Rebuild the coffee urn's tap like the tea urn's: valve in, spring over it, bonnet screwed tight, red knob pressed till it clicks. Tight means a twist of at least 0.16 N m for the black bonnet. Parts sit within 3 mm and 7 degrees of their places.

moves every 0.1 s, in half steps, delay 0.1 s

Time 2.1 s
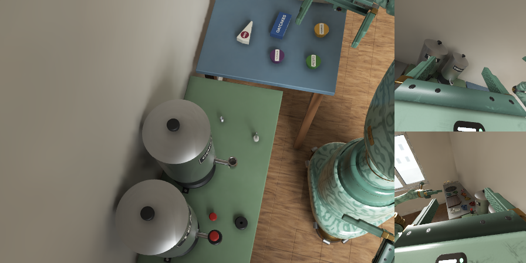C568 R546665364450508413413495549110e565714461 L543700266413507549543462582110e660707219

hold
B501503498
B503511493
L500500498 B507523487
R498500492 B511534481
B514543475
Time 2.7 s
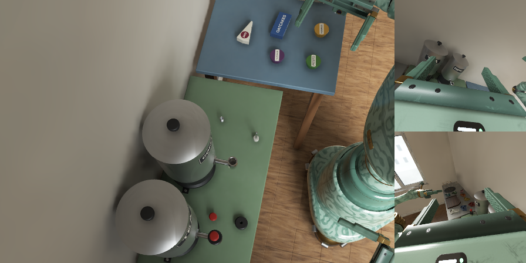C568 R545665361448507415415495552110e565714457 L540699263414507551545463581110e656707214

B516550471
B518555468
B519557467
B520558466
B519556467
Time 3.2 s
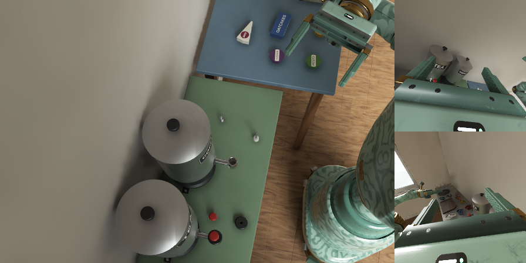C568 R537665343439508421421495561110e568714438 L520700246420507560554462575110e632707186

B517552469
B515546473
B512537478
B508526485
B505516491
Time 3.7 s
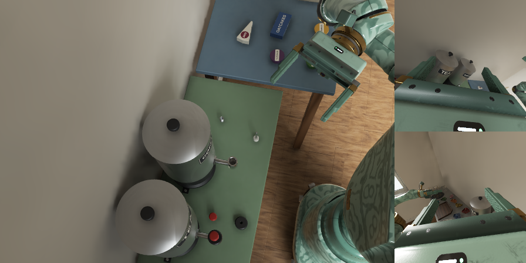C568 R528665328431508428427495569110e569714419 L502700233427507568561462570110e606707161

hold
hold
hold
hold
hold
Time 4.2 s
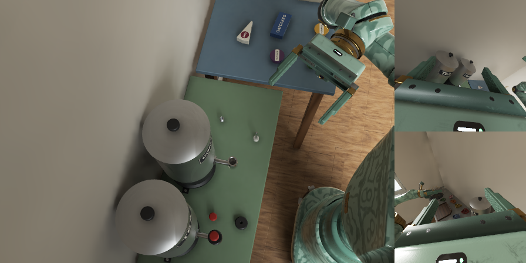C568 R528665327431507428428495569110e569714416 L500700233428507569562462569110e601707158

hold
hold
hold
hold
R499506494502498500500
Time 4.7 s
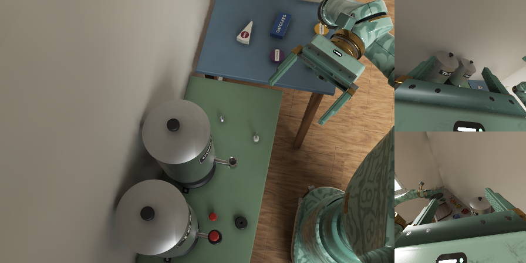C568 R528665327431508428428495569110e569714416 L500700232428507569562462569110e601707158

R495518487506494499500e502500502
R493534479511488495500e505500503
R492550471515480495500e507502505
R488564466517476492500e507504505
R487574462516472490500e510502508
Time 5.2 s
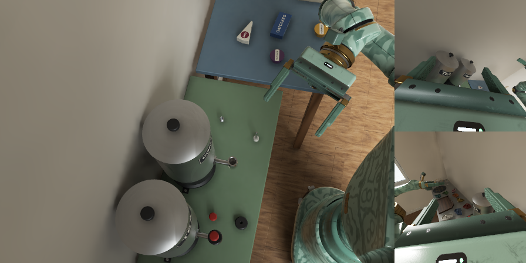C568 R526674322439516422421492560110e570714416 L500700232428507569562462569110e601707158

R487584462512470489500e512504506
R488594466508468488500e517508511
R485600471501470487500e516508509
R479602480495476485500e519510512
R472608492488484482500e521510512
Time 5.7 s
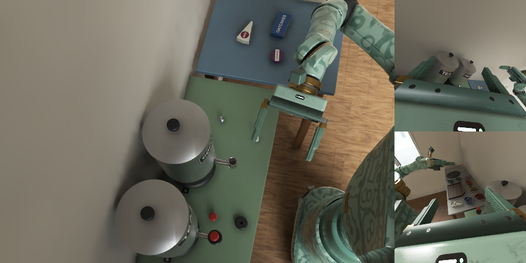C568 R522698313465527410407497536110e573716418 L500700232428507569562462569110e601707158

R462616506486496483500e523510511
R454624523486508483500e525510513
R448638540488520484500e527510512
R448652559495532485500e530510514
R454668578504540483500e529508512
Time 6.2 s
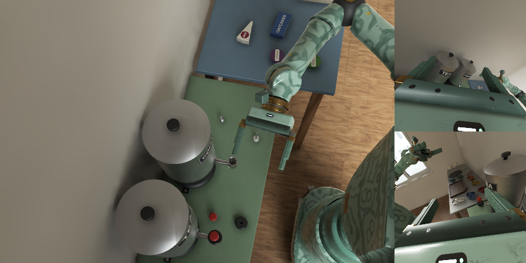C568 R511732318464521409410516540110e579719421 L500700232428507569562462569110e601707158

R465682598515544482500e529506512
R484686610523544483500e529502512
R508688619531542481500
R530680624538538477500
R548664622540532477500e520496508
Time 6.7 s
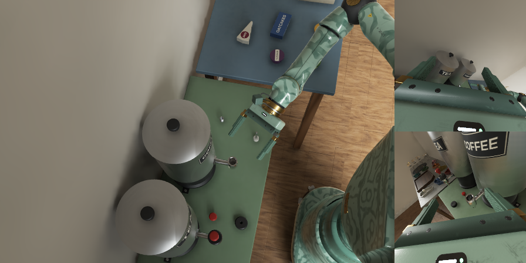C568 R507781346438544435435518574110e588722424 L500700232428507569562462569110e601707158

R556638613538526479500e518498506
R563616597534520480500e515500505
R556588578529514481500e509498502
R545562555521508485500
R528536535514504491500
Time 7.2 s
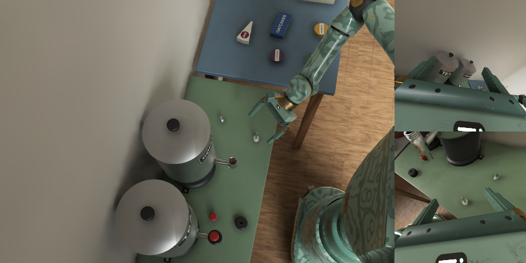C568 R522813372438570465452502588110e593723426 L500700232428507569562462569110e601707158

R511514514
R502502502
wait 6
R500498500
hold
R500498500
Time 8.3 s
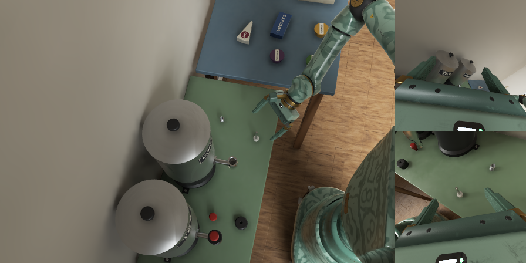C568 R524816375440573468453500588110e593722426 L500700232428507569562462569110e601707158

hold
R500500498
R494506493
R489514488
R481522480
R476528477500502500460
R475528481500502500460
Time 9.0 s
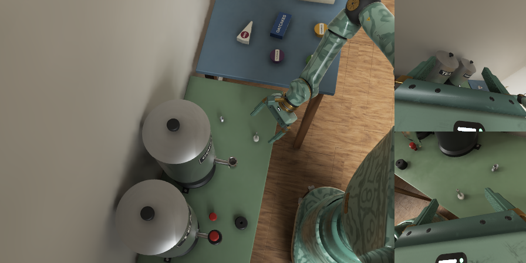C568 R522819372440573468453500588110e590725425 L500700232428507569562462569110e601707158

R483524487500500500460
R490514492500500500460
R495506497500500500463
hold
R500500500
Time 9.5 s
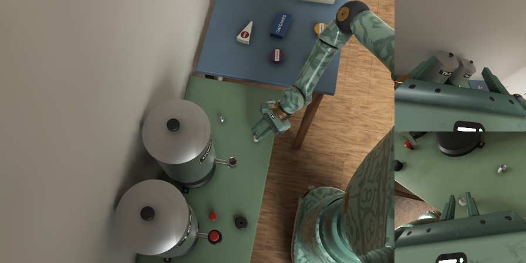C568 R517824369440573469454500589024e585730421 L500700232428507569562462569110e601707158

hold
hold
R500498500500500500483
hold
R500500500500500500497
hold
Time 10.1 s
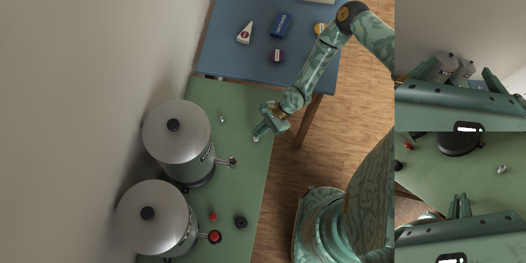C568 R517824369440573469454500589006e585730421 L500700232428507569562462569110e601707158

R498496500
R492486500500498500508
R479474497500496500500
R459464493500492500500
R440454487500488500500
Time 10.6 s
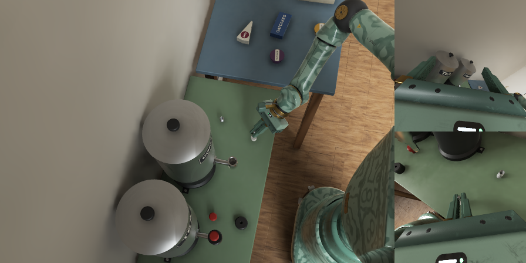C568 R514820369440573467452500588006e583727421 L500700232428507569562462569110e601707158

R429450475500486500500
R435448465500486500500
R455440455500490500500
R480430449500494500500
R505424448500496500500
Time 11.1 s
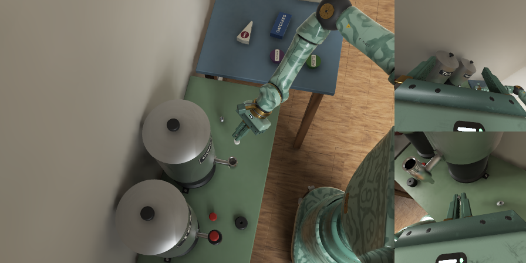C568 R499806361444573461443500582006e568714415 L500700232428507569562462569110e601707158

R519420449
R526418451
R526418453
R523422458e504434489
R519432465e509450494
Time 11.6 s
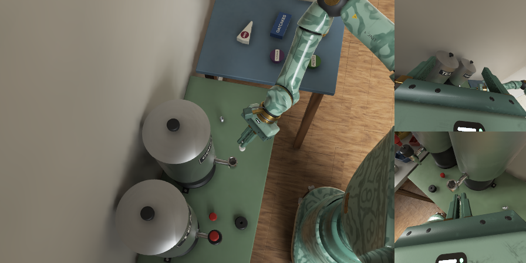C568 R504785348444573461442500582006e565695412 L500700232428507569562462569110e601707158

R511452475e507470496
R505472487e506488501
R501486494
hold
hold
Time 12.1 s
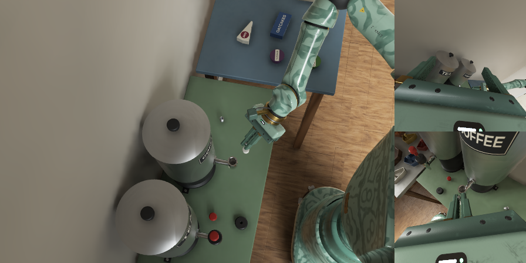C568 R506776343445573461442500582006e567687411 L500700232428507569562462569110e601707158

hold
R495500497
R488500492e490508494
R476502485e480512486
R465504479e473510479
R462508476e467508472
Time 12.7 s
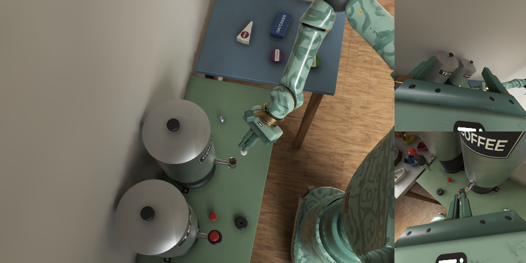C568 R503776342445573461442500582006e564688409 L500700232428507569562462569110e601707158

R464510477e470510474
R474516483500500500500e475512479
R486520491e483518487
R493520495e494524499
R498524500
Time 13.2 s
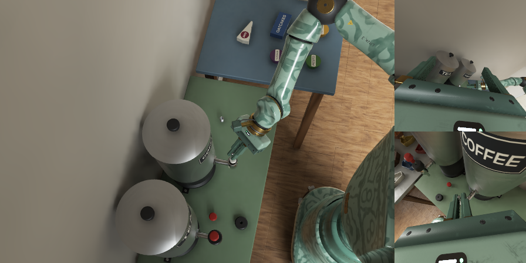C568 R495780337445574461442500581006e557691403 L500700232428507569562462569110e602707158

R500528502
R500534502
R500532500
R502528500
R502518502
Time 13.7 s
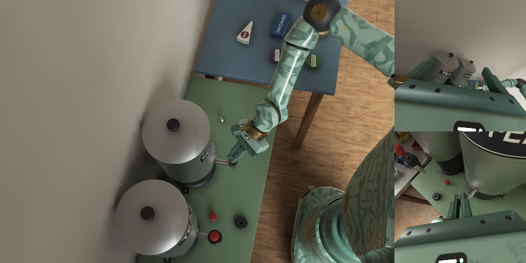C568 R495788336445573460442500581006e556700404 L500700232428507569562462569110e601707158

R500510502
hold
hold
hold
R500500500500500500517
hold
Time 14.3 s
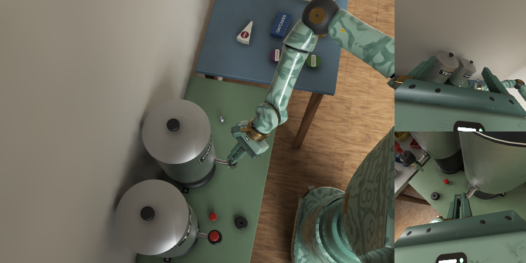C568 R495790337445573460442500581006e556702404 L500700232428507569562462569110e601707158

hold
hold
R504498501
R512494506
R520490518
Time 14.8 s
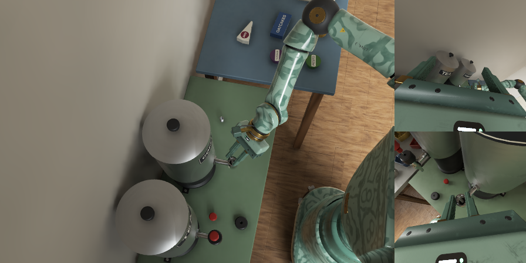C568 R495790337445573460442500581023e556702404 L500700232428507569562462569110e601707158

R530488534500502500500
R532496550500508500500
R527512564500518500500e554530547
R515528575500526502500e560552550
R505542577500534502500e551562538
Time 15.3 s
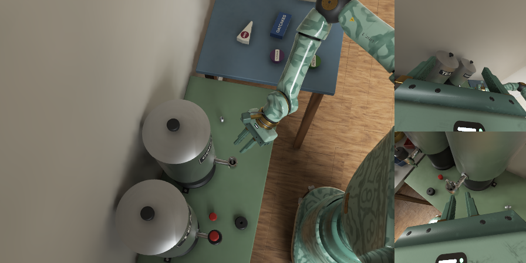C568 R502791349441573466450500586023e566703413 L500700232428507569562462569110e601707158

R497550577498538502500e538560522
R491552572498538502500
R487554571501538504528
R487556571501538504500
R486556567498538502500
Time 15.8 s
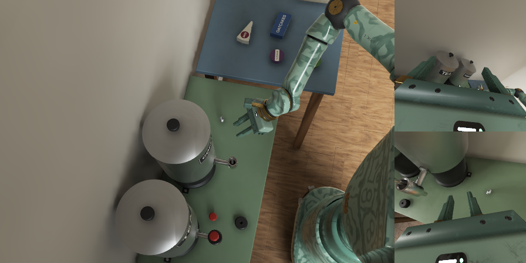C568 R500804368431572487481499598046e575719419 L500700232428507569562462569110e601707158

R484558565498538502500
R483556563500536502500
R485554561500530502500
R489546550500520502500
R493532534500512502500
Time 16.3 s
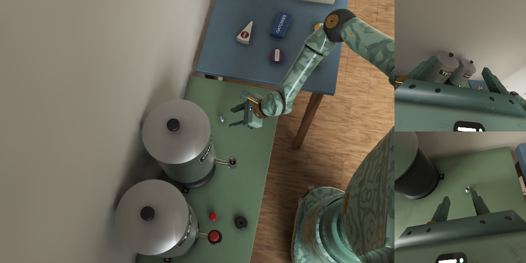C568 R496819385430570509512500599051e576731416 L500700232428507569562462569110e601707158

R494516520
hold
hold
hold
R502500500
R498502500
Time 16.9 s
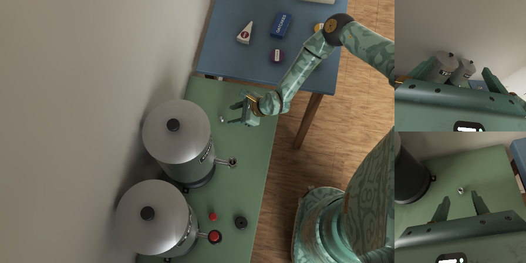C568 R495823389429570511515500599051e576734415 L500700232428507569562462569110e601707158

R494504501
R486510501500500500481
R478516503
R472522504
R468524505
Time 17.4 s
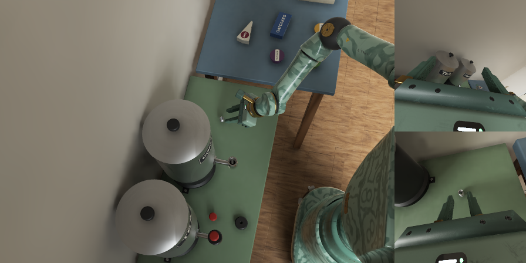C568 R492826389429570511515500599032e574736413 L500700232428507569562462569110e601707158

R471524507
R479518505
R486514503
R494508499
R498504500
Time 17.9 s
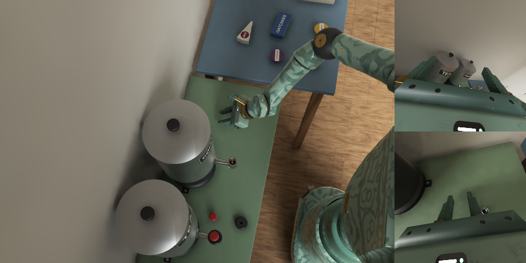C568 R485831391429570511515500599032e569740408 L500700232428507569562462569110e601707158

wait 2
R500498500
hold
R502496502
R507492505500502500500
R517484511500504500505
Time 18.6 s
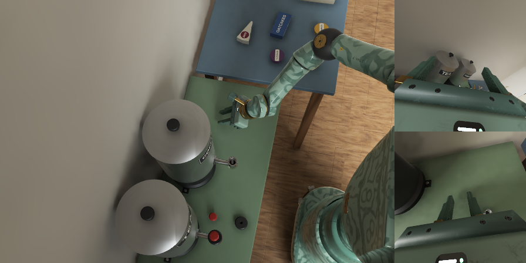C568 R486831391429570511516500599032e569740407 L500700232428507569562462569110e601707158

R527478519498508498500
R537478527500510498500
R544486531500510500500
R544494531500508500500
R539502528500508500500
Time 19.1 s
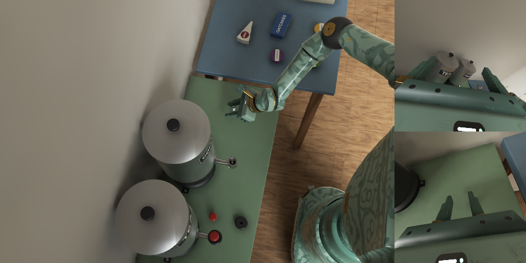C568 R494827397431570516523500597037e575736414 L500700232428507569562462569110e601707158

R528510523500506500500
R512514518
R498516511
R491516506
R488512503
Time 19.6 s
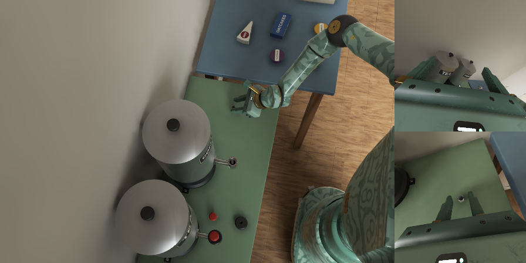C568 R498830402432570519526500597037e580737416 L500700232428507569562462569110e601707158

R490508502
hold
hold
hold
R500500500500502500474
hold
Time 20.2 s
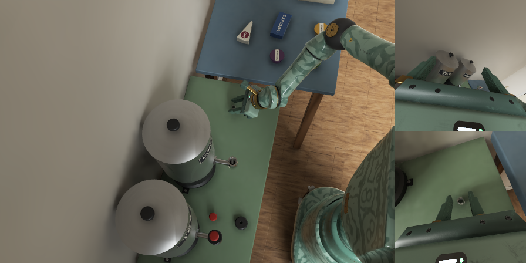C568 R497831402431570519526500597037e578739414 L500700232428507569562462569110e601707158

hold
hold
R502492498
R503480493500498500495
R502460483500494500500
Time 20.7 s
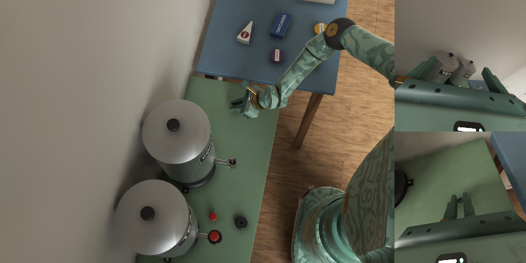C568 R497830402432570519527500596015e578739414 L500700232428507569562462569110e601707158

R505440466500488500500e502456520
R507428449500480500500
R506424435500470500500
R506430427500464498500
R505432421500462500500
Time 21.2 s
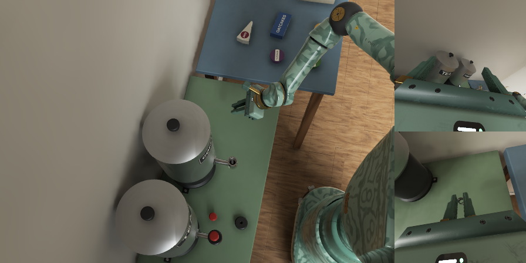C568 R498814390429570507509500600015e580728420 L500700232428507569562462569110e601707158

R506434417500462500500
R506434417500460500500
R508434416500460500500
R508434416498462500500
R510436416498462498500
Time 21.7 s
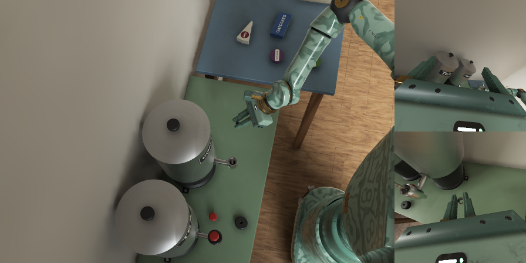C568 R500796368431571482474500597015e579716421 L500700232428507569562462569110e601707158

R510436418500462498500e477448489
R510436418500462500500
R511440422500468500500
R512450436500476500500
R508466455500486500500
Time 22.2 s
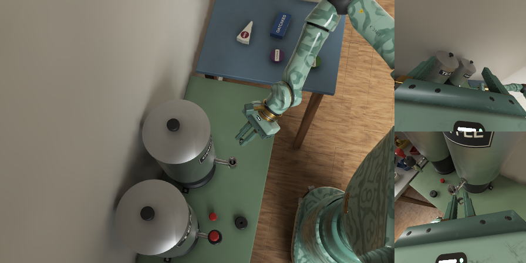C568 R503780347441571462446500584015e572702418 L500700232428507569562462569110e601707158

R505480474
R502492491498498500500
hold
hold
hold
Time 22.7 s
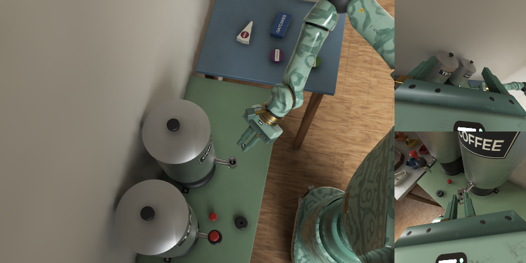C568 R504776343442570458442500581015e570697416 L500700232428507569562462569110e601707158

R495498495
R488498490
R478500484
R469502480
R468506476
R470510478
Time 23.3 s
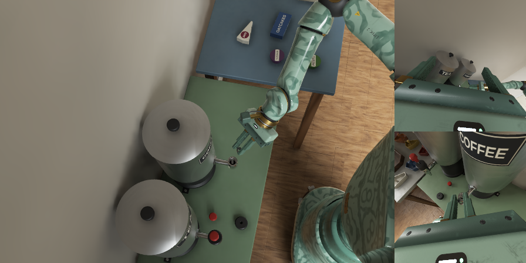C568 R499776340443571458442501581015e565697412 L500700232428507569562462569110e601707158

R479514486
R488518492
R495522497
R500526500
R500530502
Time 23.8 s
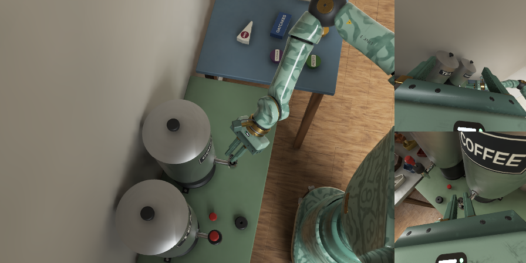C568 R494781336443571459442500581015e560701408 L500700232428507569562462569110e601707158

R500534502
R500534500
R502530500
R502522500
R500514502
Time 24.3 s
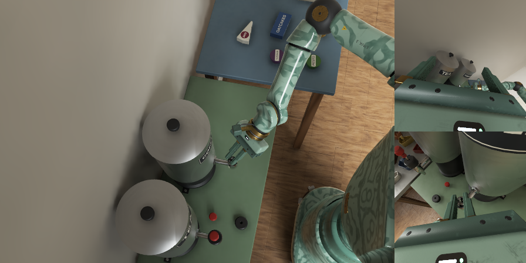C568 R494790336443570458442501581015e559709408 L500700232428507569562462569110e601707158

hold
hold
R502500500502500500500
hold
hold
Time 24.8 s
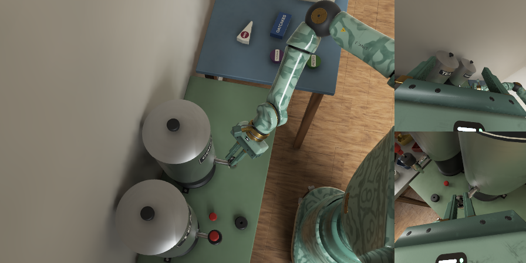C568 R494791336442571459442500581015e559710408 L500700232428507569562462569110e601707158

hold
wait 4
R500500500500500500510
hold
R501500506
R510496506
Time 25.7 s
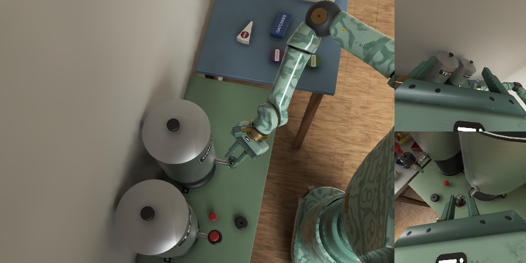C568 R494791336442571459442500581025e559710408 L500700232428507569562462569110e601707158

R523492511500500500506
R538488516
R552500513
R564520500500502500500
R563540480500506500500
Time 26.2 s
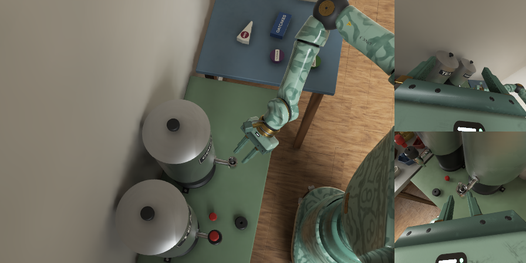C568 R504791339442571459442500581031e565710413 L500700232428507569562462569110e601707158

R555554461500506500500
R539562444500506500500
R522562434500508500500
R508560426500508500540
R497556423500508500540
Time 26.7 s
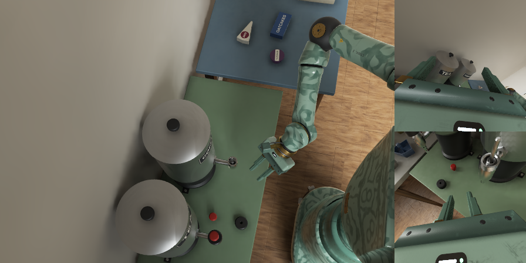C568 R514806326440571463447500585032e565729409 L500700232428507569562462569110e601707158

R488552421500508500535
R482550420500506500500
R478548421500506500500
R477546425500506500500
R483536440
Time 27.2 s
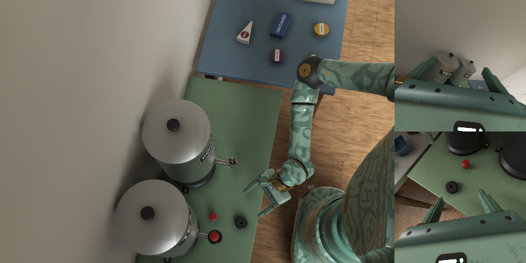C568 R510820305438571467453500588080e557746389 L500700232428507569562462569110e601707158

R489524459
R493512479
R498504492
hold
hold
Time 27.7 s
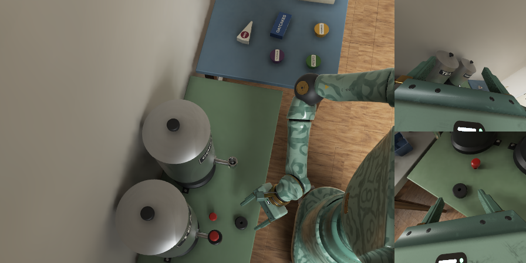C568 R508824297437571467454500589080e555752378 L500700232428507569562462569110e601707158

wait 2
R496504499
R491508496500502500481
R485516489
R480524486
R476528485
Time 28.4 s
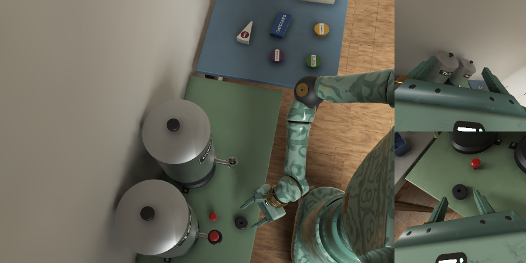C568 R506826296437571468454500589061e554753376 L500700232428507569562462569110e601707158

R476528485
R479524488
R484518491
R490512494
R498506498
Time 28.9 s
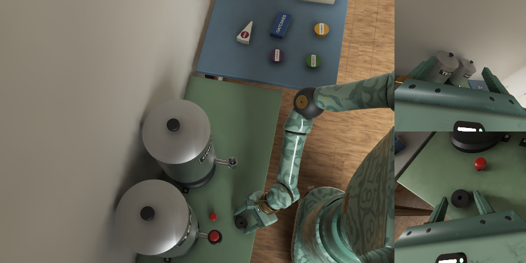C568 R500833292437571468454500589061e554755368 L500700232428507569562462569110e601707158

R500502500
hold
hold
hold
R500500500498500500478
hold
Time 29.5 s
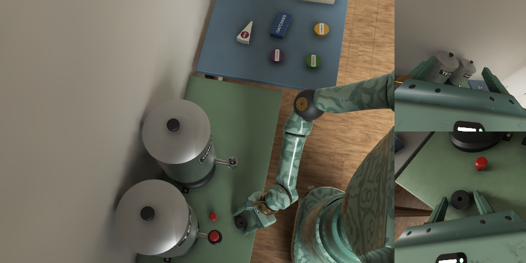C568 R500834292437571468454500589061e554755367 L500700232428507569562462569110e601707158

hold
hold
R500490502
R497478503500500500495
R490456510500498500500
R485430518
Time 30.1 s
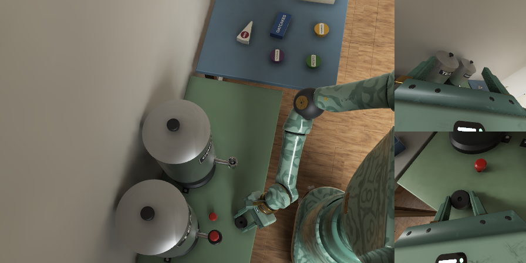C568 R499832292437570467454500589043e553755369 L500700232428507569562462569110e601707158

R484414528500496500500
R488408539500494500500
R496408548500494500500
R508408556500494500500
R519414559500494500500
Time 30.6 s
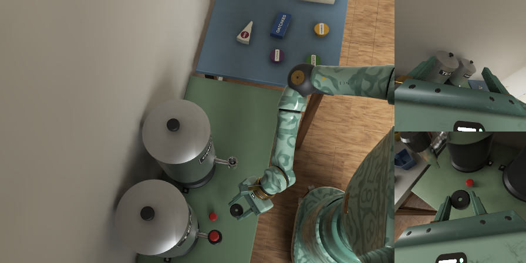C568 R496811301438570465451500587043e549739382 L500700232428507569562462569110e601707158

R526420562500494500500
R533426566500494500500
R538430569500494500500
R537438576500494500500
R533446583500494500500
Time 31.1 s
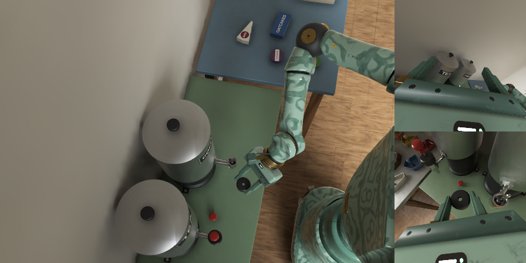C568 R504790318440570462446500584043e556721402 L500700232428507569562462569110e601707158

R519458586500494500500
R499470588500494500500
R486482577
R484492555500498500500
R487498532
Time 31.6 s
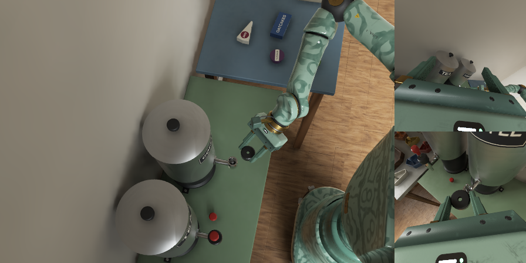C568 R507780340442570459442500582043e571707418 L500700232428507569562462569110e601707158

hold
hold
hold
R495500495
R490500490
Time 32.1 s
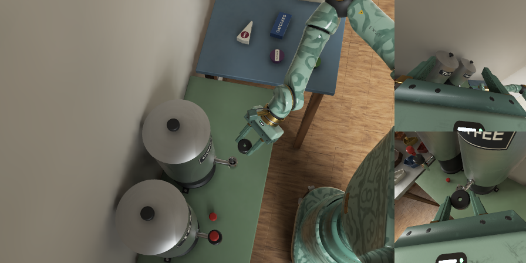C568 R505780344442570459442500582043e573705418 L500700232428507569562462569110e601707158

R478500484
R469500478
R465504473
R468508474
R476514483
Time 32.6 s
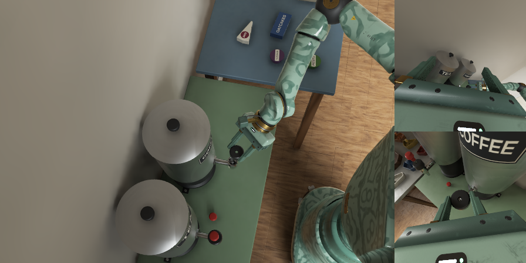C568 R497781338442570459442500581043e566705414 L500700232428507569562462569110e601707158

R485518489500500500500
R493518495
R500520498500498500500
R502522500500492500500
R502524500500486500500
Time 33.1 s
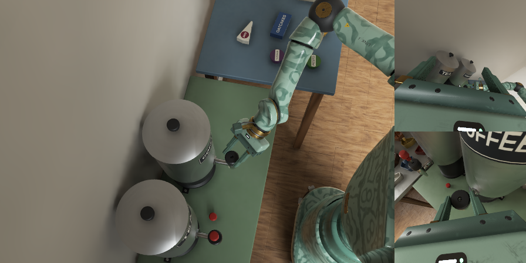C568 R495786336443570458441500581043e562709410 L500700232428507569562462569110e601707158

R502522500500480500500
R504520499500478500500
R502518500500484500500
R500516502500492500500
R502510500
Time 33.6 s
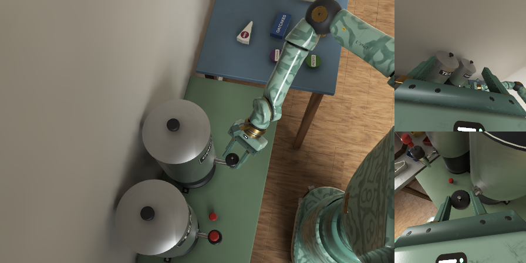C568 R495791336450570449429500571043e559708408 L500700232428507569562462569110e601707158

R502506500
hold
hold
R500506502502516498500
R500508502502534498500
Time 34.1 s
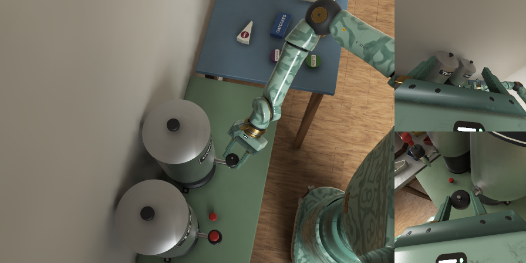C568 R495792336449570450429500571043e559708408 L500700232428507569562462569110e601707158

R499508504502560498500e518576508
R499508506500582498500e501584485
R500508508498598498500
R500508508498602498500
R500508510498608498500
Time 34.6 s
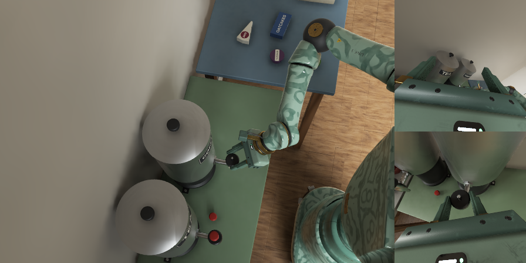C568 R494792337429570494490499600043e560726406 L500700232428507569562462569110e601707158

R502508510498610498500
R503508512498614498500e458562378
R505508511498614500500e462536377
R506508509498612500500e453490381
R508510507498606500500e445434389
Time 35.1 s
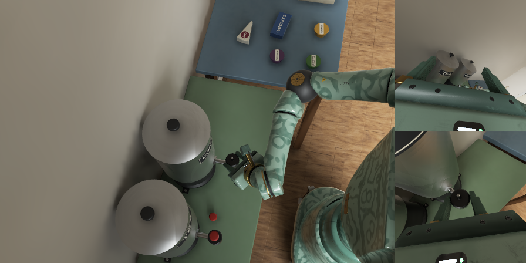C568 R495792338459571558580499559043e548742376 L500700232428507569562462569110e602707158

R508506507498586502500e458430413
R507506505498562500500e481462441
R507504505498536500500
hold
hold
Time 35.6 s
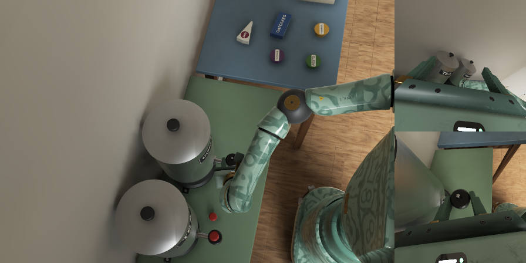C568 R496792338496570571600500505043e539730355 L500700232428507569562462569110e601707158

R505504505500498500511
R505504505500486500500
R503504505500466500500
R497500503500436500500
R494500499500410500500
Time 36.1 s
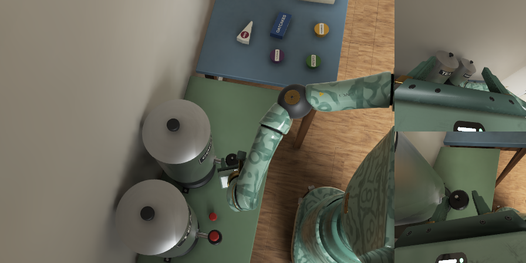C568 R496792339484571569597500523054e539731359 L500700232428507569562462569110e601707158

R494498499500394502500
R493496497500390502500e543500619
R493498495500386502500
R494498493500384502500e549446620
R498498492500388502500e550434606
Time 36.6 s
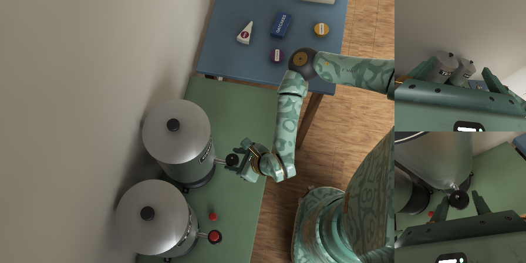C568 R494793338434571525535500594054e549732388 L500700232428507569562462569110e601707158

R498496492500392500500
R498496492500394500500
R501498494500400500500
R501498496498418500500e507438515
R500496498498442500481
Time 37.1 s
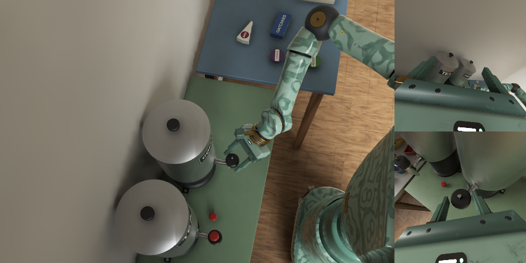C568 R495793336441571461444500583054e560715408 L500700232428507569562462569110e601707158

R496496501500480500500
R498496500500514500500
R497498503500550500500
R497498505500578498500
R495498507498594498490
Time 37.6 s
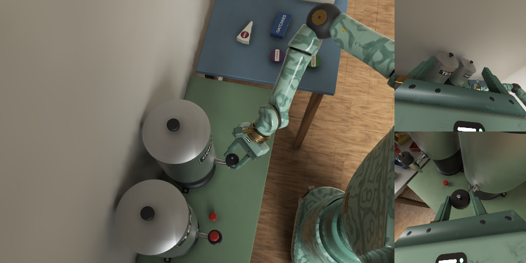C568 R495793336439571465450500587043e561714409 L500700232428507569562462569110e601707158

R496498509498602500500
R496498509498606500500
R498498511497612503500
R498498511498614502500e453566381
R500498510498614502500e460548378
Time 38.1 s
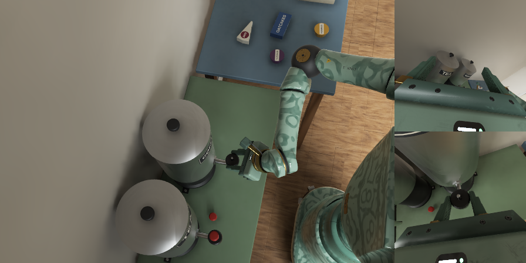C568 R495792337437571531543499590042e552735392 L500700232428507569562462569110e602707158

R502498508498612502500e458510378
R503500505500608502500e448450385
R505498505500596502500e451424398
R503498505500572502500
R503496503501538504512
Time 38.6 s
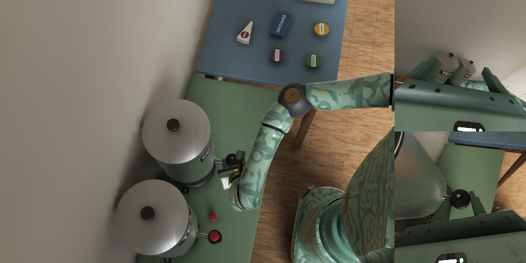C568 R495792339489571569598499518042e540732361 L500700232428507569562462569110e601707158

R501496504501498504500
R498498502500462502500
R496500501500428500500
R494500499500404500500
R494500499500392502500e536514613
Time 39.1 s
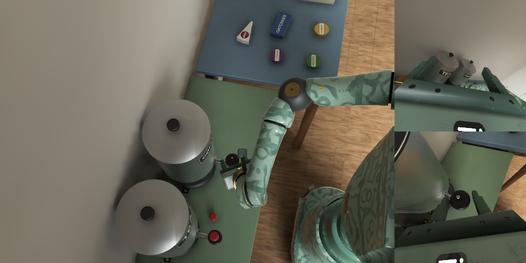C568 R495792339470571563590500544054e540732365 L500700232428507569562462569110e601707158

R495500497501386504500
R494498493500384502500e547466621
R496498493500386502500e550442612
R498498492500390502500
R502498491500394500500
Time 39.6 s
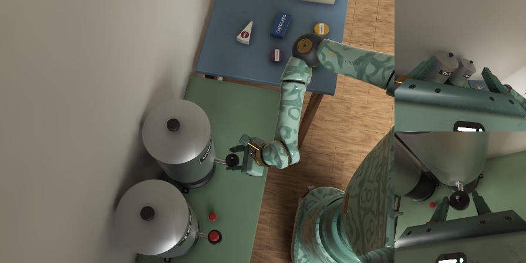C568 R494793338429571507509500600054e552727395 L500700232428507569562462569110e601707158

R502498491500398500500e547446563
R503500493500404500500e529446539
R501498496498424500500
R498496498498450500481
R496496501500488500500
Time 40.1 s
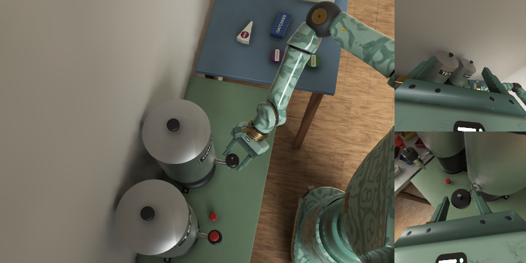C568 R495793336447571453434500575054e560712409 L500700232428507569562462569110e601707158

R497500503500522500500
R497500503500556500500
R497500507500582498500
R496500509498598498500
R496500509498604500490
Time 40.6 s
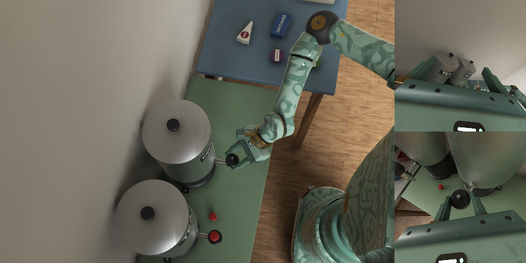C568 R495793336433571478469500595043e562721409 L500700232428507569562462569110e602707158

R498500511498608500500
R498500511498610502500
R500500510498616502500e455558379
R502500510498616502500e456534375
R504500507500612502500e457500382
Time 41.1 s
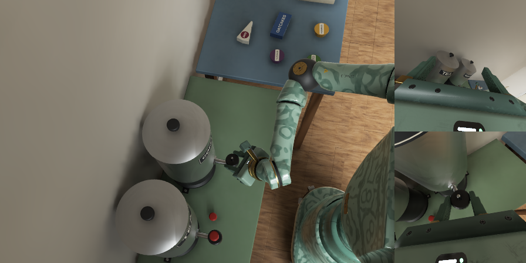C568 R495792338447571546564499577043e550740384 L500700232428507569562462569110e602707158

R505502505500606502500e448448387
R505500503500590502500e454424404
R505498503500564502500
R503498503500538502500
hold
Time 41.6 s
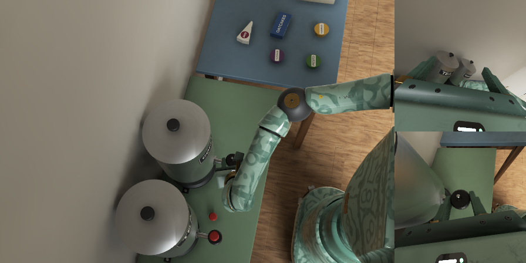C568 R495792339495571571600499508043e539730357 L500700232428507569562462569110e601707158

R500498502500504502500
hold
R500498502
R500498502500492502511
R498498502500476502500
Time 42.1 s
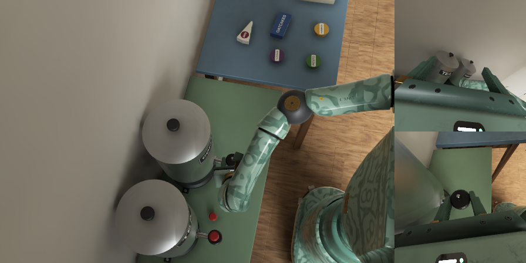C568 R496792339497571571600499505043e539730355 L500700232428507569562462569110e601707158

R497498503500450502500
R496500501500422502500
R496500499500400502500e530520606
R496500499500390502500
R495498497500386502500e544484621
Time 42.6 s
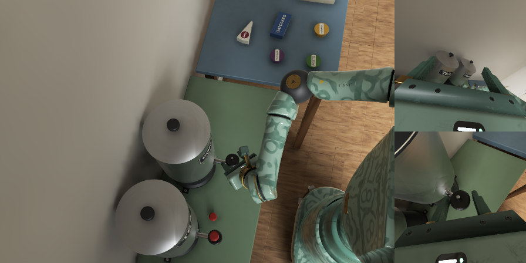C568 R495792339455571554577500564054e542733371 L500700232428507569562462569110e601707158

R494498493500384502500
R496498491500386502500
R498498492500390502500e553436599
R500498492500394500500e548432579
R503498493500400500500e542442558
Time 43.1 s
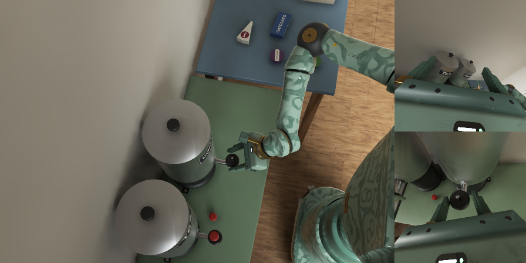C568 R494793337430571490486500599054e555724401 L500700232428507569562462569110e601707158

R503498495500408500500e523446532
R502498498498430500500
R498496498498458500481
R496498499500494500500
R498498500500528500500
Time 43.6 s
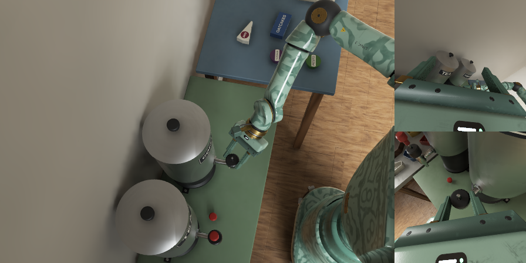C568 R495793336449571451431500572043e559710408 L500700232428507569562462569110e601707158

R497500503500562498500
R495500507500586498500
R495500507498600500500
R496500509498604500500e455572428
R496500509498608500500e448568403
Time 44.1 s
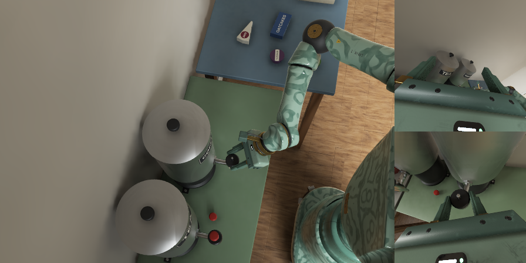C568 R495793337430571494491499600043e560726405 L500700232428507569562462569110e602707158

R498500511498614500500e450570386
R498500511498614502500e457556379
R501500512498616502500e460534376
R502500510498612502500e455492381
R504502507500606502500e448440389
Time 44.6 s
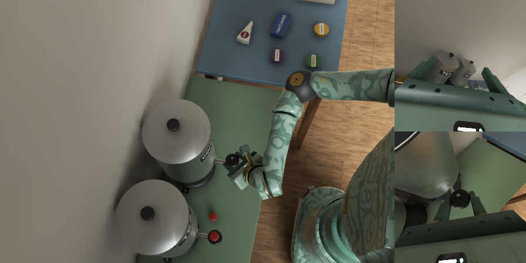C568 R495792338460571557581499558043e547741376 L500700232428507569562462569110e602707158

R503500505500586502500e457428409
R503498505500560502511
R501498506500522502500
R500498502500486502500
R498500500500448502500
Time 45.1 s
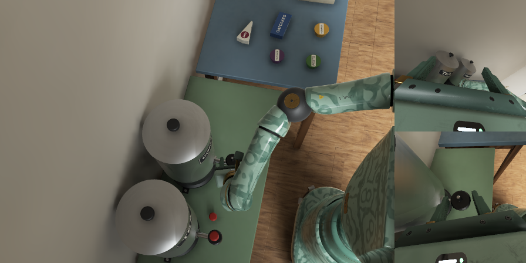C568 R495792339493571570599499510054e539730356 L500700233428507569562462569110e601707158

R496500499500416502500
R494500499500398502500e533518609
R496498499500390502500
R495498495500386502500e544478623
R496498493500384502500
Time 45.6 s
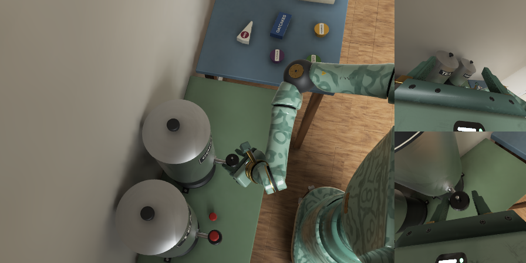C568 R495793339443571542559500581054e545733379 L500700232428507569562462569110e601707158

R496498491500388502500
R498498492500390502500e552434595
R502498491500396500500e547436573
R503498493500400500500e538444551
R501498496500412500500e518448525
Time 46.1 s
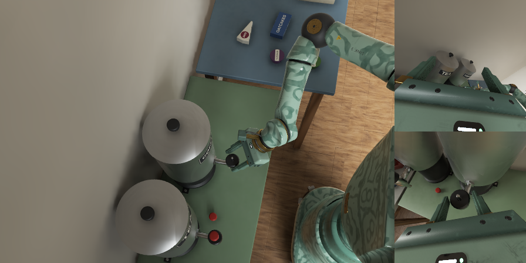C568 R495793336434571475465500594054e558720406 L500700232428507569562462569110e601708158

R500498498498434500500
R498496498498466500481
R498498500500500500500
R498500502500536500500
R497502505500568498500e513576501
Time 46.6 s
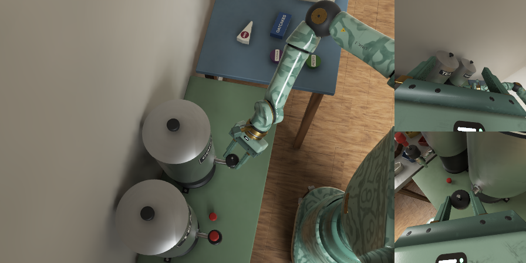C568 R495793336446571455436500577043e560711408 L500700232428507569562462569110e601707158

R495500507500588498500
R496500509498598498500
R498502511498604500490
R498502511498610500500
R500502510498614500500
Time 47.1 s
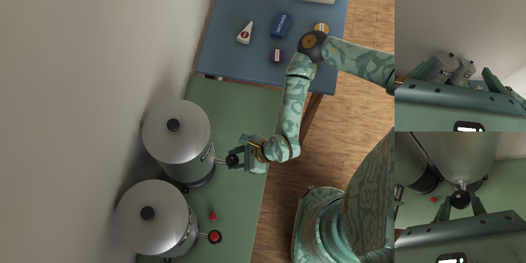C568 R494793337430571511514499599042e556730400 L500700232428507569562462569110e602707158

R501502512498616502500e454550375
R502502510498616502500e458524376
R504502507498610502500e453480383
R505502505500602502500e451440392
R505502505500578502500e465438418
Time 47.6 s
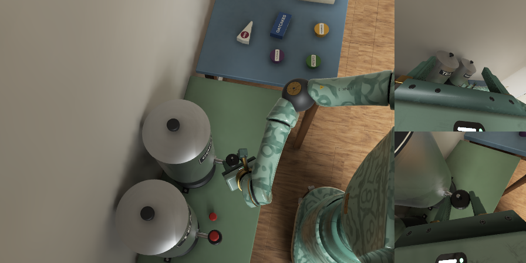C568 R495792338474571566592499538042e544739368 L500700232428507569562462569110e601707158

R503500503498554502500
R503500503500528502500
hold
hold
R501500504500486502512
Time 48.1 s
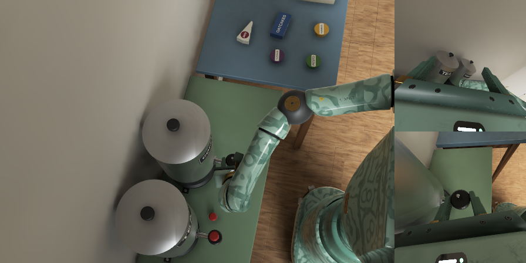C568 R496792339497571571600499505042e539730355 L500700232428507569562462569110e601707158

R499500504500466502500
R497500503500434502500e511510567
R494500499500410502500
R495500497500394502500
R495498497500390502500e539498620
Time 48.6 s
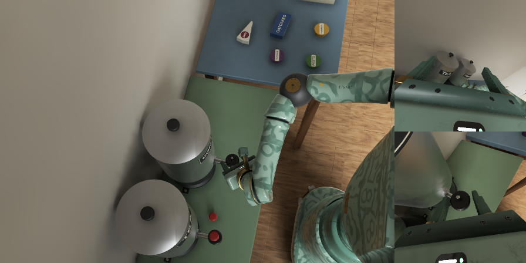C568 R495793339461571559583500556054e542732368 L500700232428507569562462569110e601707158

R495498495500386502500
R496498493500386500500e549450616
R498498490500388502500e552436605
R500498492500390502500
R501498494500396500500e548444569
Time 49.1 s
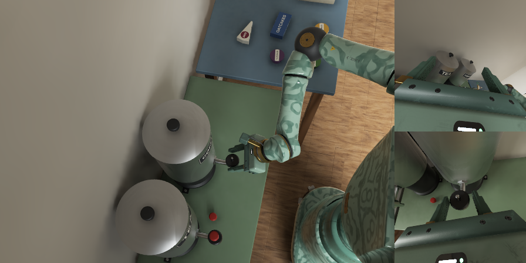C568 R494793337429571497495500600054e553725399 L500700232428507569562462569110e601707158

R503500493500402500500
R501498496498420500500e513448520
R500496498498442500481
R496496499498476500500
R498498498500510500500
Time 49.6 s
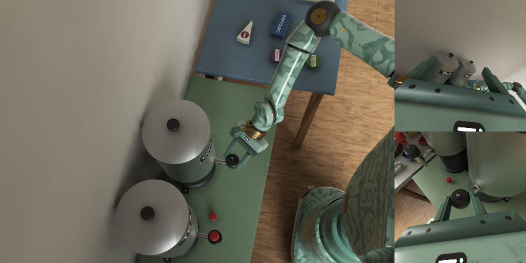C568 R495794336449570451431500573043e560711408 L500700232428507569562462569110e601707158

R496498501500548500500
R495498505500576500500e510578498
R495498507500594498490
R493498508498602498500
R496498509498606500500
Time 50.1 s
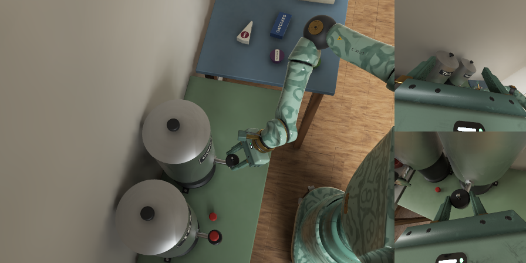C568 R495793337431572488482499598043e560723407 L500700232428507569562462569110e602707158

R496498511498610502500
R498498511499614504500
R498500511499616504500e458548376
R500500510501612504500e459514378
R504500507500608502500e452464386
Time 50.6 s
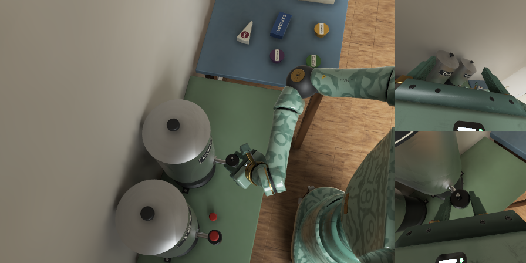C568 R495793338454572553575499566043e548741379 L500700232428507569562462569110e601707158

R504500507501598504500e457440397
R503498505501572504500
R501498506500542502511
R501498506500504502500
R499498504501468504500
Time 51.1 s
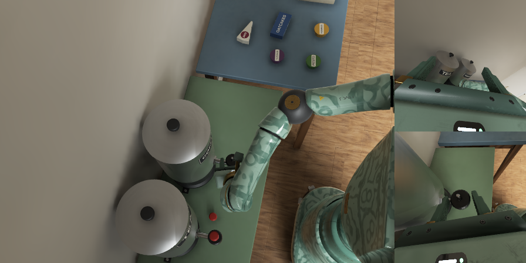C568 R495793339495571571600499508054e540732356 L500700232428507569562462569110e601707158

R496500501500430502500
R494500499500406502500
R496498499500392502500e536516617
R495498497500388502500
R494498493500386502500e544462621
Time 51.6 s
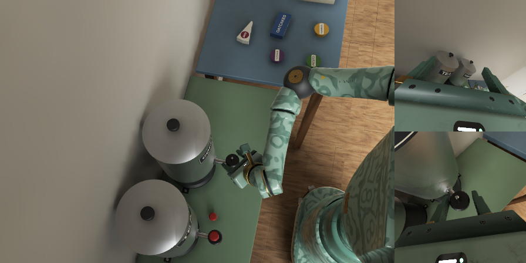C568 R495793339448571547567500574054e545736376 L500700232428507569562462569110e601707158

R496498491500384502500e549440616
R498498490500388502500e552432603
R500498492500394500500
R503498493500398500500
R503500493500402500500e525438537
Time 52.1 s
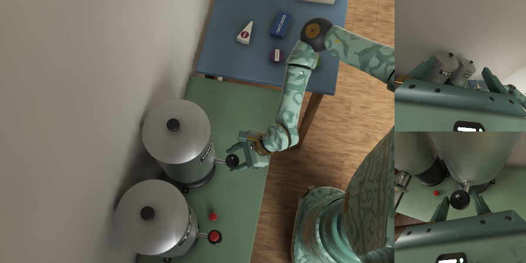C568 R494794337432571481473500596054e557722404 L500700232428507569562462569110e601707158

R501498496498424500500
R498496498498448500481
R498496500500484500500
R497498503500518500500
R497500503500554500500
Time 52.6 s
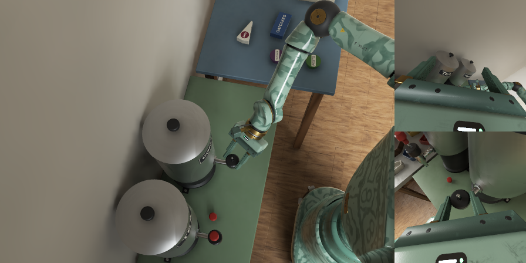C568 R495794336447571453433500574043e559710408 L500700232428507569562462569110e601707158

R497500505500580498500
R495500507498594498500
R496500509498602500500
R496500509498606500500
R496500511498610500500e449570392
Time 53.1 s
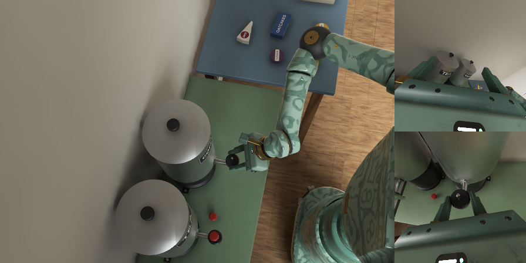C568 R495793337430571505506499600043e558729402 L500700232428507569562462569110e602707158

R498500511498614502500e457564380
R499500513499616504500e465556372
R502502510500612502500e463514379
R504502507500606502500e446452387
R504500507500592502500e450426407
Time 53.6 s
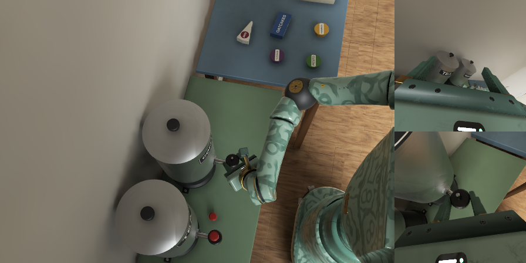C568 R495793338468571563589498546043e546743371 L500700232428507569562462569110e602707158

R503500505500568502500e475452432
R501500506501542504490
R501498506
R501498506500506502500
hold
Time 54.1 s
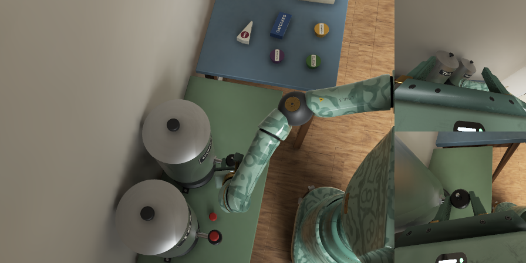C568 R496793338497571570600499505042e540732355 L500700232428507569562462569110e601707158

hold
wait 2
R499498506500486502512e498492517
R499498504501468504500
R497500505500442502500e505500560
R496502501500418502500
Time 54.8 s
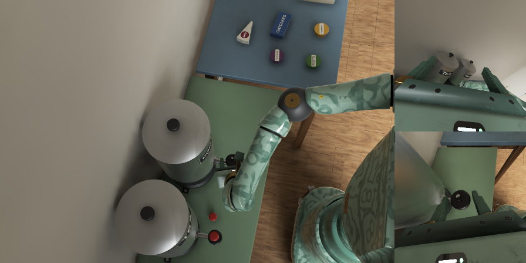C568 R495793339489571570599500516054e540731358 L500700232428507569562462569110e601707158

R496500499500404502500
R495498497500396500500
R495498495500394502500
R496498493500394502500
R496498493500392502500e549444608
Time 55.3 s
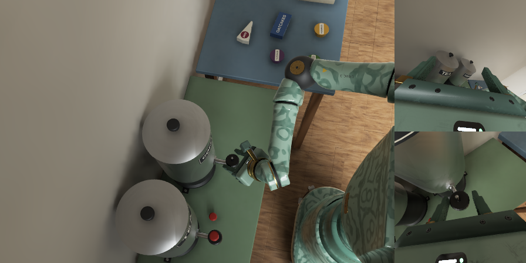C568 R494793338440571537552500585054e547733385 L500700232428507569562462569110e601708158

R498498492500390502500e553432599
R500498492500396502500e548434577
R503500493500406500500e531434548
R501498496500428500500
R500498498500456500481
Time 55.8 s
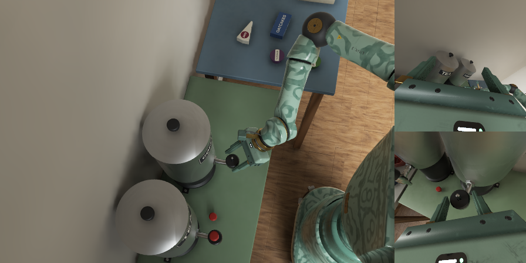C568 R495794336435571473461500592054e559717407 L500700232428507569562462569110e601707158

R498500500500492500500
R498500502500524498500
R497500505498558498500
R497500507498582500500
R496500509498598500500
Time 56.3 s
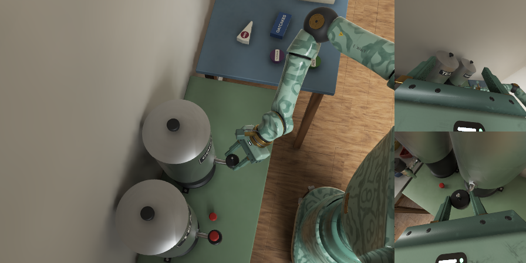C568 R495794336434571474463500593043e559718407 L500700232428507569562462569110e602707158

R498500509498606498490
R498500509498608500500
R498500511498608502500e457556389
R500500510498608502500e463538387
R502500510500606502500e466518387
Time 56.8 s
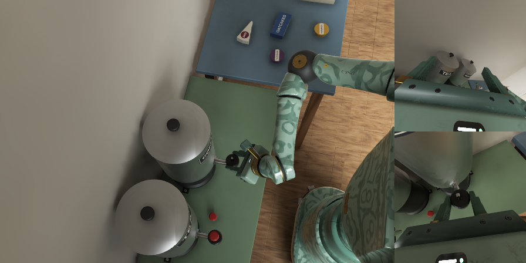C568 R495793338441571538554499584043e548735384 L500700232428507569562462569110e602707158

R502500508500600502500e466490395
R504500507500592502500e468464403
R503500505500572502500
R503500505500546502511
R501500506500510502500
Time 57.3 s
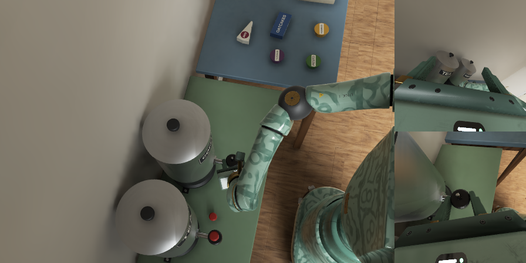C568 R495793338490571570599499515043e540732358 L500700232428507569562462569110e601707158

R499500506500476502500
R498500500500442502500
R496498499500418502500
R494498499500404502500
R496500499500398502500
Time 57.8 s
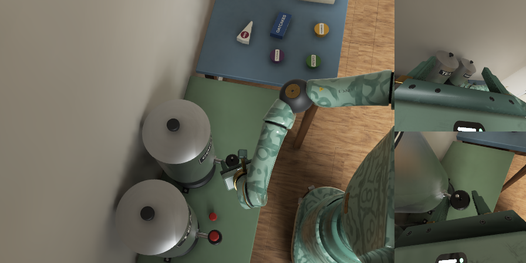C568 R495793339469571564590500544054e542734367 L500700232428507569562462569110e601707158

R495500495500392502500e538476614
R496498493500392502500
R496498493500390502500
R498498492500392500500
R500498492500396500500e544430576
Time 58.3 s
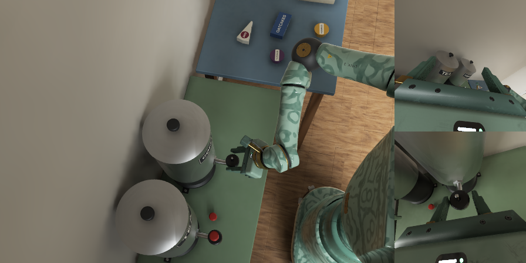C568 R494794338430571511515500599054e553728396 L500700232428507569562462569110e601707158

R503498493500406502500e529430549
R501498496500428502500
R500496498500456500460
R498498500500488500460
R498500502500514498460
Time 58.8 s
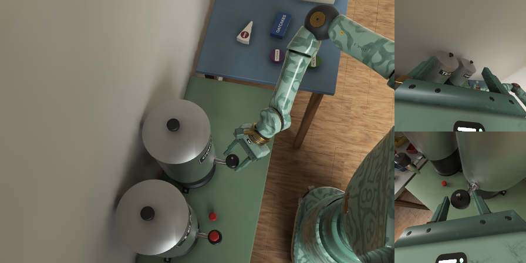C568 R495794336440570461445500584043e559713408 L500700232428507569562462569110e601707158

R497500505500542498490
R497500505500562500490
R497500507498572500490
R497500507498576500500
R497500507498578500500
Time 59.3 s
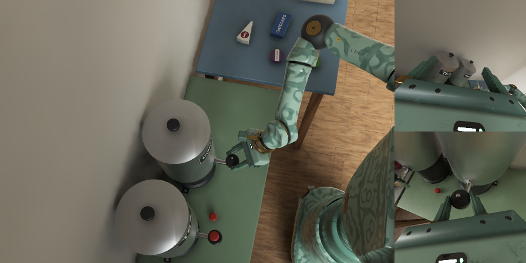C568 R495794337430571487482500598043e557722404 L500700232428507569562462569110e602707158

R498500509498580500500
R500500508498578500500
R500500508498578502500
R502500508498580502500e471532416
R502500508498580502500
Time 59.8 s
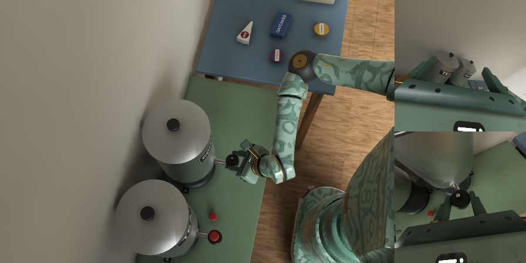C568 R495794338440571536551499586043e549735385 L500700232428507569562462569110e602707158

R504500507500580502500
R504500507500578502500e475492417
R505500505498578500500e470466419
R506500501498570500500
R504500501500554500500
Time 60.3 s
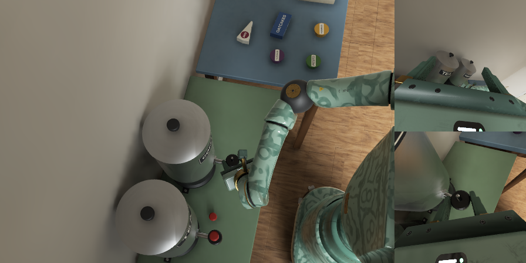C568 R495793339477570567594500533044e541735364 L500700232428507569562462569110e601707158

R504500499498536500500
R504500499498518500500
hold
hold
hold
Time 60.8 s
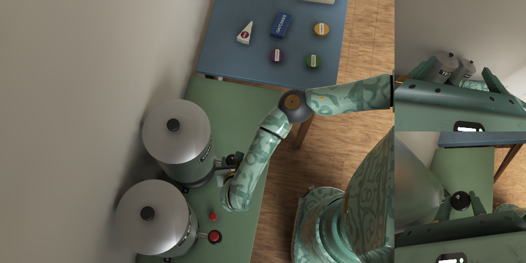C568 R495793339495570571600500507042e540732356 L500700233428507569562462569110e601707158

R502500498500506500517
hold
hold
hold
R501496496
R501494487
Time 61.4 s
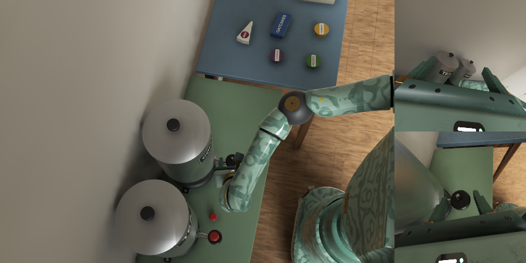C568 R495794339496570571600500505059e540732355 L500700232428507569562462569110e601707158

R503490475
R502486465
R503488456500494500500
R503496456500484500500
R501506459500472500500
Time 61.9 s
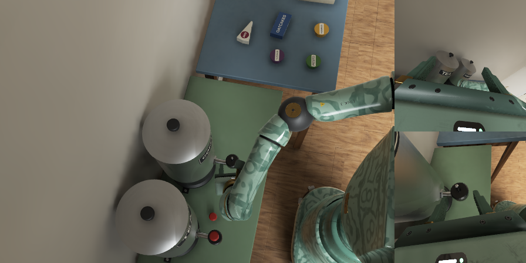C568 R496791332495570571600500506059e539731349 L500700232428507569562462569110e601707158

R500514461500460502500
R498522464500450502500
R494526464500446502500
R493528467500446502500
R493530469500446500500
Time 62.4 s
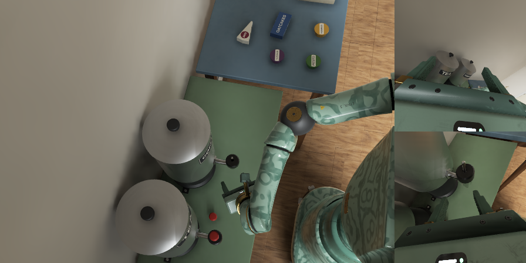C568 R495795321469570564590501543059e541737350 L500700232428507569562462569110e601707158

R491532471500448500500
R490534472500446502500
R490532472500446502505
R488532472500446502500
R486534474500446502500
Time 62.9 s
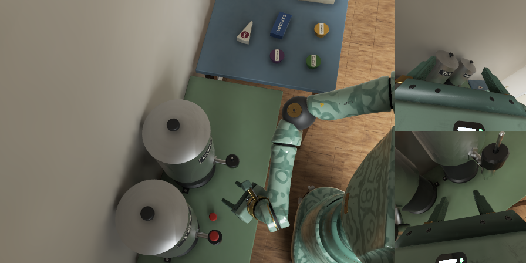C568 R493804313442569542559500581064e543741356 L500700232428507569562462569110e601707158

R486534474500446502500e495486526
R485534477500446500500e495482526
R485534477500446500500e495482524
R485534477498446502500e497484521
R485536479498448502500
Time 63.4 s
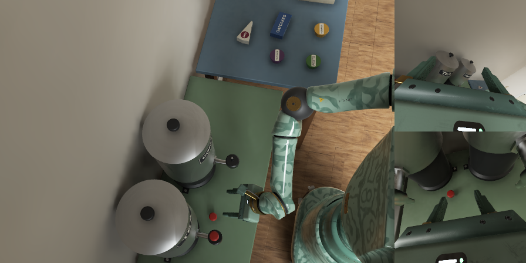C568 R489814306428569510513500599064e542738362 L500700232428507569562462569110e601707158

R483534481500454500500
R484532483500466500500
R488526484500480500500e508518498
R493518489500492500500e510524500
R495510495e508516500
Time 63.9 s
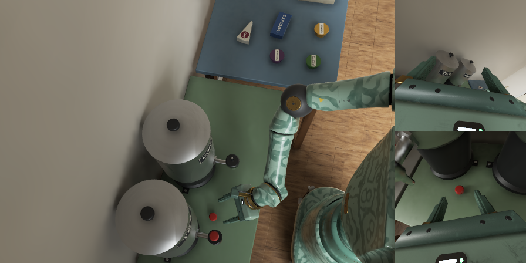C568 R486823301429568484478500597064e543739363 L500700232428507569562462569110e601707158

R498504498498500500500
hold
hold
hold
R496502501
R491508498500500500481
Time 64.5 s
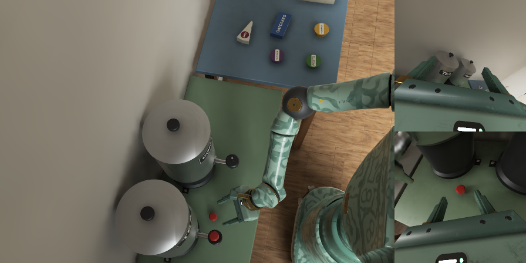C568 R485824300429568483477500597064e544741363 L500700232428507569562462569110e601707158

R483516496
R476520495
R472524494e510522473
R470526494e514530472
R477526497e512526473
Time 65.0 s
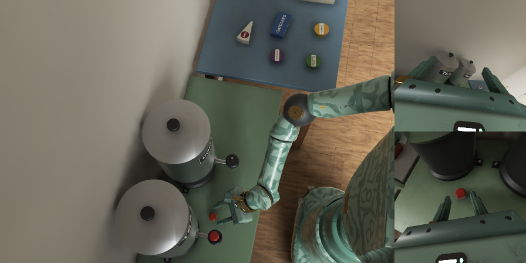C568 R480829299429568483477500597045e545744358 L500700232428507569562462569110e601707158

R483520498e509516475
R489510498e505508485
R496504499e502506491
hold
R500500500
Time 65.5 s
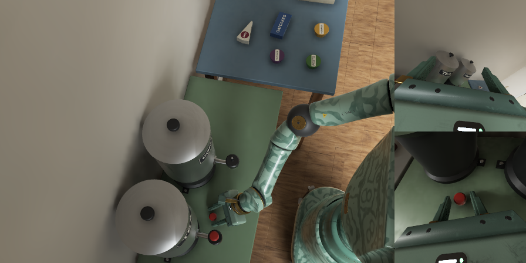C568 R475833298429568483477500597045e547748352 L500700232428507569562462569110e601707158

hold
hold
R500498500500500500460
R500498500500500500460
R500498500500500500460
R502500500500500500490
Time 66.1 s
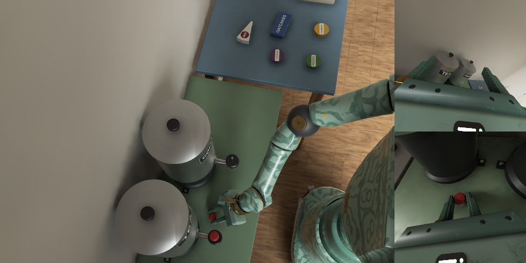C568 R475833298429568483477500597026e547748352 L500700232428507569562462569110e601707158

R502498500500500500490
R502486502500500500490
R505470503
R514444507
R521424510500502500500
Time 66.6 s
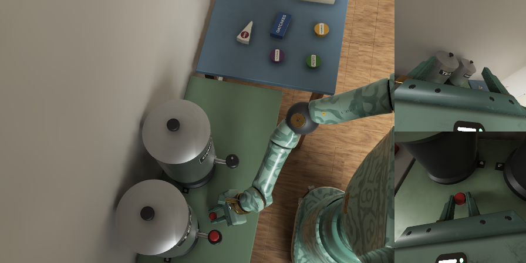C568 R476830298429568483477500597026e546746355 L500700232428507569562462569110e601707158

R529412518500504500500
R536410525500504500500
R540410532500504500500
R543416536500504500500e497446560
R546420541500504500500
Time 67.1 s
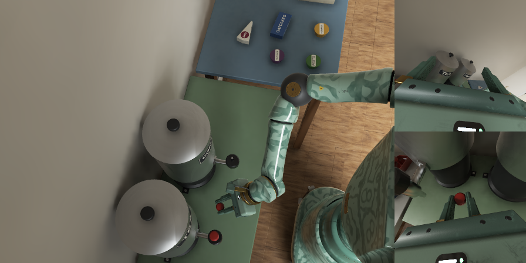C568 R484808304428568485479500598026e542733371 L500700232428507569562462569110e601707158

R550424548500506500500
R549428555500506500500
R548434561502506500500
R544440568
R541448575500504500500
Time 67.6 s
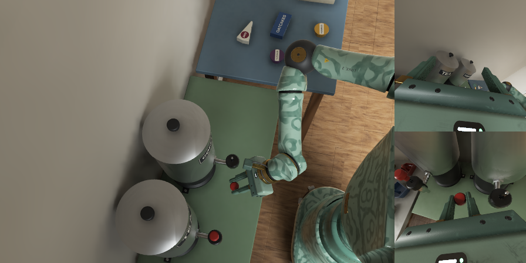C568 R497789317428568488484500599026e546721389 L500700232428507569562462569110e601708158

R536460580500506500500
R528470578
R518482562
R511490541e530480532
R504496520
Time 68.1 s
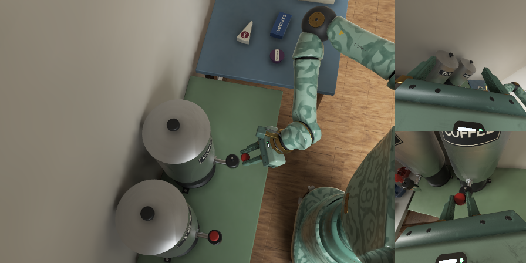C568 R505778336427568490487500599026e558713407 L500700232428507569562462569110e601708158

R501498506
hold
hold
R492500500
R483500498
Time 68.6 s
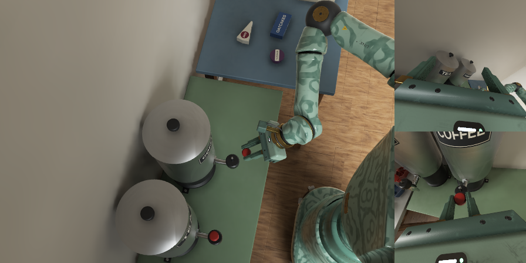C568 R505778338428568490487500599026e560711408 L500700232428507569562462569110e601707158

R470500496
R462502494
R460506495
R464512496
R477516497
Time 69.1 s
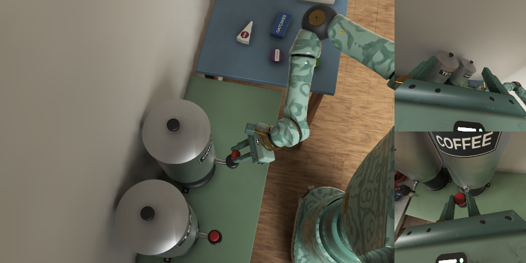C568 R497779337428568491487500599026e557710405 L500700232428507569562462569110e601707158

R489518498
R498518500500502500500
R500514500
R502510500
R502506500
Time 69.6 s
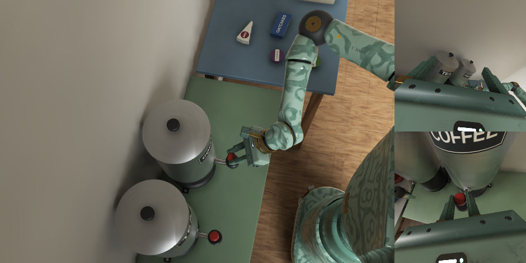C568 R494784337428568491488500599026e555714403 L500700232428507569562462569110e601707158

hold
R500504502
hold
hold
R500506500
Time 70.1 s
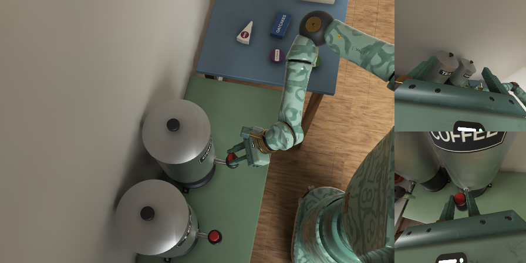C568 R494784337427568491488500599026e555714403 L500700232428507569562462569110e601707158

R500508500
R500512500
R498518502
R498522502
R498526502499500496500
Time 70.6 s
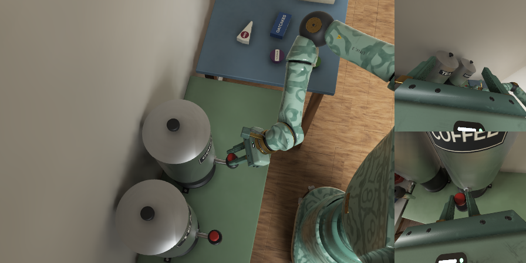C568 R494784337426567491487500599026e555715403 L501700232428507569562462569110e601707158

R498528502
R497528503
R498526502
R498522502
R500514502
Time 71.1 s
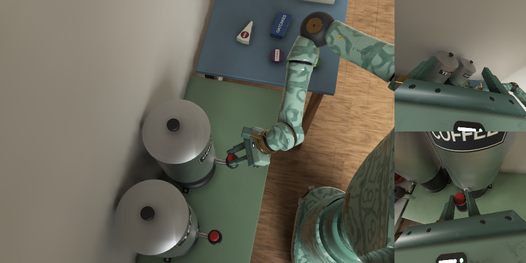C568 R494784337426567491487500599026e556715404 L501700232428507569562462569110e601707158

R501508504
R500504502
R502500502
hold
hold
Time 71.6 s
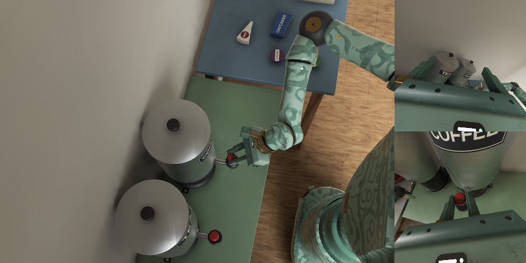C568 R494784337427568491487500599026e555714404 L500700232428507569562462569110e601707158

hold
R502500502500500500509
R502498502
R502494500
R500492500502500500509
R500492498
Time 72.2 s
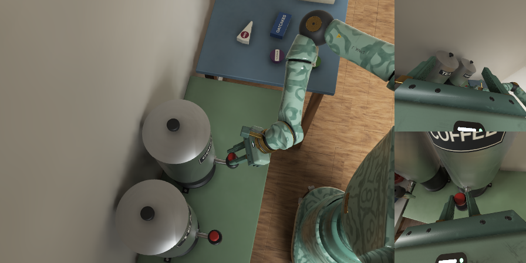C568 R494784337428569491487500599027e556714404 L500700232428507569562462569110e601707158

R500490498
R500490500498500502509
hold
R502496500
R502498500500500500500
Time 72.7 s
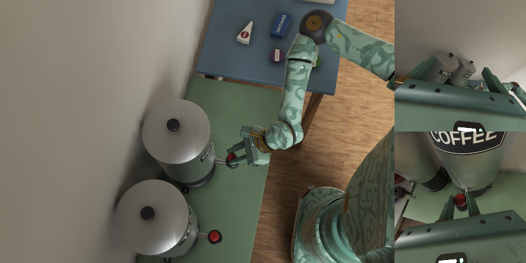C568 R494783337428568491487500599027e556713404 L500700232428507569562462569110e601707158

hold
R502498500500500500517
hold
hold
R509496502
R519492502
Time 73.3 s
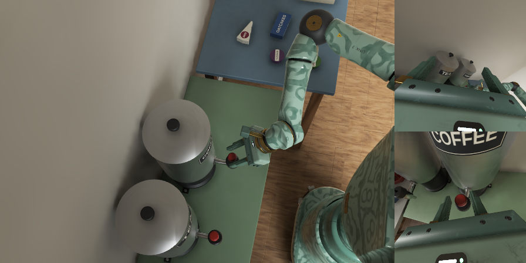C568 R494783337428568491487500599044e556713404 L500700232428507569562462569110e601707158

R532486505500498500500
R541482509500494500500
R542480515500484500500
R539484520502476498500
R537488527502468498500
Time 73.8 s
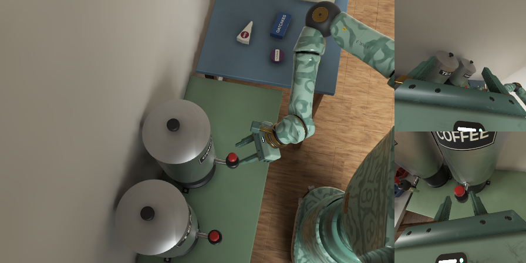C568 R503779339428568487482500598044e561711410 L500700232428507569562462569110e601707158

R536490531502464498540
R534492533502462498540
R533494536502464498540e570478540
R530494534500466498526e564482531
R527494531500472498500e555478525
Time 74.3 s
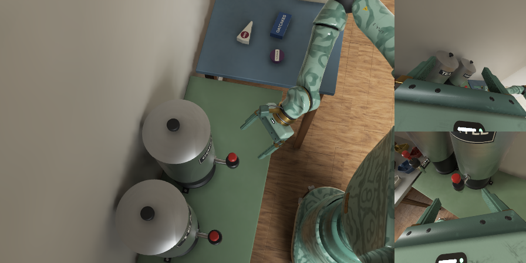C568 R512777347437570466452499588099e578704421 L500700232428507569562462569110e601707158

R519494522500482500500e538484516
R511496514500490500500e522496507
R506498507
hold
hold
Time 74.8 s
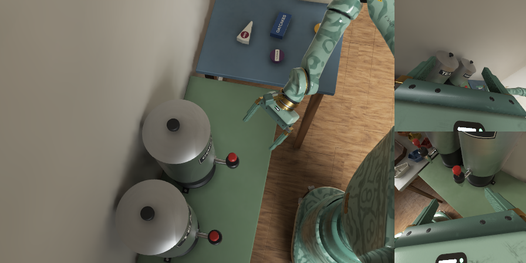C568 R516775353444570457439500580110e588701425 L500700232428507569562462569110e601707158

hold
hold
hold
hold
hold
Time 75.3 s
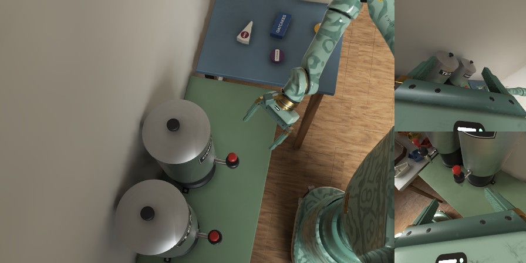C568 R517775353444571457439500580110e588701425 L500700232428507569562462569110e601707158

hold
hold
hold
hold
hold
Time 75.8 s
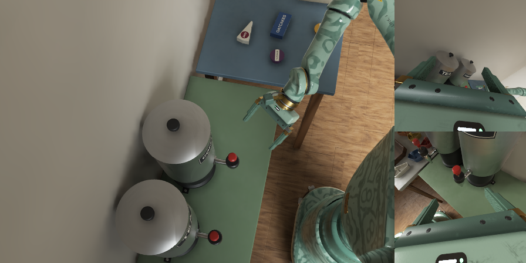C568 R516775353444571457439500580110e588701425 L500700232428507569562462569110e601707158

done
